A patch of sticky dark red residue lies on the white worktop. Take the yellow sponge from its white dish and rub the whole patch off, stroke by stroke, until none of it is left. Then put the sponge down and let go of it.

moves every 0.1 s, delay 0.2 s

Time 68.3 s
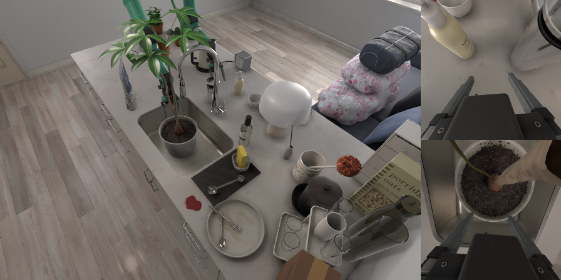C551 R438753506500600500421500439080e415649542 L516752583529588462421500439080e464672651

hold
R496509499497501498500e490516513 L505494502499498499500
R488521500491504494500e472538535 L514485505497496497500
R485524505485504491500 L521478509495494495500
R488515511482503488500 L525473511495492494500
R498499518480500487500 L526472512494491494500
R508485527481496487500 L526471513495491494500
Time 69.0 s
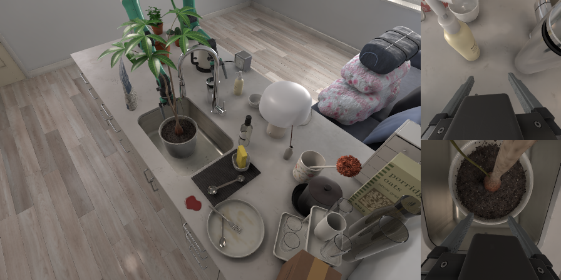C551 R435759506508599488419499442080e405662556 L521746585535585460424501435080e462672653

R518476538483491488500 L526471514495491494500
R524470547485487488500 L526471515495491494500
R528467552487484488500 L526471515495491494500
R530465554489483488500 L526471515495491494500
R533461551490482488500 L525471514495491493500
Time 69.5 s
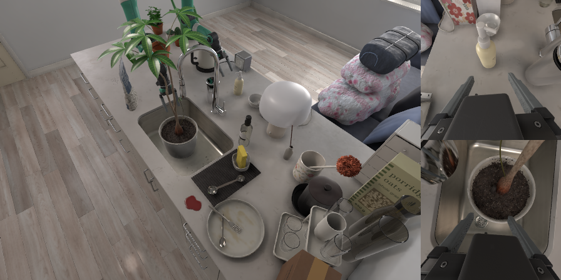C551 R440752519524592469424498435080e392671580 L531736590545579459432501427080e459672655

R536457545490482488500 L525470514495491493500
R540452537491483487500 L525469514496492493500
R543448530491484486500 L525469514496492493500
R545445523492486485500 L524469514496492493500
R546442518492488485500 L524469514495492493500
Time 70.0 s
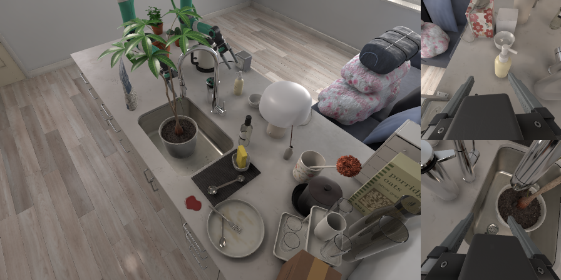C551 R454735537546581464441498419080e379672594 L541724596556572460441501419080e457671656

R546441514492489484500 L523469514495492493500
R546440511492491484500 L523468514495492493500
R544439509493492484500 L522468514496493493500
R543438508493493484500 L522467514496493493500
R541437508493493484500 L522467514496493493500
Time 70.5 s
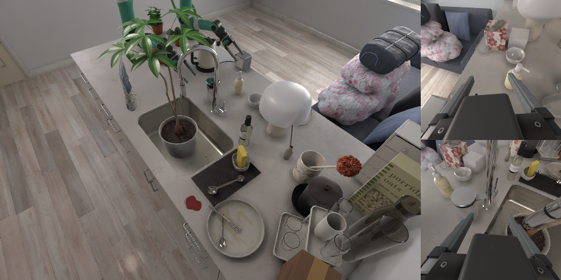C551 R472712544566566464454499411080e376671594 L550711601567564462450501413080e456671655

R539437508493493484500 L521467514496494493500
R537435508494494484500 L520466513496494492500
R535434508494494484500 L520466513496494492500
R533433508494495484500 L520465513496494492500
R531433509494495484500 L519465513496494492500
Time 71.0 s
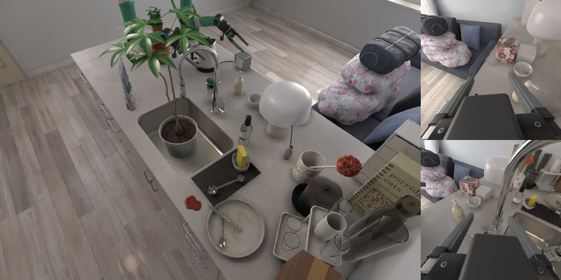C551 R488686547582546466462499408080e382672590 L558698607576555465458500409080e456672653

R523446508496496487500 L515472511497496493500
R514466505 L509483507
hold
hold
hold
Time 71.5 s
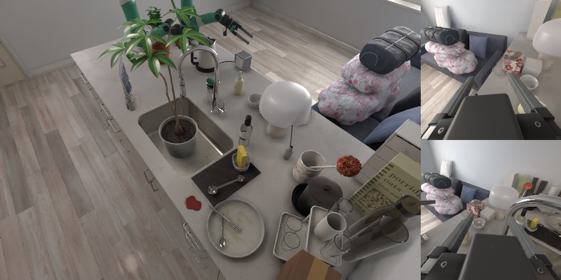C551 R498665550590529468467500406080e390672587 L565687611582547468464500407080e458672652

R500500500
L500500500
B502501505
B505502513
B508504522
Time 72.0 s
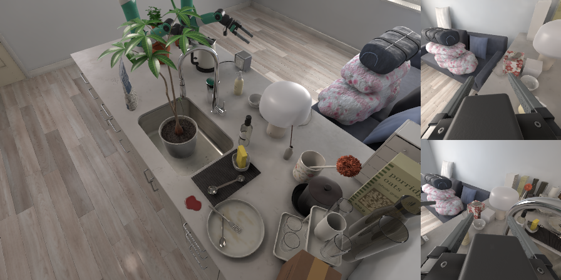C551 R498664550591529469468500405080e390672587 L565686612583546468464500407080e458672652

B511506531
B514508540
B517509548
B519511555
B521512562
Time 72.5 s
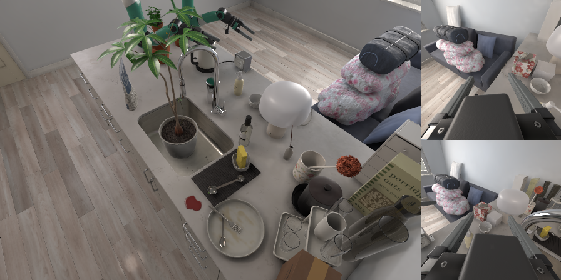C551 R512664556594529480479500402080e401672580 L571686626586546478476500403080e460672653

B523513568
B525514573
B527516577
B528517581
B529517584
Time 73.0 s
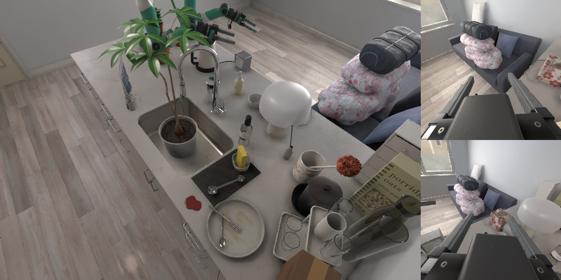C551 R536664573596529501501500400080e419672573 L578686653589546498497500400080e463672655

B529517585
B529517586
B529518586
B529517584
B528517582
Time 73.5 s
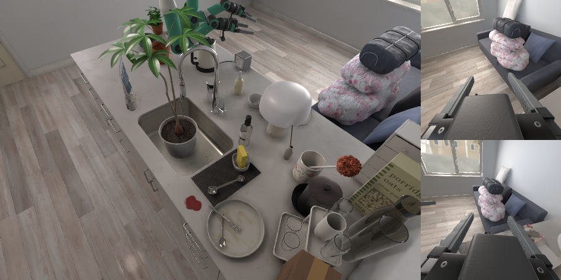C551 R561664603591529530531500405080e450672568 L577686693585546524528500404080e467672660

B527516579
B526515575
B524514570
L500500500 B522512564
B520511558
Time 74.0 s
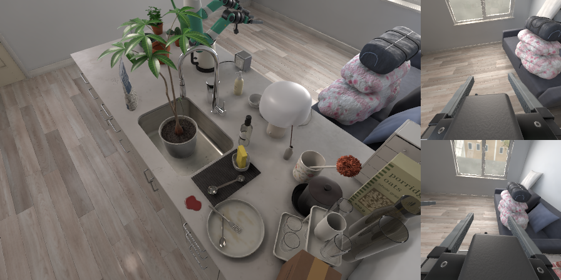C551 R576664638579529554557500418080e479672572 L566686728575546548554500416080e470672666

B518510551
B515508543
B512506534
B509505526
B506503517
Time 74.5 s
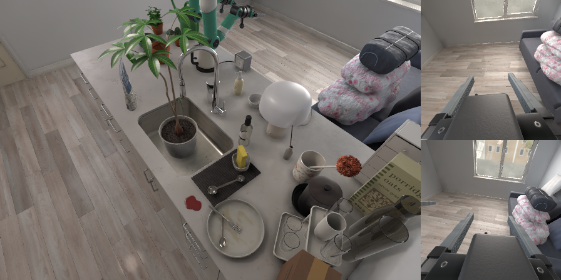C551 R580664662567529568571500430080e499672580 L553686749564546561569500427080e470672670

B503501508
B503496500
B506487495
B511476491
B516465487
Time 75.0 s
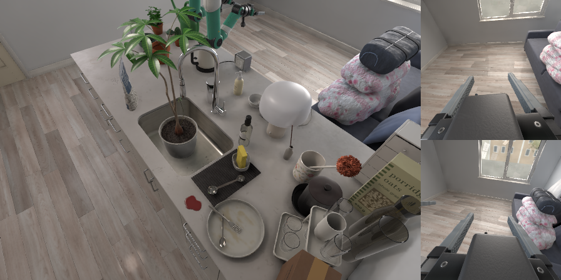C551 R581664666564529571574500433080e504672582 L550686752562546564572500430080e471672670

B520455484
B524448481
B526442479
B528439478
B528437478
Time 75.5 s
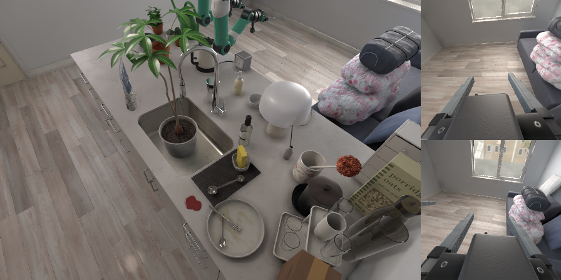C551 R597664643568529567570500429080e514672565 L572686730565546560568500426080e486672655

B528439478
B526442478
B524447480
B521454483
B517463487
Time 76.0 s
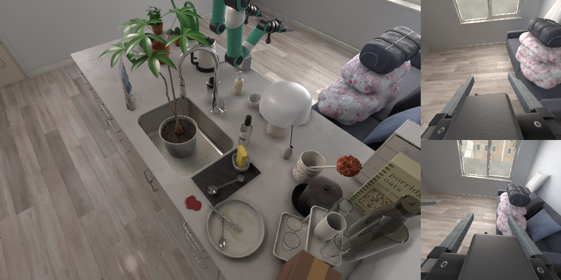C551 R620664606573529562564500424080e531672536 L601686696570546555562500421080e509672627

B512474490
B507485494
B503494496
B503497491
B507495479
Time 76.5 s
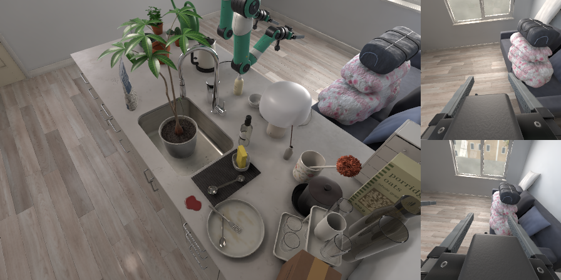C551 R629664588575529559562500421080e539672519 L614686678572546552559500419080e521672611

B512490465
B516485452
B519482442
B521479433
B523477427
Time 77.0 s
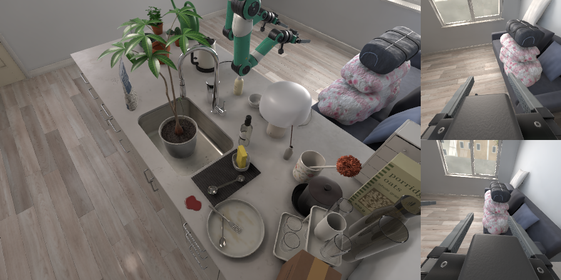C551 R636664573582529550552500415080e539672515 L631686664577546544549500413080e530672608

B525476422
B526475421
B525475421
B524476424
B522479429
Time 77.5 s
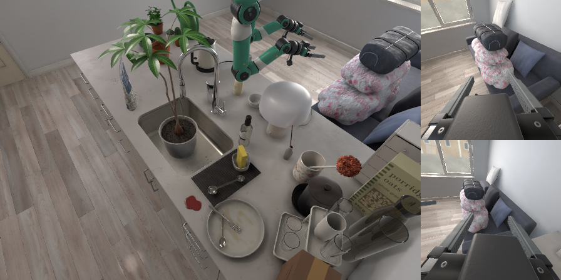C551 R647664533592529526527500404080e538672503 L667686621586546521524500403080e554672596

B520481437
B517484446
B514487457
L500500501500500500500 B510491469
B506495483
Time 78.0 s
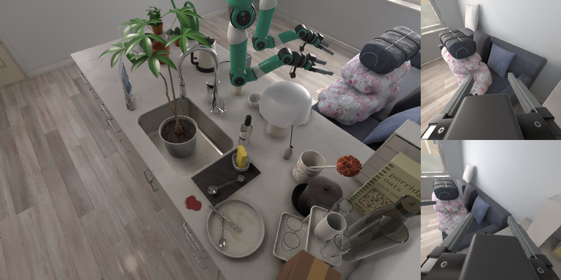C551 R647664497596529504504500400080e533672493 L687686579589546501501500400080e572672579

hold
hold
hold
hold
hold
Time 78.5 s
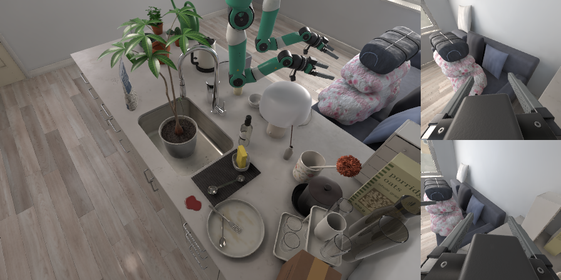C551 R646664490596529500500500400080e532672490 L690686570589546497497500400080e576672574

R495495477498505499486
R489492453497509498500
R483492434496514499500
R479495428496515500500
R476501427496516501500
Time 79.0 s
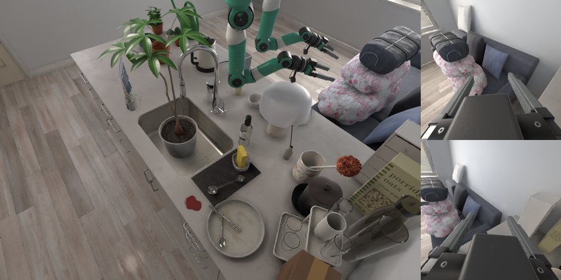C551 R645663482596528494495498400071e531672490 L690686570589546497497500400080e576672574

R472505427496517502500
R468510429497517503500
R465513431498518504500
R462517434499518505500
R458520436499518506500
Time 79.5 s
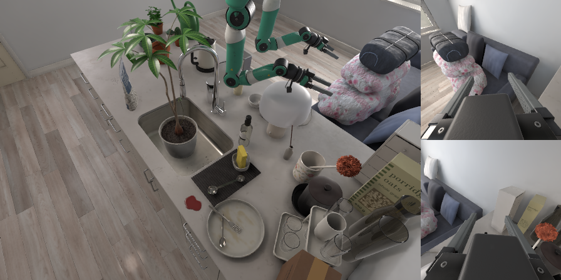C551 R634664453592529473474493404066e527672490 L690686570589546497497500400080e576672574

R455523440500517506500
R452524442501517507500
R449527447502517507500
R446529450503518507500
R443531455504518506500
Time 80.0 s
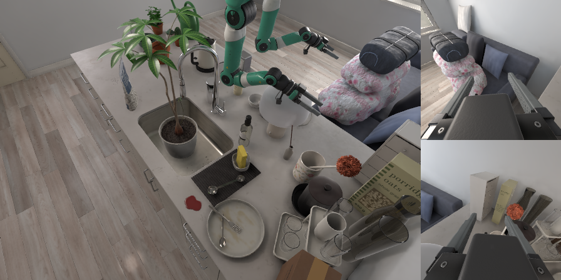C551 R617672428581536453453490412066e524672493 L690686570589546497497500400080e576672574

R441532459505518506500
R439533464506517506500
R437535468506517506500
R435537474507518506500
R434539479508518505500
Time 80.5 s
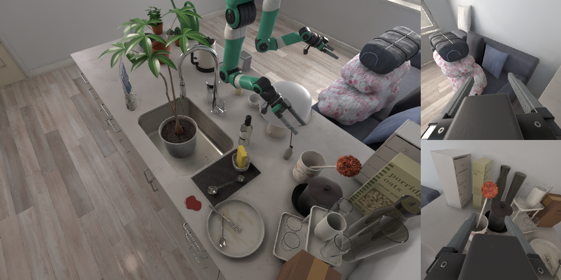C551 R594684411565545439435491425066e522672498 L690686570589546497497500400080e576672574

R433540486509518504500
R433541491509518504500
R434542498510518504500
R435544505511519503500
R437546513512519502500
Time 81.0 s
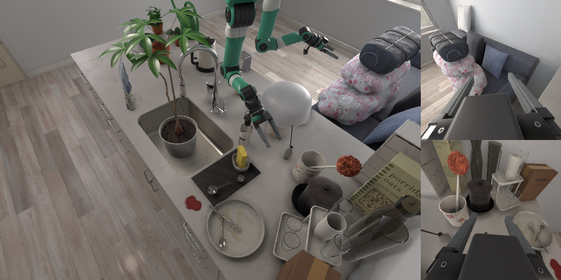C551 R568700404546556431419494441066e523671504 L690686570589546497497500400080e576672574

R441547520512518502500
R447548529512517502500
R454548537513516502500
R469546547512511503500
R484541552511506504500
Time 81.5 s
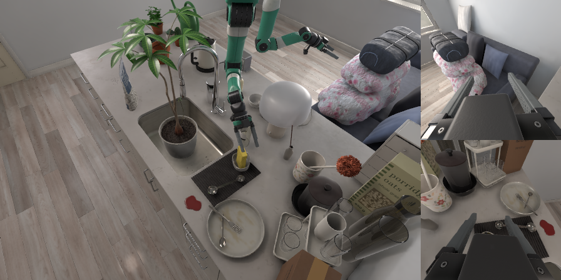C551 R544718411528568432408500462066e528669512 L690686570589546497497500400080e576672574

R494528542508502504500
R498515524
hold
hold
R500501501
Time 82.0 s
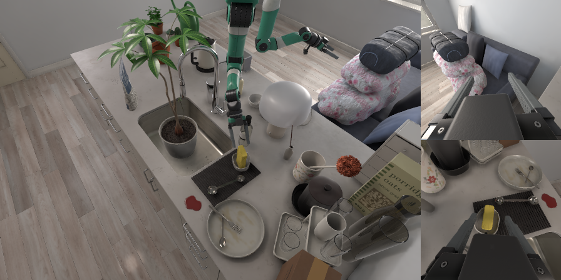C551 R539730426521576439405500468066e530665522 L690686570589546497497500400080e576672574

hold
R502508497502500501495
R505520490506501502500
R508532484509501503490
R510538480511502504500
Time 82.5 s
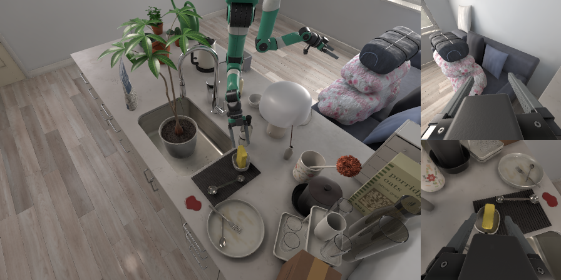C551 R539732426520577440405500468066e530665522 L690686570589546497497500400080e576672574

R509537483509501503497
R506531489506501502500
R502525495503501501497
R501521499
R500516500
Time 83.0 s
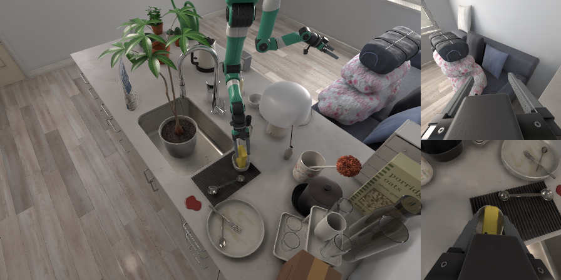C551 R542747420516584449404500470050e526670507 L690686570589546497497500400080e576672574

hold
hold
R500501500
R500501500500500500460
R500500500500500500460
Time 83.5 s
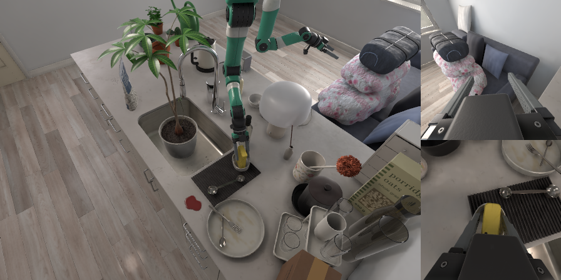C551 R542751420516585449404500471050e526671505 L690686570589546497497500400080e576672574

R500500500500500500461
hold
hold
hold
R500494500
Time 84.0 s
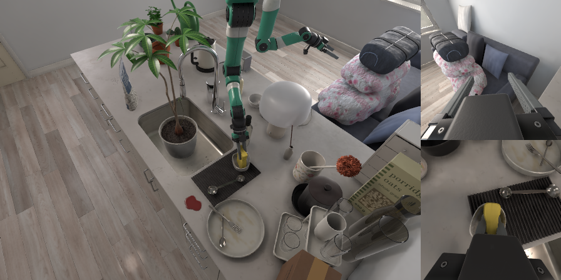C551 R542751420516585449404500471016e526671505 L690686570589546497497500400080e576672574

R500483500
R499469499499501500500
R498457498496504499500
R492454494493508498500
R483460490493513498500
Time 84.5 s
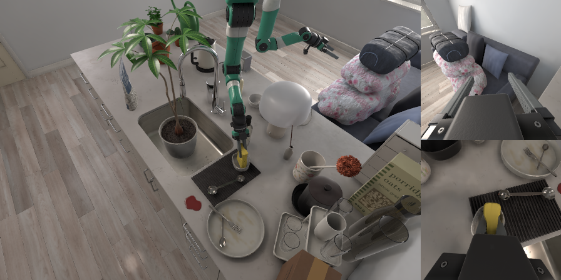C551 R542743419515584448404500472015e525670508 L690686570589546497497500400080e576672574

R471471485494517499500
R460484481496521500500
R453494479498523500500
R450500478499523500500
R449503478500524500500
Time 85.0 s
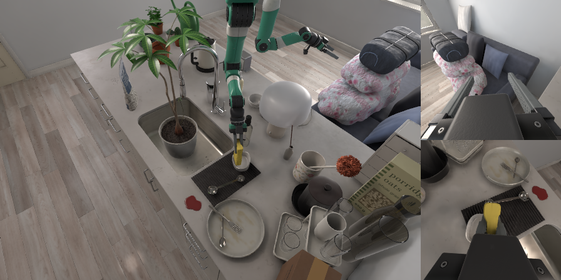C551 R531732414503580440400500495015e527670510 L690686570589546497497500400080e576672574

R448504478501524501500
R448505478501524501500
R448506478501523501500
R449507479501523500500
R449508479501523500500
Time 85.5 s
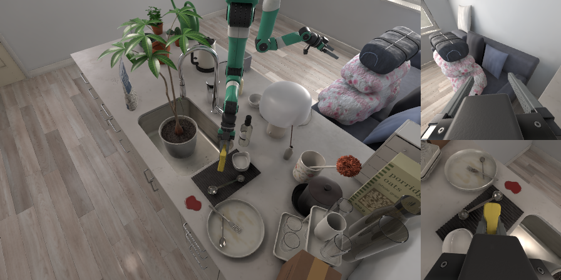C551 R512733406486580442403500524015e529671502 L690686570589546497497500400080e576672574

R458507483501520500500
R473504490
R487502496
hold
R499501499500501500500
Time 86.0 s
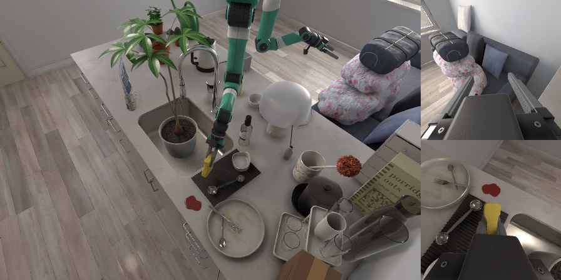C551 R495736399472581448412500548015e527672489 L690686570589546497497500400080e576672574

hold
hold
hold
hold
B503492503
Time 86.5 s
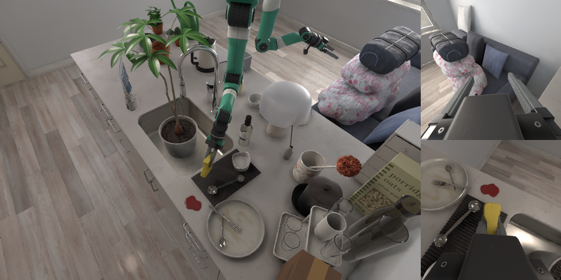C551 R495736399471581449413500549015e527672488 L690686570589546497497500400080e576672574

B507479507
B513464512
B517452515
B520445518
R500499499 B520444518
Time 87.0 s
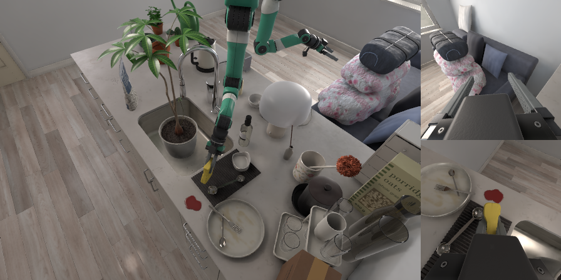C551 R496736387472581448412500547015e526672480 L686686563589546499499500400080e573672566

B519448517
B516456515
B511468511
B506483506
hold
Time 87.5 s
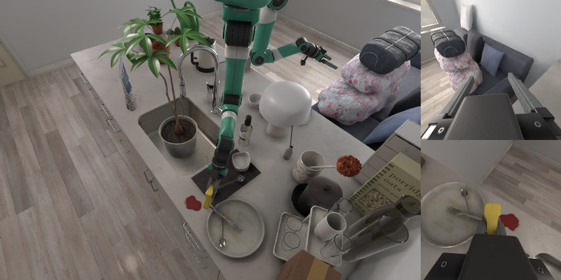C551 R498736356476581446409500542015e523672450 L678686543589546504505500400080e565672539

hold
hold
hold
hold
R493505499499507500500
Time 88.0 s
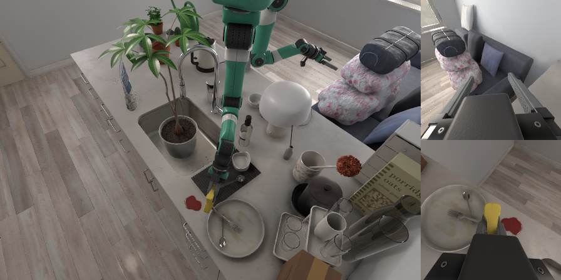C551 R499736354476581446409500541015e523672445 L677686542589546505506500400080e563672535

R485510499499514501500
R479514499499520501500
R477515499499523501500
R477515499498523501500
R478517499499523501500
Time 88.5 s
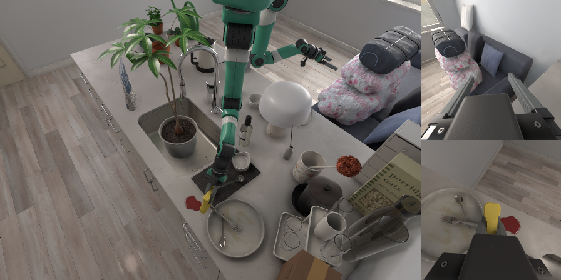C551 R494739353468580450416500554015e522672443 L677686542589546505506500400080e563672535

R483524497502522499500
R488530495505520496500
R493529495506514494500
R496525497505507494500
R497523501
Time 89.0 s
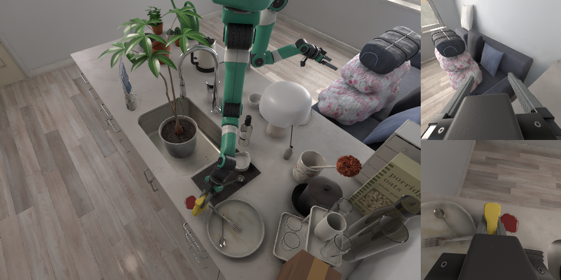C551 R487748352455581463436500577015e521670430 L677686542589546505506500400080e563672535

R496523505
R492525510
R489526515501500499500
R487526519
R488523520
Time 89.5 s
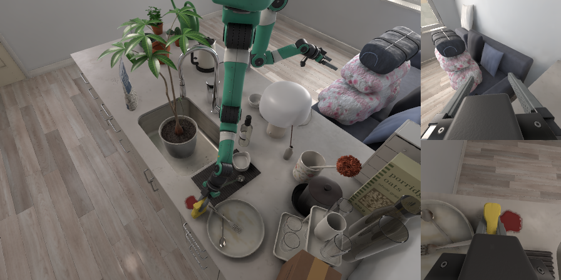C551 R485757352457584467439500579015e519667420 L677686542589546505506500400080e563672535

R491517518
R494511515
R497507513
R498505511
R499504511
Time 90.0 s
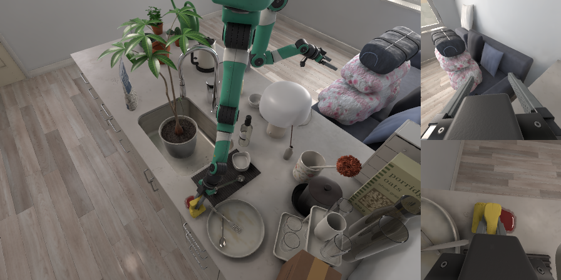C551 R480764358458584467439500579015e516666418 L677687542588546505506500400080e563672535

R499503511
R499503511
R498503511501500500500
R497503511
R496503511
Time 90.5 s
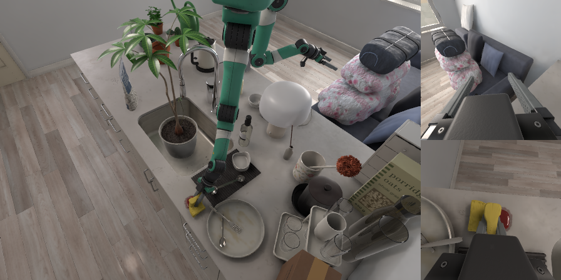C551 R479764361458584467439501579015e517668423 L677686542588546505506500400080e563672535

R496503512
R495503511
R495503512502501500500
R495503512
R495502512
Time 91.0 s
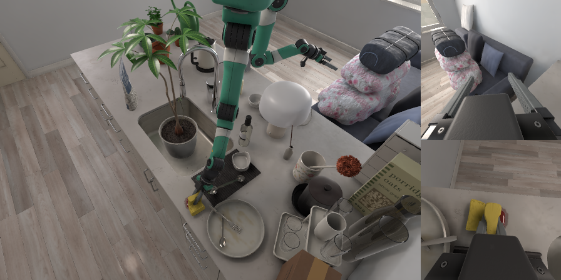C551 R478764364458584466439502579015e517669426 L677686542589546505506500400080e563672535

R494502512
R494503511
R494503511502501501500
R494503511
R495502512
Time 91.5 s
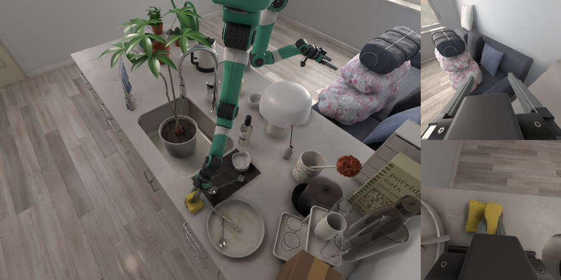C551 R476764366458585467440502580015e517670429 L677686542589546505506500400080e563672535

R494502512
R494502512502501500500
R494503511
R495503511
R494503511
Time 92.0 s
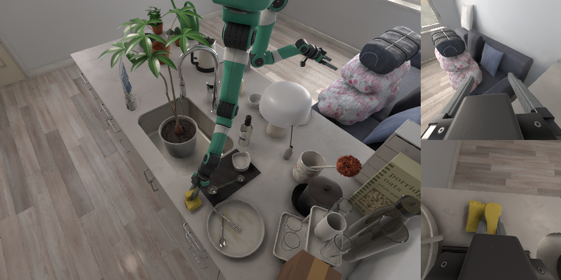C551 R473764370458585467441501580015e517670431 L677686542589546505506500400080e563672535

R494502511
R494502511
R494502511502501501500
R494503511
R495503511
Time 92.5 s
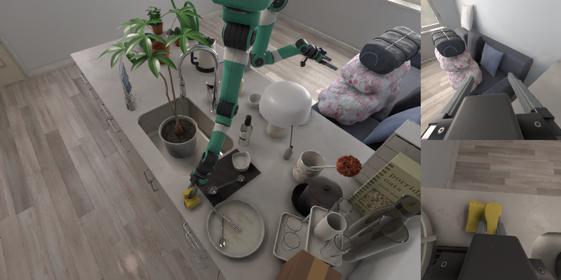C551 R471764372458585468441501581015e517671433 L677686542589546505506500400080e563672535

R495503511
R495502511
R496502510
R497502507501501500500
hold
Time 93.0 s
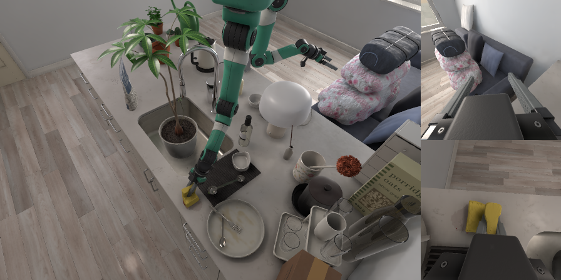C551 R470764374457585468441501581015e517671435 L677686542589546505506500400080e563672535

hold
hold
R499503505
R498502506
R498502507
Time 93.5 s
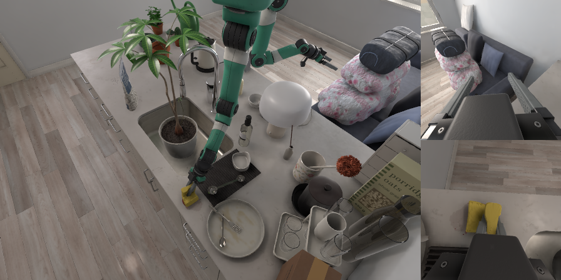C551 R469764375457584468442502581015e517671435 L677686542589546505506500400080e563672535

R497502507
R498503507
R498503507
R498503507
R498503507
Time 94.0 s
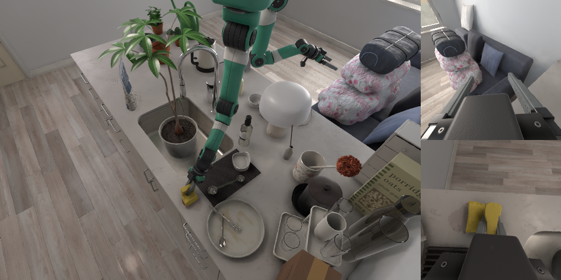C551 R468764376457584468442502581015e517671436 L677686542589546505506500400080e563672535

R497502507
R497502507
R497502508
hold
R498503507
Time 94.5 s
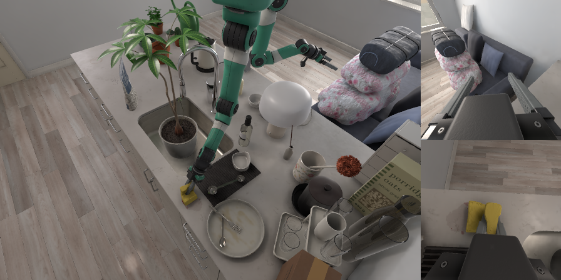C551 R468764377457584468442502581015e517671437 L677686542589546505506500400080e563672535

R498503507
R498502507
R497502507
hold
R497503506
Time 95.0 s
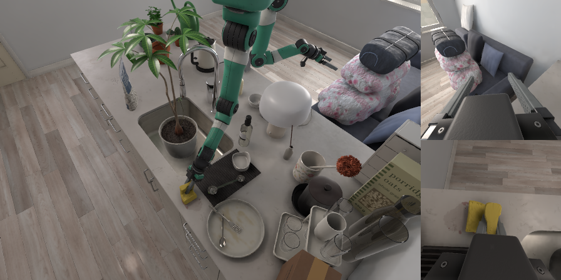C551 R467764378457584468442502581015e517671437 L677686542589546505506500400080e563672535

R498502507
R497502507
R497502507
R498503507
R498503507
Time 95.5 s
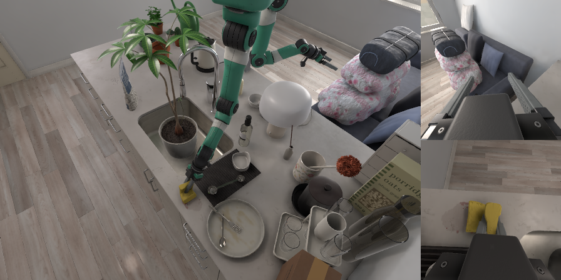C551 R466764379457584468442502581015e517671438 L677686542589546505506500400080e563672535

R499501505
R505490498
R512478489
R518466480501500502500
R518460478500500503500
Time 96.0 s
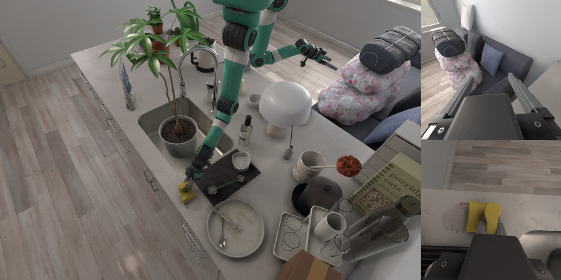C551 R466762379457585468442501582015e517671439 L677686542589546505506500400080e563672535

R501468495499500503500
R478481518
R459492536
R453496541
R465497531
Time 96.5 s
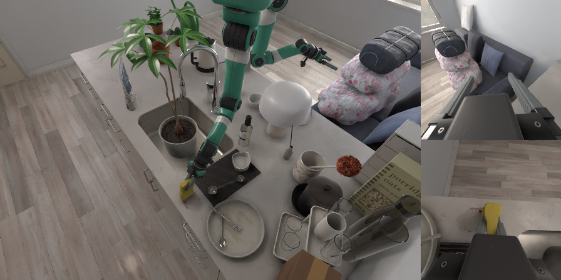C551 R467751378455584468442500582015e521672444 L677686542589546505506500400080e563672535

R480498518
R493499507500500501500
hold
hold
hold
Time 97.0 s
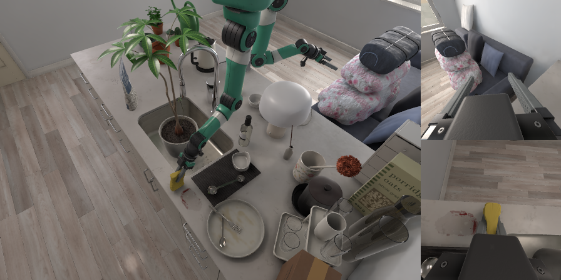C551 R456750387455583468442500582015e522672446 L677686542589546505506500400080e563672535

hold
hold
hold
hold
hold
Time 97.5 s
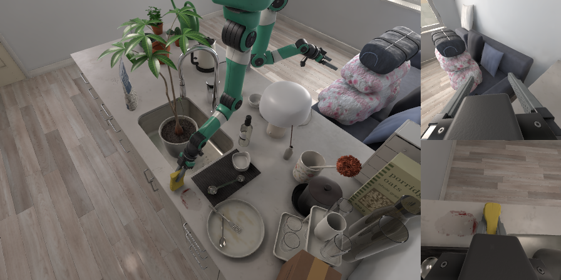C551 R456750387454583468442500581015e522672447 L677686542589546505506500400080e563672535

hold
hold
hold
hold
hold
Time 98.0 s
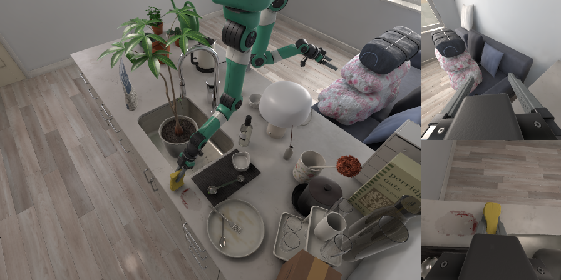C551 R456750387454583468442500581015e522672447 L677686542589546505506500400080e563672535

hold
hold
hold
hold
hold
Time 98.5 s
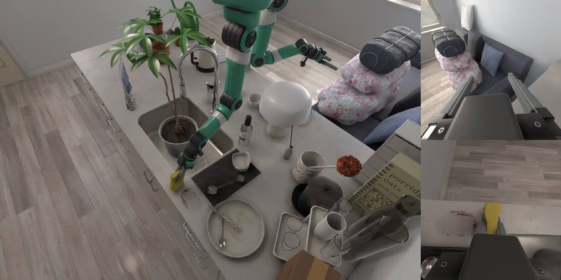C551 R456750387455583468442500581015e522672447 L677686542589546505506500400080e563672535

R494500505500507500500
R489500510500513500500
R486501513500517500500
R486503512501517499500
R488507510501514498500
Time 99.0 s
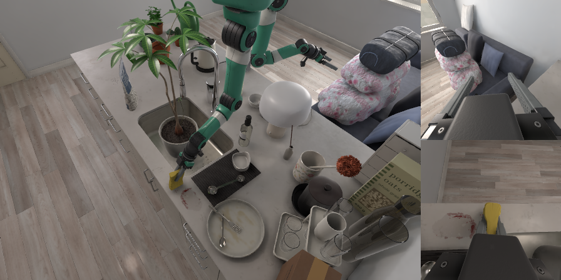C551 R454750389452583471449500586015e522672446 L677686542589546505506500400080e563672535

R491511506502510497500
R497516502501504498500
R502520496501498499500
R508524490500493500500
R512527487500490499500
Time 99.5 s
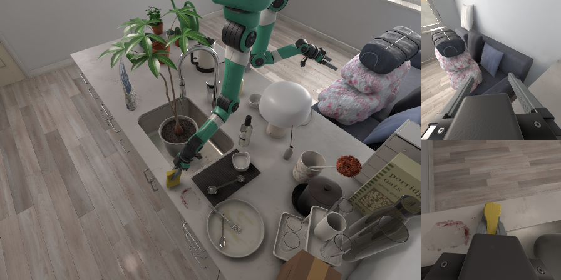C551 R450754392451585480462500593015e518672442 L677686542588546505506500400080e563672535

R514526485500489499500
R515523485501490499500
R514517487501492499500
R513512489501494499500
R512508491501495498500
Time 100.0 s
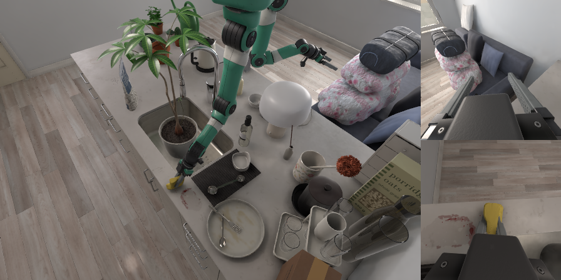C551 R454762385453584473451500587015e514671438 L677686542589546505506500400080e563672535

R512507492501495498500
R512506492501496498500
R512505491500496499500
R512505491500497499500
R511504491500497499500
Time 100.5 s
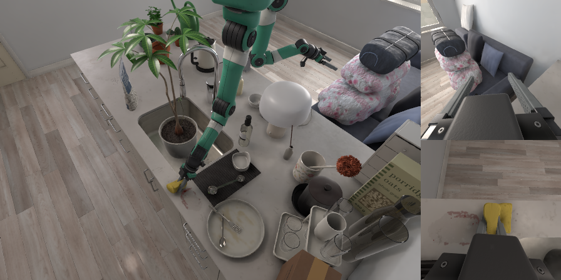C551 R458763381455584471445499584015e513671435 L677686542588546505506500400080e563672535

R511503491
R511503490500498498500
R511503490
R510503490
R510502490499499499500
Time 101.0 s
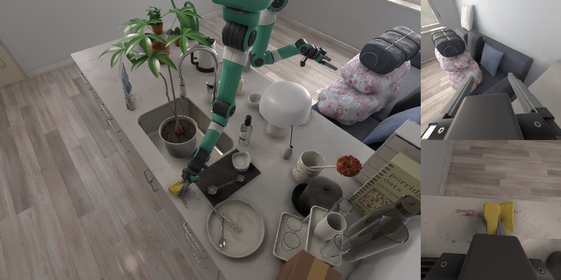C551 R461764377456584470442499582015e513670433 L677686542589546505506500400080e563672535

R510502490499498499500
R510502489
R510502489
R510502489499498498500
R510503490
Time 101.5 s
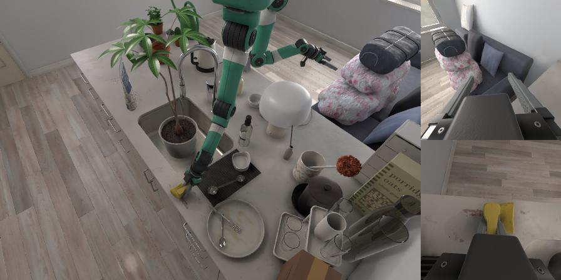C551 R464764373456584469441499581015e514670431 L677686542589546505506500400080e563672535

R510503490
R510502489500498499500
R510502489
R510502489
R510502489499498499500
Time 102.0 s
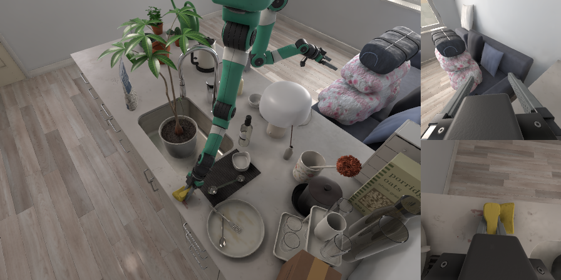C551 R468764369457585469439499579015e513669427 L677686542589546505506500400080e563672535

R510502489
R510502489
R510502489499498498500
R510502490
R510502490
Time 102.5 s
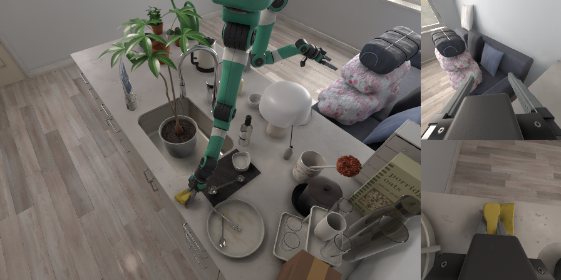C551 R470764365457585468438499579015e513668424 L677686542588546505506500400080e563672535

R510502489499498499500
R510502489
R510502489
R510502489
R510502489499498499500
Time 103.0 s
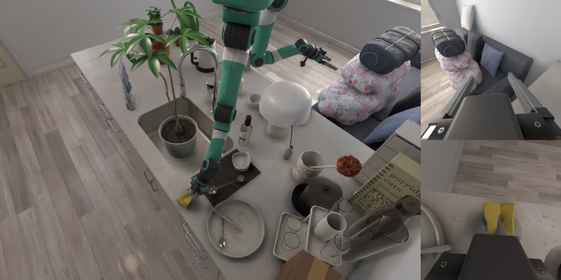C551 R473764361458585467437499577015e513667421 L677686542588546505506500400080e563672535

R510502489
R510502490500497498500
R509501491500497498500
R507501494
R505501496
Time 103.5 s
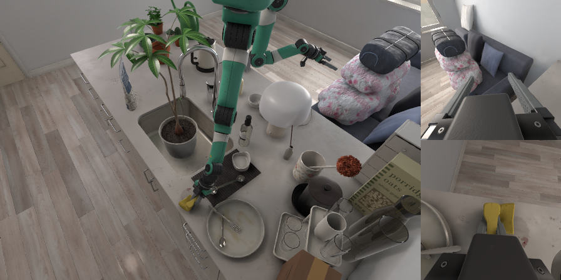C551 R476764357459585466435499576015e513664415 L677686542588546505506500400080e563672535

hold
hold
hold
R498496503499500499500
R495490508
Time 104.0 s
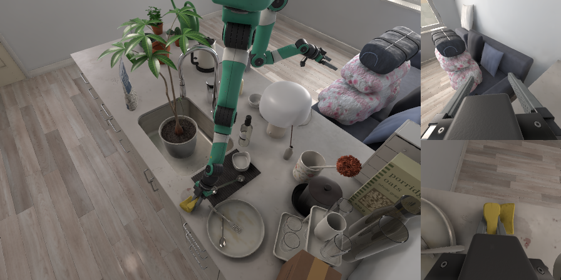C551 R477764356460585466434499575015e513663413 L677686542588546505506500400080e563672535

R492484513
R490479515
R489477516
R489476516
R491476515498500501500
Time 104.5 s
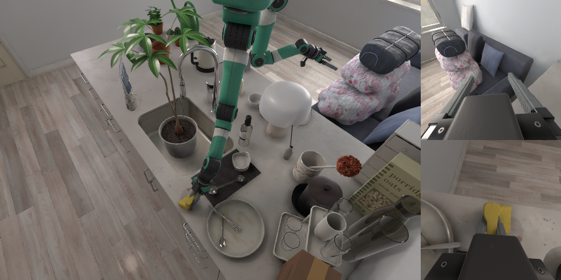C551 R475759359460585465434500575015e515668425 L677686542589546505506500400080e563672535

R493478513497500503500
R496484509
hold
hold
hold
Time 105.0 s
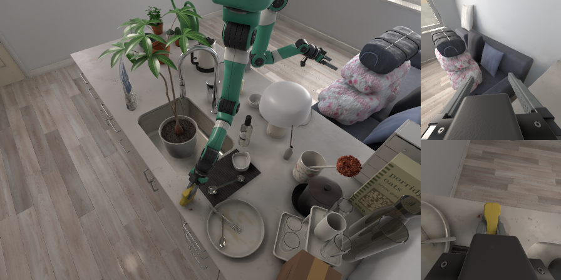C551 R472751365459583463434500575015e519671437 L677686542589546505506500400080e563672535

hold
hold
hold
hold
hold
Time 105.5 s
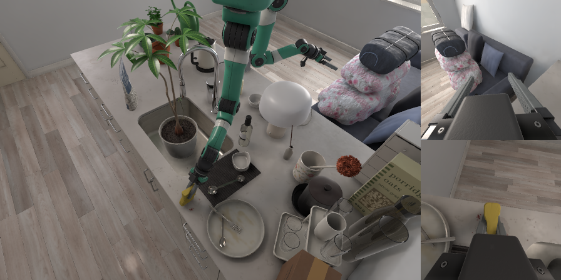C551 R472750365458583463434500575015e519671438 L677686542589546505506500400080e563672535

hold
hold
hold
hold
hold
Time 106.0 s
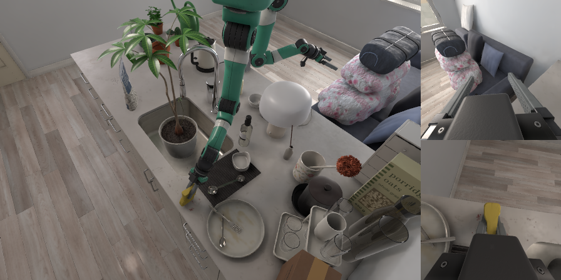C551 R472750365458583463434500575015e519671438 L677686542589546505506500400080e563672535

hold
R501500499 B500501499
R504500497500499500500 B500501496
R509500495500498500500 B500500491
R513500491500496500500 B500500486
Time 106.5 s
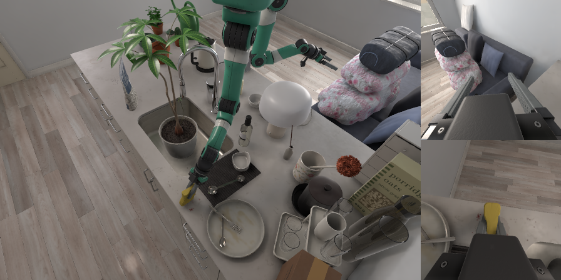C551 R471750365458583463434500575015e519671438 L677686542589546505506500400080e563672535

R517500489500496500500 B500501483
R520500488500495500500 B500501481
R522500487500495500500 B500501480
R521500486500495500500 B501500480
R520500488500495499500 B501501482
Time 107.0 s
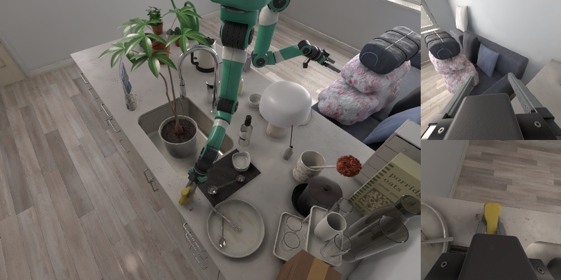C551 R471750366458583464435500576015e517671439 L680686535589546500500500400080e566672535

R517500489500496499500 B500501485
R512500493500497499500 B500500490
R507500495500498500500 B500500495
hold
hold
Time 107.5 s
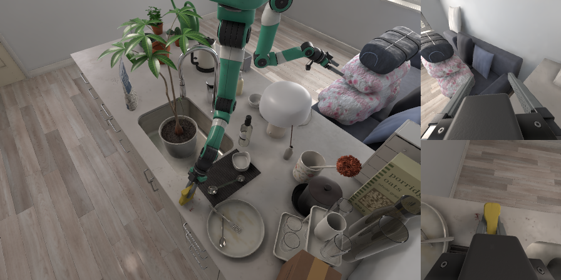C551 R471750365458583463434500575015e515671439 L682686528589546495495500400080e569672534

hold
hold
hold
R513500485500499500500
R526500471500498500500
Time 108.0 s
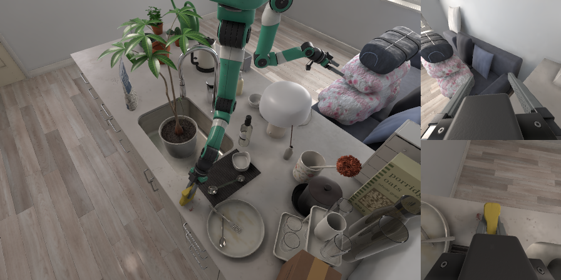C551 R471750365458583463434500575015e515671439 L683686528589546495495500400080e569672533

R536500459500496500500
R536502459500495499500
R527507468501496498500
R515512480502497497500
R504517493
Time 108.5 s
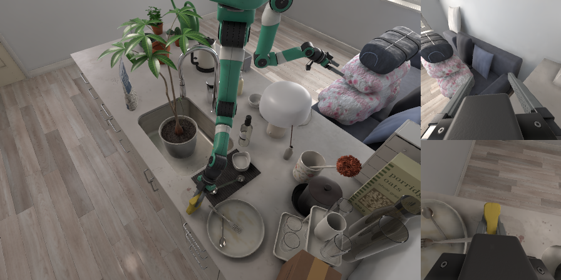C551 R482751353460583462431500572015e515669431 L683686528589546495495500400080e569672533

R497520502
R492524510
R489527516501499500500
R487526520
R488523521501499499500
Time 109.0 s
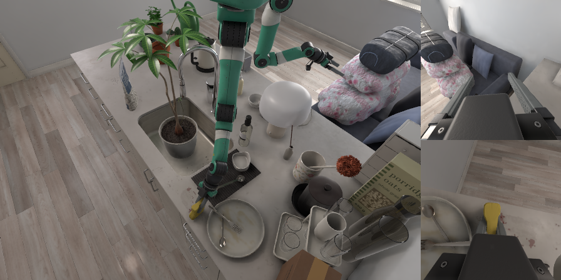C551 R483757351462584462429500571015e514666421 L683686527589546495495500400080e569672533

R490517519501500499500
R492512516501501499500
R494507514
R495505513501502499500
R496504513
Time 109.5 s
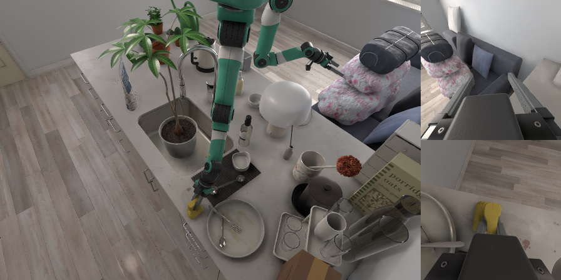C551 R478763357462584462429501571015e511664418 L682687527588546495495500400080e569672533

R495504512501502500500
R495503512502502500500
R495503511502502500500
R494502512502502500500
R494503513502503500500
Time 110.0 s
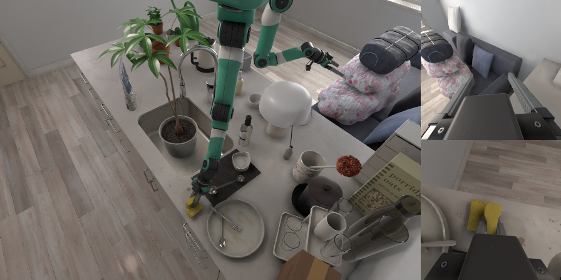C551 R475764360462584462431501572015e511666422 L682686527589546495495500400080e569672533

R493503513
R493502513502503501500
R493502513
R493502514501502501500
R493502513501502500500
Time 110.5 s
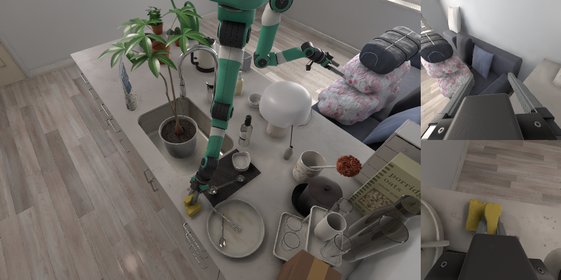C551 R473764363461585464433501574015e511667425 L683686527589546495495500400080e569672533

R493502513501503500500
R492502513
R492503513502503501500
R491503514
R490502515502502501500
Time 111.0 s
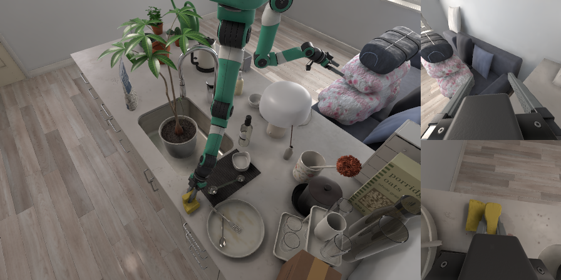C551 R471764366460584464435502576015e511668429 L683686527589546495495500400080e569672533

R489502517502502500500
R488502518502502500500
R488502518502502500500
R488502518502502501500
R488502518502502501500
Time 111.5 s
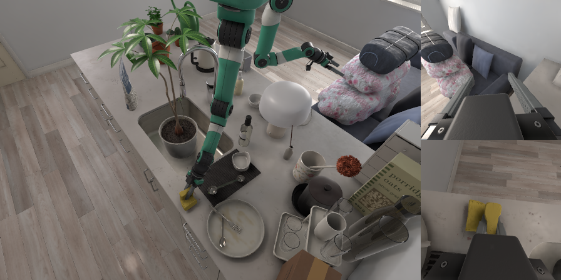C551 R467764371459585465437502578015e510669432 L683686527589546495495500400080e569672533

R488502518502502501500
R488502517
R488503517502502500500
R488503517501503500500
R488502517
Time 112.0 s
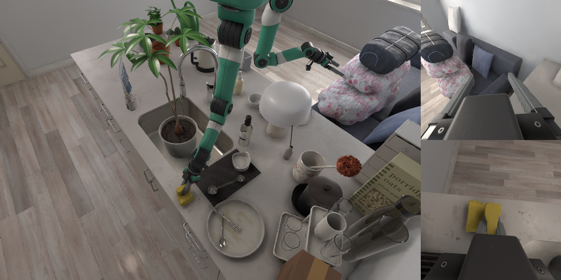C551 R462764376458585467439501579015e510670436 L683686527589546495495500400080e569672533

R489502518
R489502517502502501500
R489502517502502501500
R488502517502502501500
R488502517502502500500
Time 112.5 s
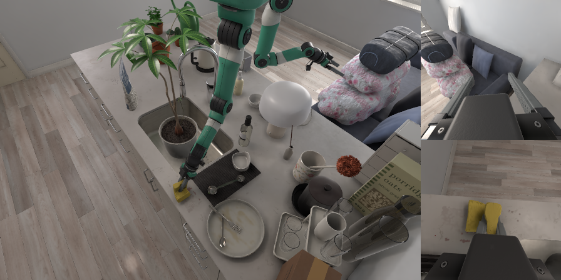C551 R458764381458585467441502581015e510671438 L683686527589546495495500400080e569672533

R489502517502502500500
R492502513
R495502509
hold
hold
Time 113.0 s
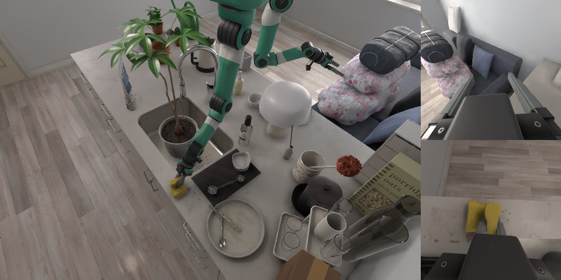C551 R454764386457585469443501582015e510671440 L683686527589546495495500400080e569672533

hold
R497502507501502501500
R495502510501503500500
R493502512501504500500
R492502513502504500500
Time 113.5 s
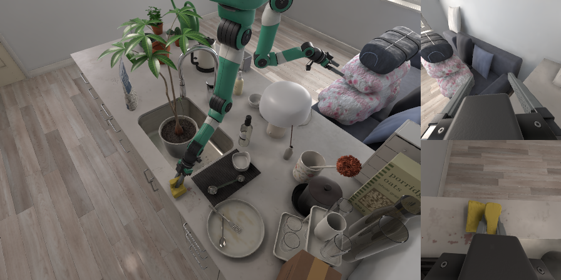C551 R453764387457585469444501583015e510671440 L683686527589546495495500400080e569672533

R492502514502504500500
R492502514502504501500
R492503514502504500500
R492503513502504500500
R492502513502504500500
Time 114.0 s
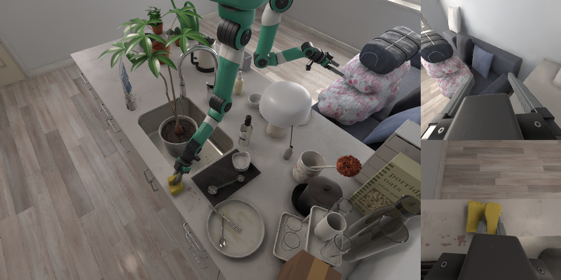C551 R450764390455585471448501585015e510671441 L683686527589546495495500400080e569672533

R492502514
R492502514501504501500
R492502514501504500500
R492502514501504500500
R492502514502504500500
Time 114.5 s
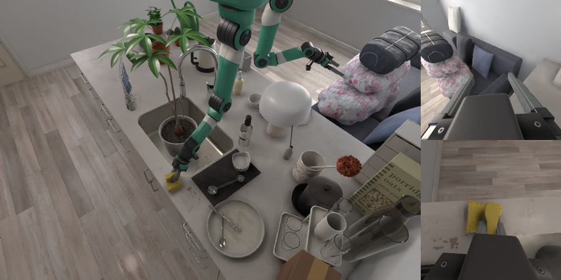C551 R447764394454585473452501588015e509671442 L683686527589546495495500400080e569672533

R493503513502504500500
R495501510
R500496504
R506489497502500500500
R510483492501498500500
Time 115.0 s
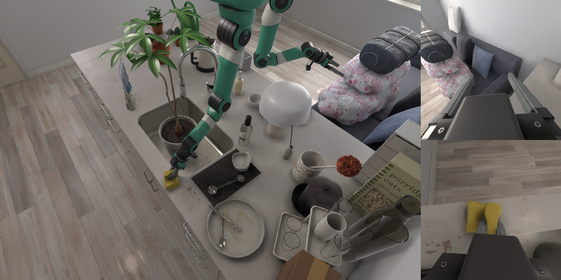C551 R445764397453585475456501590015e509671442 L683686527589546495495500400080e569672533

R512479488501497500500
R513477487500497500500
R513476487500497501500
R513477490500497502500
R511479493499497503500
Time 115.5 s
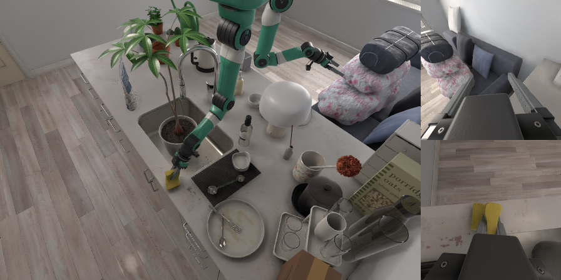C551 R448757394453585475454501589015e513672445 L682686528589546495495500400080e569672533

R508486496499497503500
hold
hold
hold
R500499500
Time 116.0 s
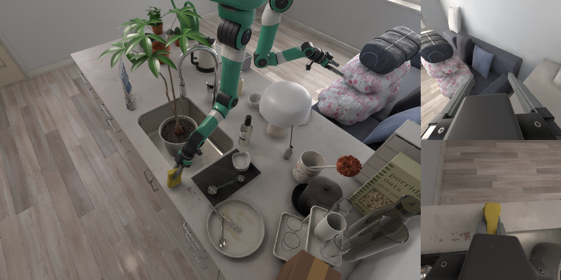C551 R452750391452583473451500587015e518672450 L683686528589546495495500400080e569672533

hold
hold
R490500512500506500500
R481500523500512500500
R473501533500517500500
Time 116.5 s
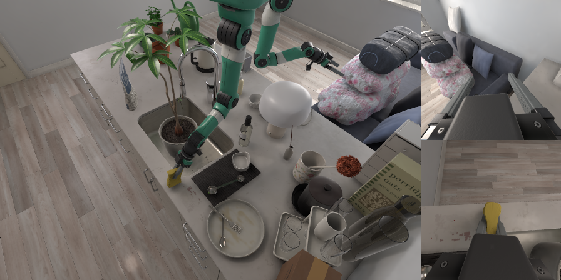C551 R452750391451583473451500587015e518672450 L683686528589546495495500400080e569672533

R472504534500518499500
R478508527501514498500
R485511517501509497500
R495516506501503498500
R501520497501498499500
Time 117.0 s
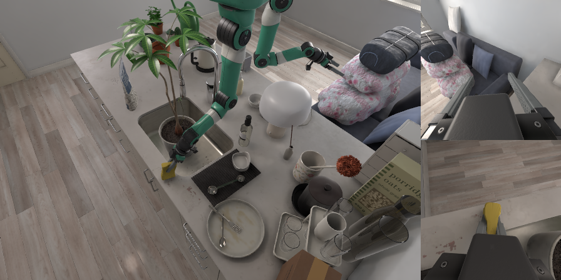C551 R442752403448584483469501595015e516672449 L683686528589546495495500400080e569672533

R507524490501493500500
R511527486500490499500
R514526485500488499500
R515523485500488499500
R514517488500490499500
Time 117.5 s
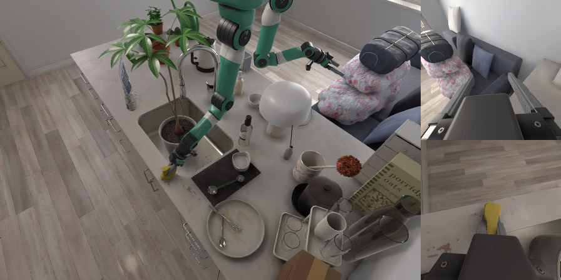C551 R443759400450584481464500593015e512672445 L682686527589546495495500400080e569672533

R513513491501492499500
R511509494501494498500
R510507495501496498500
R510506495501496498500
R510506495501496499500
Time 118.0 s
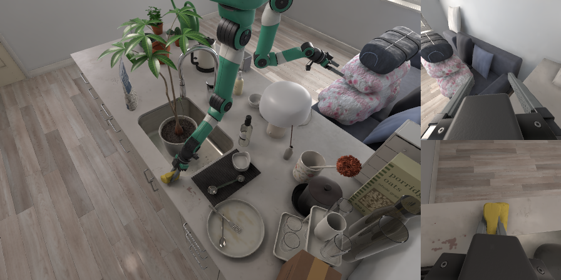C551 R447763394452584474453500588015e510671443 L682686527589546495495500400080e569672533

R510505495501496499500
R509505494500496499500
R510504494500496498500
R510504493500496498500
R510504493500496498500
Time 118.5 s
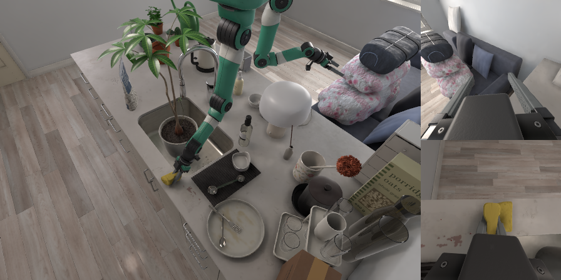C551 R450764391453584472448499585015e510671442 L682686527589546495495500400080e569672533

R510504492500496499500
R511503490500496499500
R513503488
R514503486500497498500
R514503485
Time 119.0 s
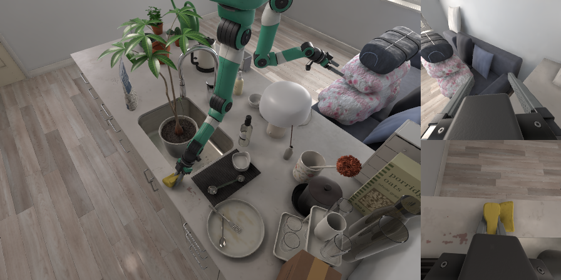C551 R453764388455584470444499583015e510671441 L682686528589546495495500400080e569672533

R514502485499498498500
R514502485499498498500
R514502485499498499500
R514503485499498499500
R514503485499498499500
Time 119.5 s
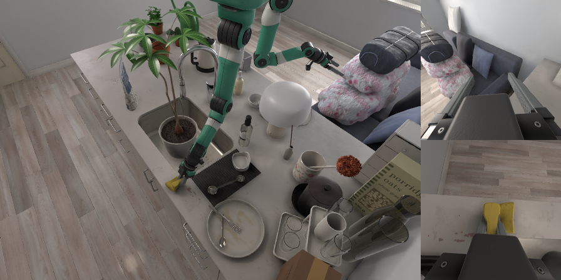C551 R457764383456585469441499581015e510671439 L682686528589546495495500400080e569672533

R514502485
R513502485500497498500
R513502485
R513502485499497499500
R513502485499498499500
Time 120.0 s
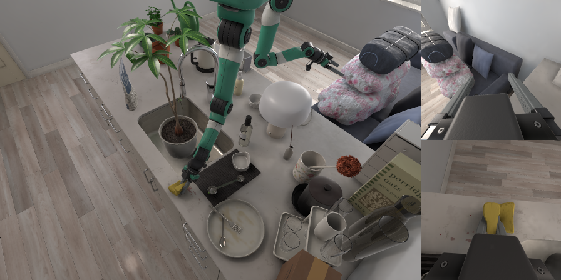C551 R462764377457585469439499579015e510670436 L682686528589546495495500400080e569672533

R514502485499498499500
R513502484499498499500
R513502485
R513502485499497498500
R513502485
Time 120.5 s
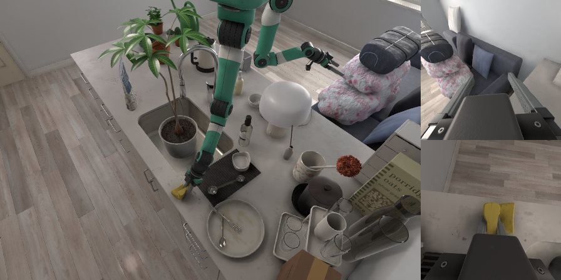C551 R466764372458584467437499578015e510669432 L682686528589546495495500400080e569672533

R513502485
R513502485499498499500
R513502485
R512502487
R510502489500498499500
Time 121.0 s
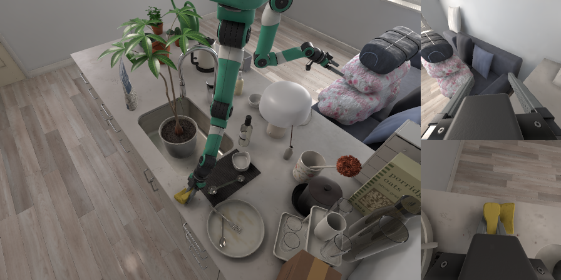C551 R470764366459585466435499576015e510668427 L682686528589546495495500400080e569672533

R508502492
hold
R504502497499499498500
hold
hold
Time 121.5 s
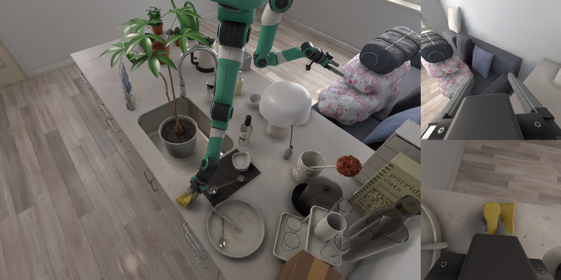C551 R473764363459585466434498575015e510666423 L682686528589546495495500400080e569672533

hold
R502502500
hold
R500500501
R497494505
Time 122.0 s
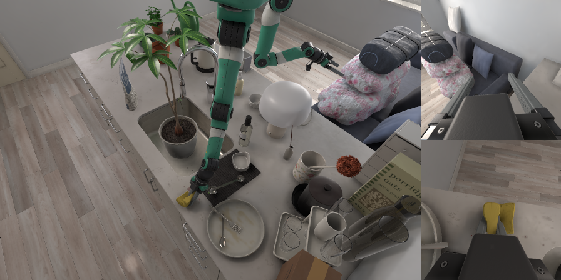C551 R473764363460585465434499575015e510666423 L682686528589546495495500400080e569672533

R494488509
R491482513
R490478515
R489476516
R490476515499500501500
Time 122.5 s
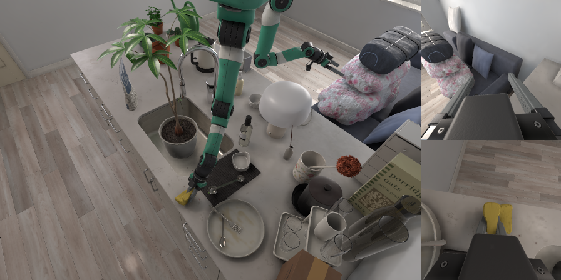C551 R470759366461585465434500575015e512670433 L682686528589546495495500400080e569672533

R492477513498500502500
R495480510498500503500
R497487507
R499493503
hold
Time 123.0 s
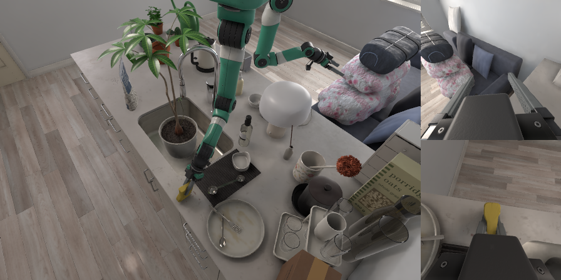C551 R467751371459584464434500575015e515672442 L683686528589546495495500400080e569672533

hold
hold
hold
hold
hold
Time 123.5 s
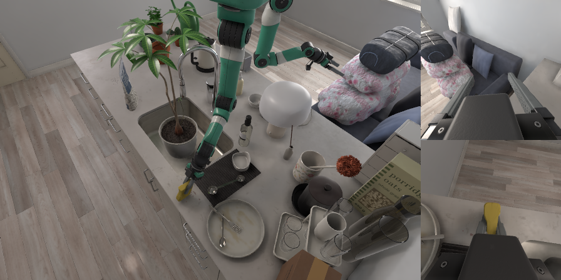C551 R467750371458583463434500575015e516672444 L683686528589546495495500400080e569672533

hold
hold
R514499489499493500500
R529498477499486501500
R542498468499481501500
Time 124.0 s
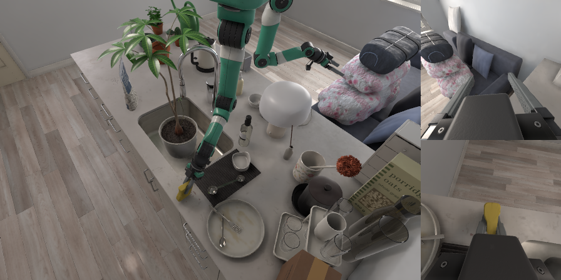C551 R467750371458583463434500575015e516672444 L683686528589546495495500400080e569672533

R546499466500479500500
R543502469500478499500
R537504472501479499500
R526509480502484498500
R515512488503490498500
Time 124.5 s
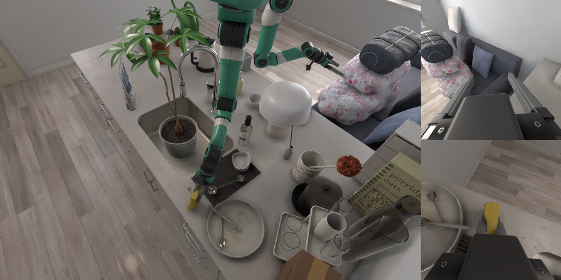C551 R483750359469583453417499555015e516671441 L683686528589546495495500400080e569672533

R506513496502495498500
R500513502
R495511507501501499500
R492510511501504499500
R490509514501507500500
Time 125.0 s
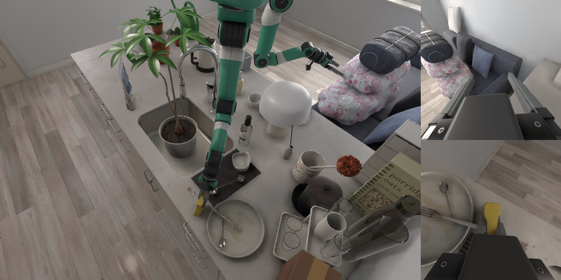C551 R488754355476584452411500545015e515671436 L682686528589546495495500400080e569672533

R489510516500510500500
R490513516500513500500
R490516516501514500500
R491518515501515500500
R491519515501516500500
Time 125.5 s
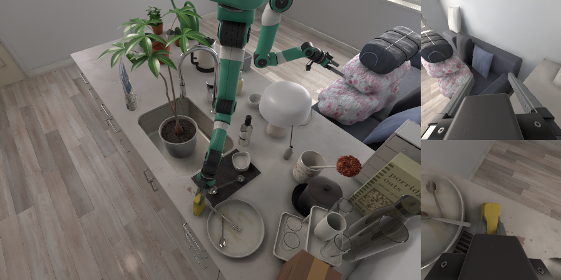C551 R484758360471584455416501555015e515671437 L682686527589546495495500400080e569672533

R492517514501515500500
R493514513501514500500
R494510512501510500500
R494507512
R493505513501503499500
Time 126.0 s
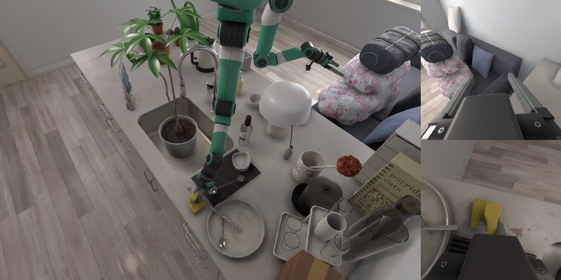C551 R480763365462584462429500570015e514670433 L682686527588546495495500400080e569672533

R493504513502502499500
R492503514502502500500
R492503514502502500500
R492503515
R492503515502502500500
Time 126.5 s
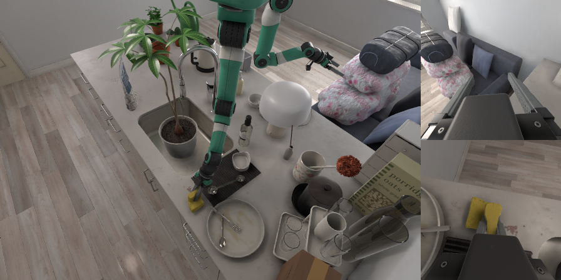C551 R477764368462584463432501573015e514670434 L682686527589546495495500400080e569672533

R492503515
R491503515502502501500
R491503515
R491502515501502501500
R491502515
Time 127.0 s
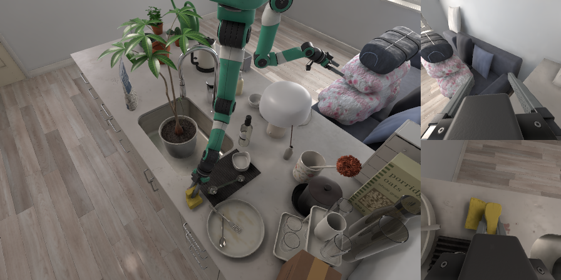C551 R474764373461585464433501575015e514671438 L683686527589546495495500400080e569672533

R491502515502502500500
R491502515502502500500
R491503514
R491503515502502501500
R491503514
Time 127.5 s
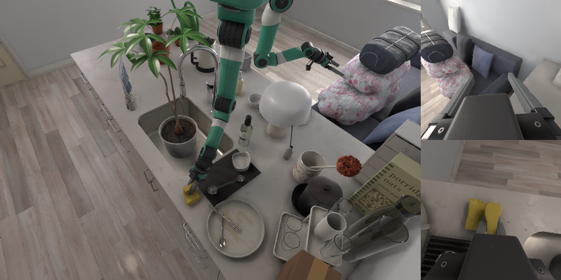C551 R471764377460585464435502576015e514671441 L683686527589546495495500400080e569672533

R491502515502502501500
R491502515
R491502515502502500500
R491503514501502500500
R492503513
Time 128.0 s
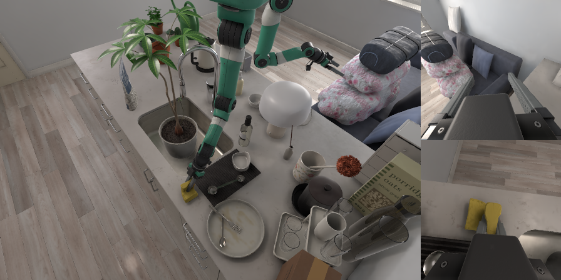C551 R468764381459585465436501577015e515672443 L683686527589546495495500400080e569672533

R492503513502502501500
R492502513502502501500
R492502513
R492502512
R492503512502502500500
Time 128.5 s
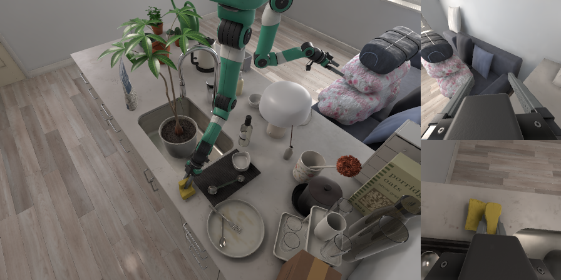C551 R465764385459584466438501578015e515672445 L683686527589546495495500400080e569672533

hold
hold
hold
hold
R497502507
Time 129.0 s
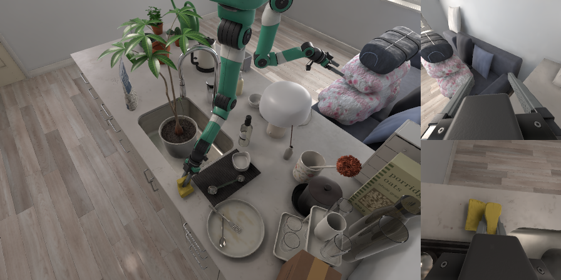C551 R463764387458585467439501579015e515672446 L683686527589546495495500400080e569672533

R495502509501501500500
R493502511501502500500
R493503512501503500500
R493503512502503501500
R493503512502503501500
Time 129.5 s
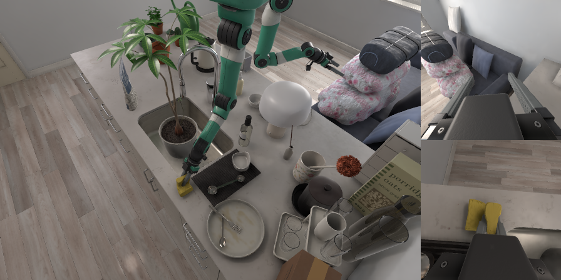C551 R461764389458585467440502580015e515672446 L683686527589546495495500400080e569672533

R492503511502503501500
R492502511502503500500
R492502511502503500500
R492502512502503500500
R493503512502503500500
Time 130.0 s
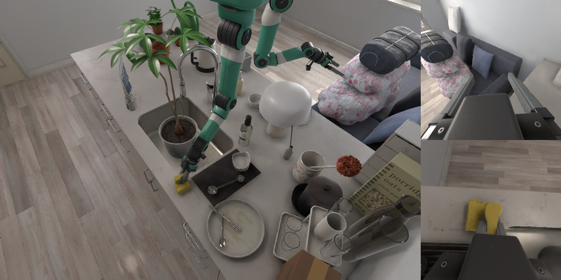C551 R458764392457585469443501582015e515672447 L683686527589546495495500400080e569672533

R492503512501503500500
R492502512501503500500
R492502512
R493502511502503501500
R493503511502503501500
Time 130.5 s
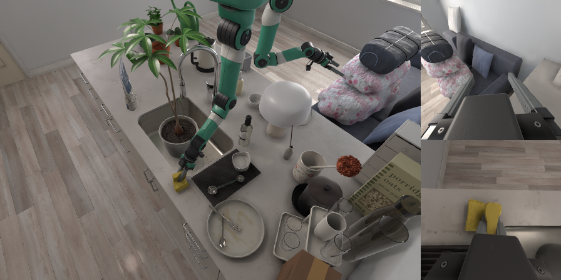C551 R456764395456585470446502584015e515672447 L683686527589546495495500400080e569672533

R493503511
R493501510502503500500
R498496505
R503489498
R508483491501500500500
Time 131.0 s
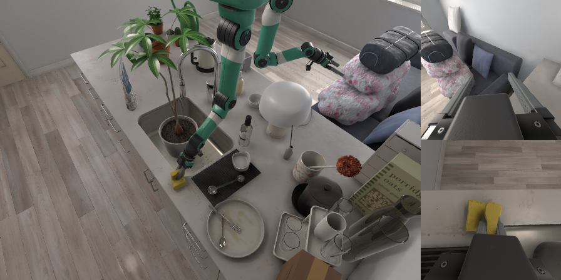C551 R453764398455585472448501586015e515672448 L683686527589546495495500400080e569672533

R510479487501498500500
R511477485500497500500
R510476485500497501500
R509477486499497502500
R507480489499497503500
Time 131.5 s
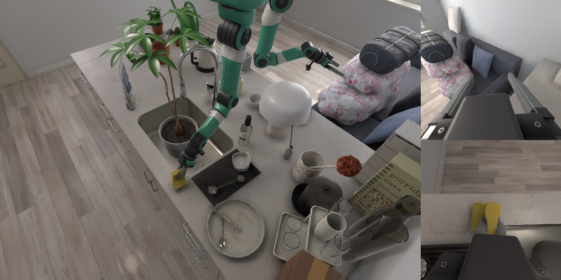C551 R457756393455585472447500585015e519672451 L682686528589546495495500400080e569672533

R505486493
R503492496499499502500
hold
R500499499
hold
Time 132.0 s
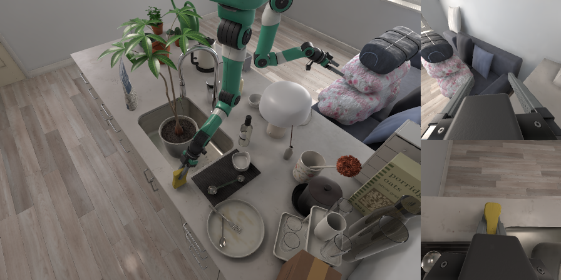C551 R459750390454583470445500583015e520672453 L683686528589546495495500400080e569672533

hold
hold
hold
hold
hold
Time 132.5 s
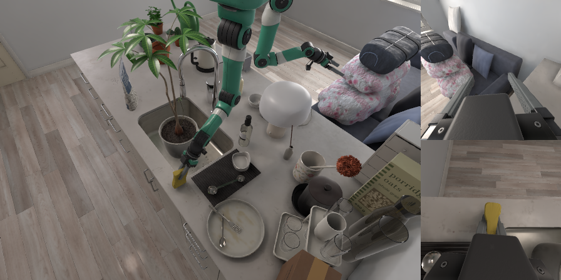C551 R459750390453583469445500583015e520672453 L683686528589546495495500400080e569672533

hold
hold
hold
hold
R493500513500503500500
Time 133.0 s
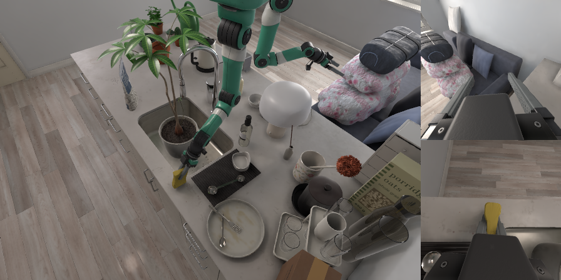C551 R459750390453583469445500583015e520672453 L683686528589546495495500400080e569672533

R486500525500506500500
R480501535500509500500
R480504536500511499500
R483507527501509498500
R488511517502507497500
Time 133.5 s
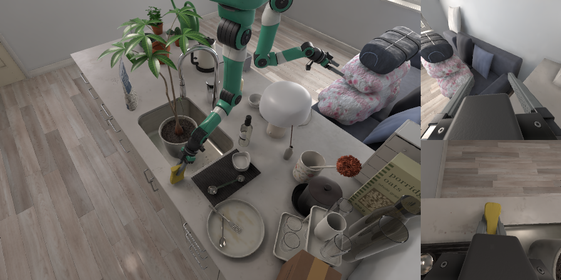C551 R455750398452583472450500587015e522672454 L683686528589546495495500400080e569672533

R495516505502503498500
R501520497501500499500
R508524491500497500500
R512527487500495500500
R515527485500495499500
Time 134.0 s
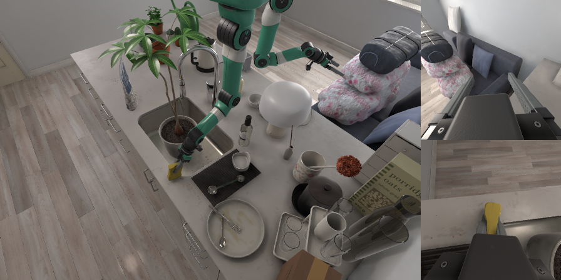C551 R451755402452584477456500590015e520672452 L682686528589546495495500400080e569672533

R515523485501495499500
R514517488
R513512492
R512509495501499498500
R511507497
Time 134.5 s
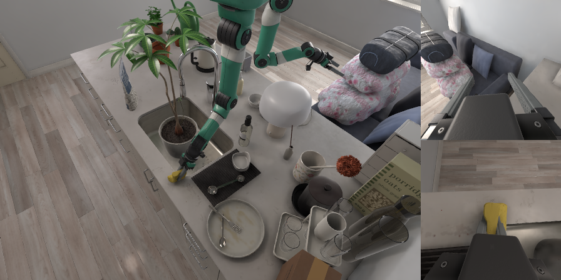C551 R456763396453584473451500587015e516672448 L682686527589546495495500400080e569672533

R511506497500499498500
R511505497
R511504496
R512504496501499499500
R512504495
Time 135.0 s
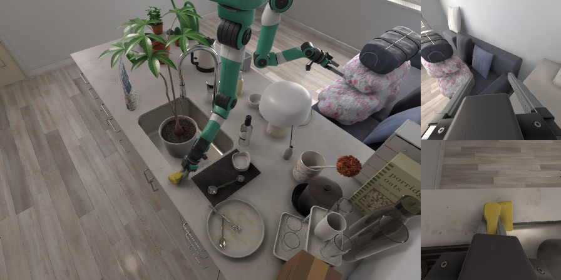C551 R459764393453584473450500586015e516672447 L682686527589546495495500400080e569672533

R512504495
R512503494500499498500
R512503494
R512503494
R511503493
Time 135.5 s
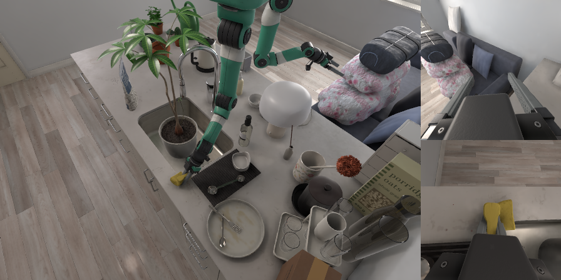C551 R463764391453584473448499586015e516672447 L682686528589546495495500400080e569672533

hold
R506503497
hold
hold
hold
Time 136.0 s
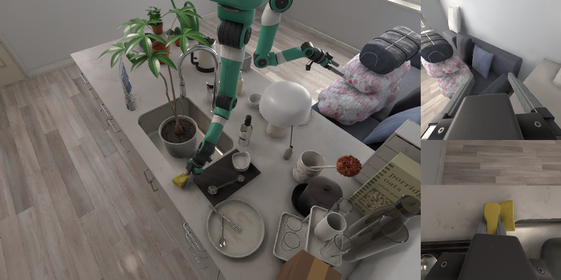C551 R465764389454584473448499586015e516672446 L682686528589546495495500400080e569672533

R506503496499499499500
R509503492
R511503489
R512502488499499498500
R512502487
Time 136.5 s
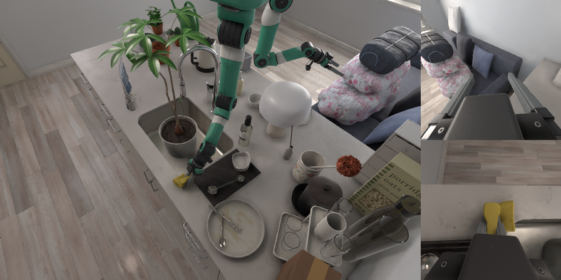C551 R466764388454584473448499585015e516672446 L682686528589546495495500400080e569672533

R512502487499498498500
R512502486
R512503487
R512503487500499499500
R512502487
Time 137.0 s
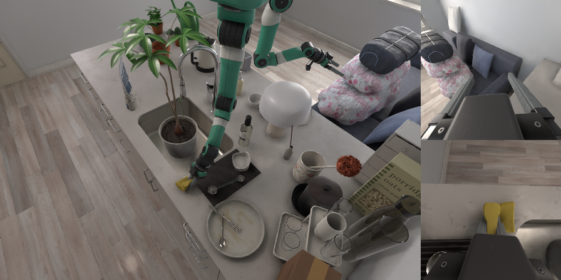C551 R470764383455584472446499584015e516672443 L682686528589546495495500400080e569672533

R512502486499498499500
R512502486
R511503486
R512502486499499498500
R512502486499499498500
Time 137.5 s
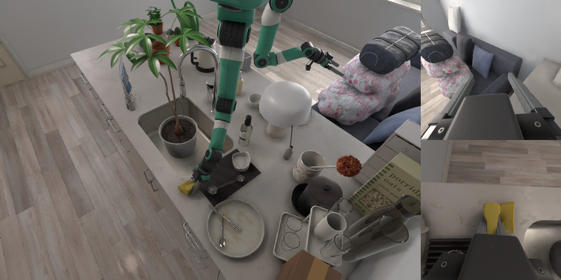C551 R474764378454584471445499583015e515671440 L682686528589546495495500400080e569672533

R512502487499498498500
R511502486
R511502486
R511502486499499499500
R512502486499498499500
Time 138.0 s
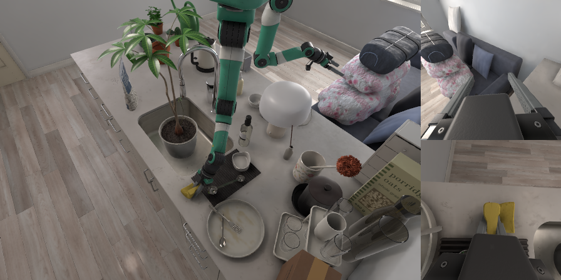C551 R478764373455585471444499583015e515670435 L682686528589546495495500400080e569672533

R512502486
R512502486
R511502487
R510502489
hold
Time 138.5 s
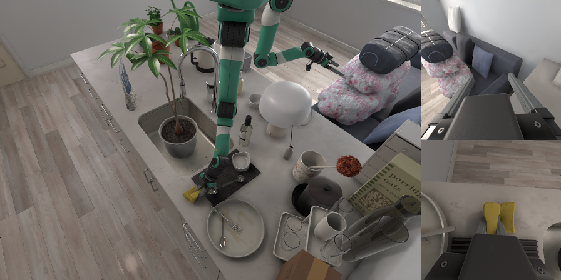C551 R481764368455584470443499582015e516669430 L682686528589546495495500400080e569672533

R505502495
hold
hold
hold
R499496503499498498500
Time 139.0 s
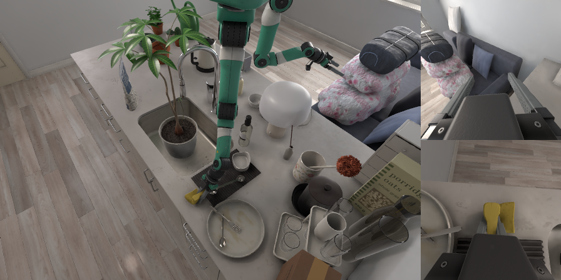C551 R483764366456584470442499582015e516668426 L682686528589546495495500400080e569672533

R495490507
R491484512499497499500
R489479514500497500500
R487477515
R486476513500498500500
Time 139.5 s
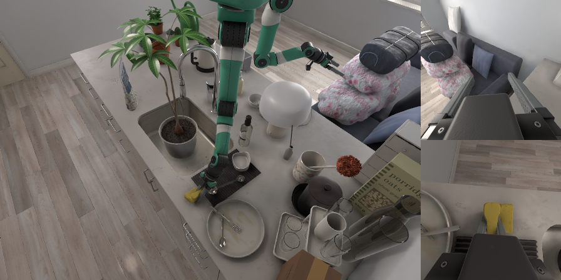C551 R481761368457585468440500580015e516670433 L683686528589546495495500400080e569672533

R485477507499498501500
R485480498498498502500
R485487488498498502500
R486496482499497501500
R489504483500498499500
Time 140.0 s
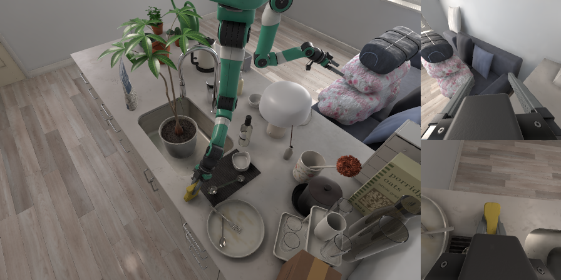C551 R476752371458584467438500578015e517672444 L683686528589546495495500400080e569672533

R494509490501499498500
R497511497
R497511502501500499500
R496510505
R494509508
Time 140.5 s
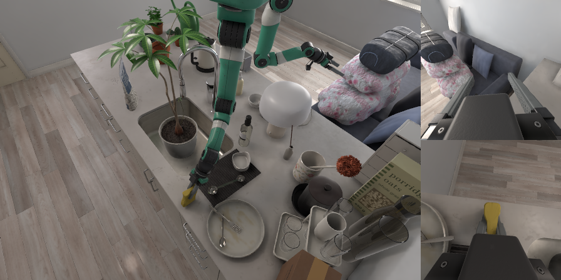C551 R472754366459585466437500577015e514671437 L683686528589546495495500400080e569672533

R494508510
R493506511
R493504511501501500500
R493503510
R494502510
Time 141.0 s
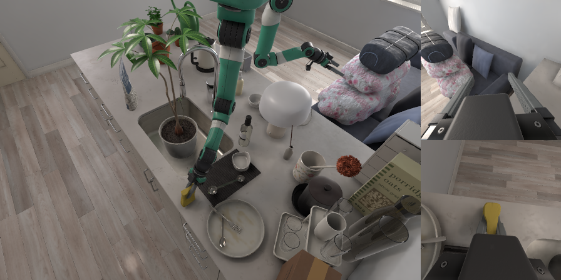C551 R470756369459585466436500577015e514671438 L682686528589546495495500400080e569672533

R494502510500501500500
R494502510
R493502510500501500500
R493501509
R494501509501501500500
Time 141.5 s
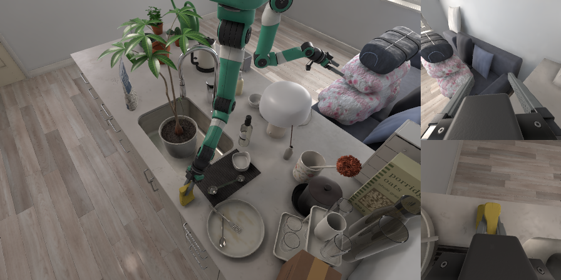C551 R467757373459585466437501578015e514671440 L682686528589546495495500400080e569672533

R494501509
R494501510501502500500
R493501510
R494500509
R499496502
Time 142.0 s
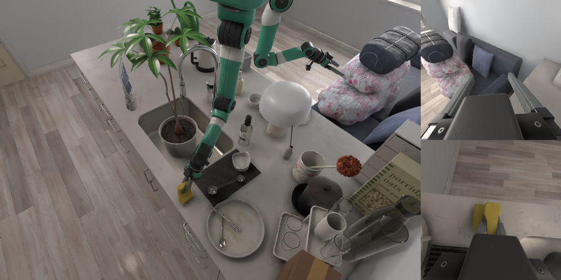C551 R465757376459585467438500579015e514671442 L683686528589546495495500400080e569672533

R504491495
R506485493499500502500
R505481494498500503500
R503485498
hold
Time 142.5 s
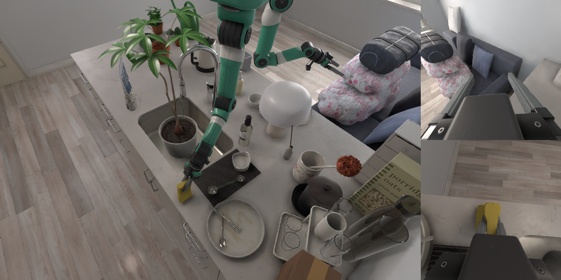C551 R465754376458584467439500579015e515672443 L683686527589546495495500400080e569672533

hold
hold
hold
R497499510500501500500
R494498520500502500500
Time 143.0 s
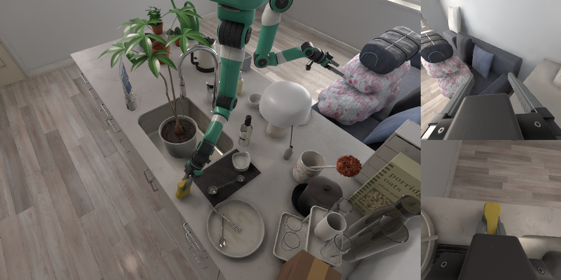C551 R466751375456583466439500579015e516672445 L683686528589546495495500400080e569672533

R492499528500503500500
R491501528500503500500
R493502520
R496501512
R498500504
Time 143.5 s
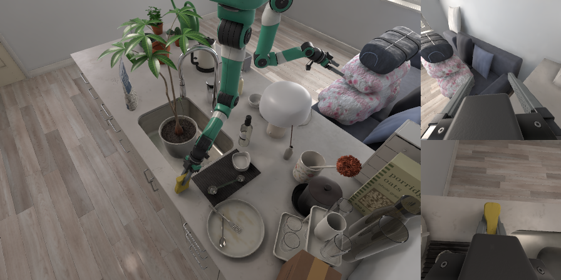C551 R463750384456584468441500581015e518672450 L683686528589546495495500400080e569672533

hold
hold
hold
R499503500
R499505500501500499500
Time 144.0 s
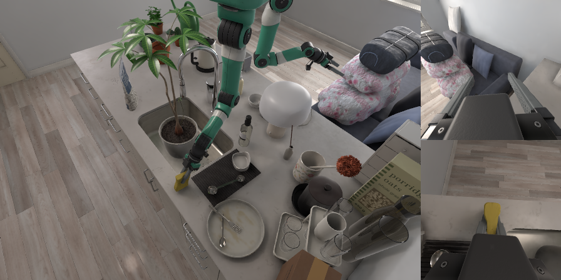C551 R462751385455583468442500581015e519672452 L683686528589546495495500400080e569672533

R499507499501500498500
R499507499501500498533
hold
R500503500
hold
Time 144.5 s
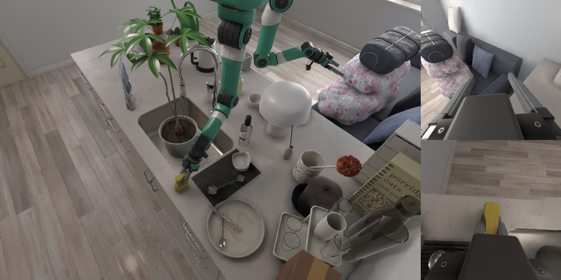C551 R462753385457584469442500581027e518672450 L683686528589546495495500400080e569672533

hold
hold
R500498501500500500510
R503487503499500502500
R508473506498500504520
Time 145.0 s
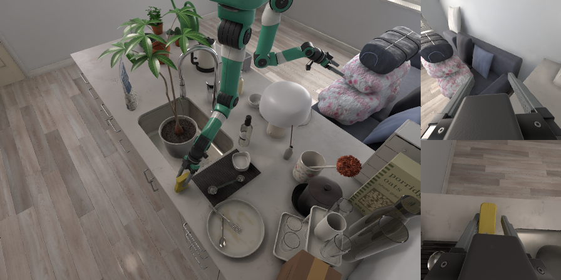C551 R462753385457585469442500581048e518672450 L683686528589546495495500400080e569672533

R513458508496498506500
R515447510495497507509
R516441511494495508500
R516442511494494508500
R512457508
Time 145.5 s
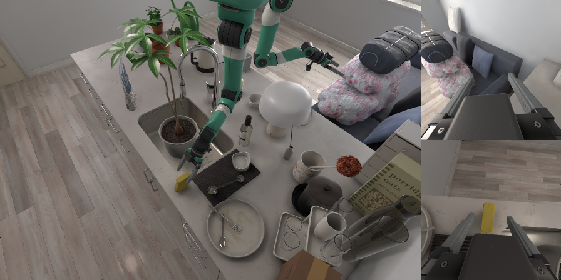C551 R466740388452580464440500580076e523672459 L683686528589546495495500400080e569672533

hold
hold
R500498500
hold
hold
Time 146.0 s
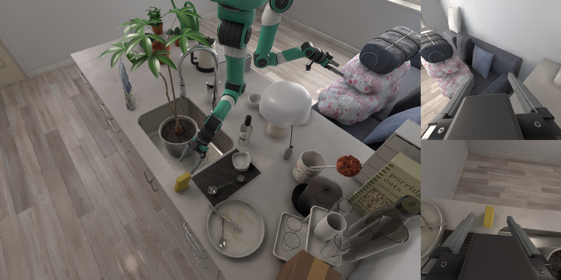C551 R470726390450576459436500577076e528669469 L682686528589546495495500400080e569672533

hold
hold
hold
hold
hold
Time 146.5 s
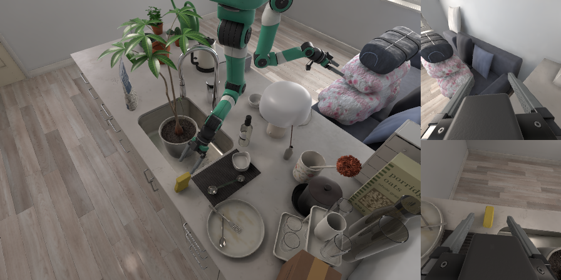C551 R470726390449576459436500577076e528669469 L683686528589546495495500400080e569672533

hold
hold
hold
hold
hold
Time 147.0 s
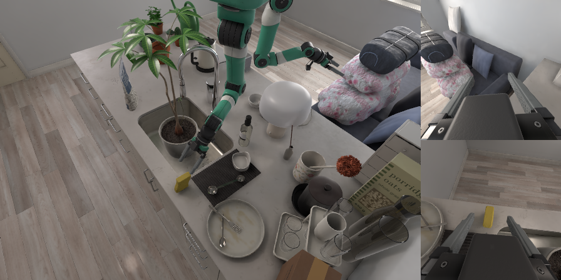C551 R470726390449576459436500577076e528669469 L683686528589546495495500400080e569672533

hold
hold
hold
hold
hold
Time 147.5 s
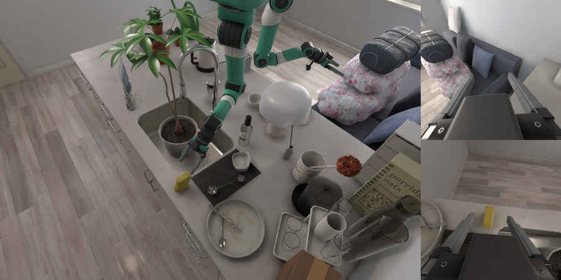C551 R470726390449576459436500577076e528669469 L683686528589546495495500400080e569672533

done
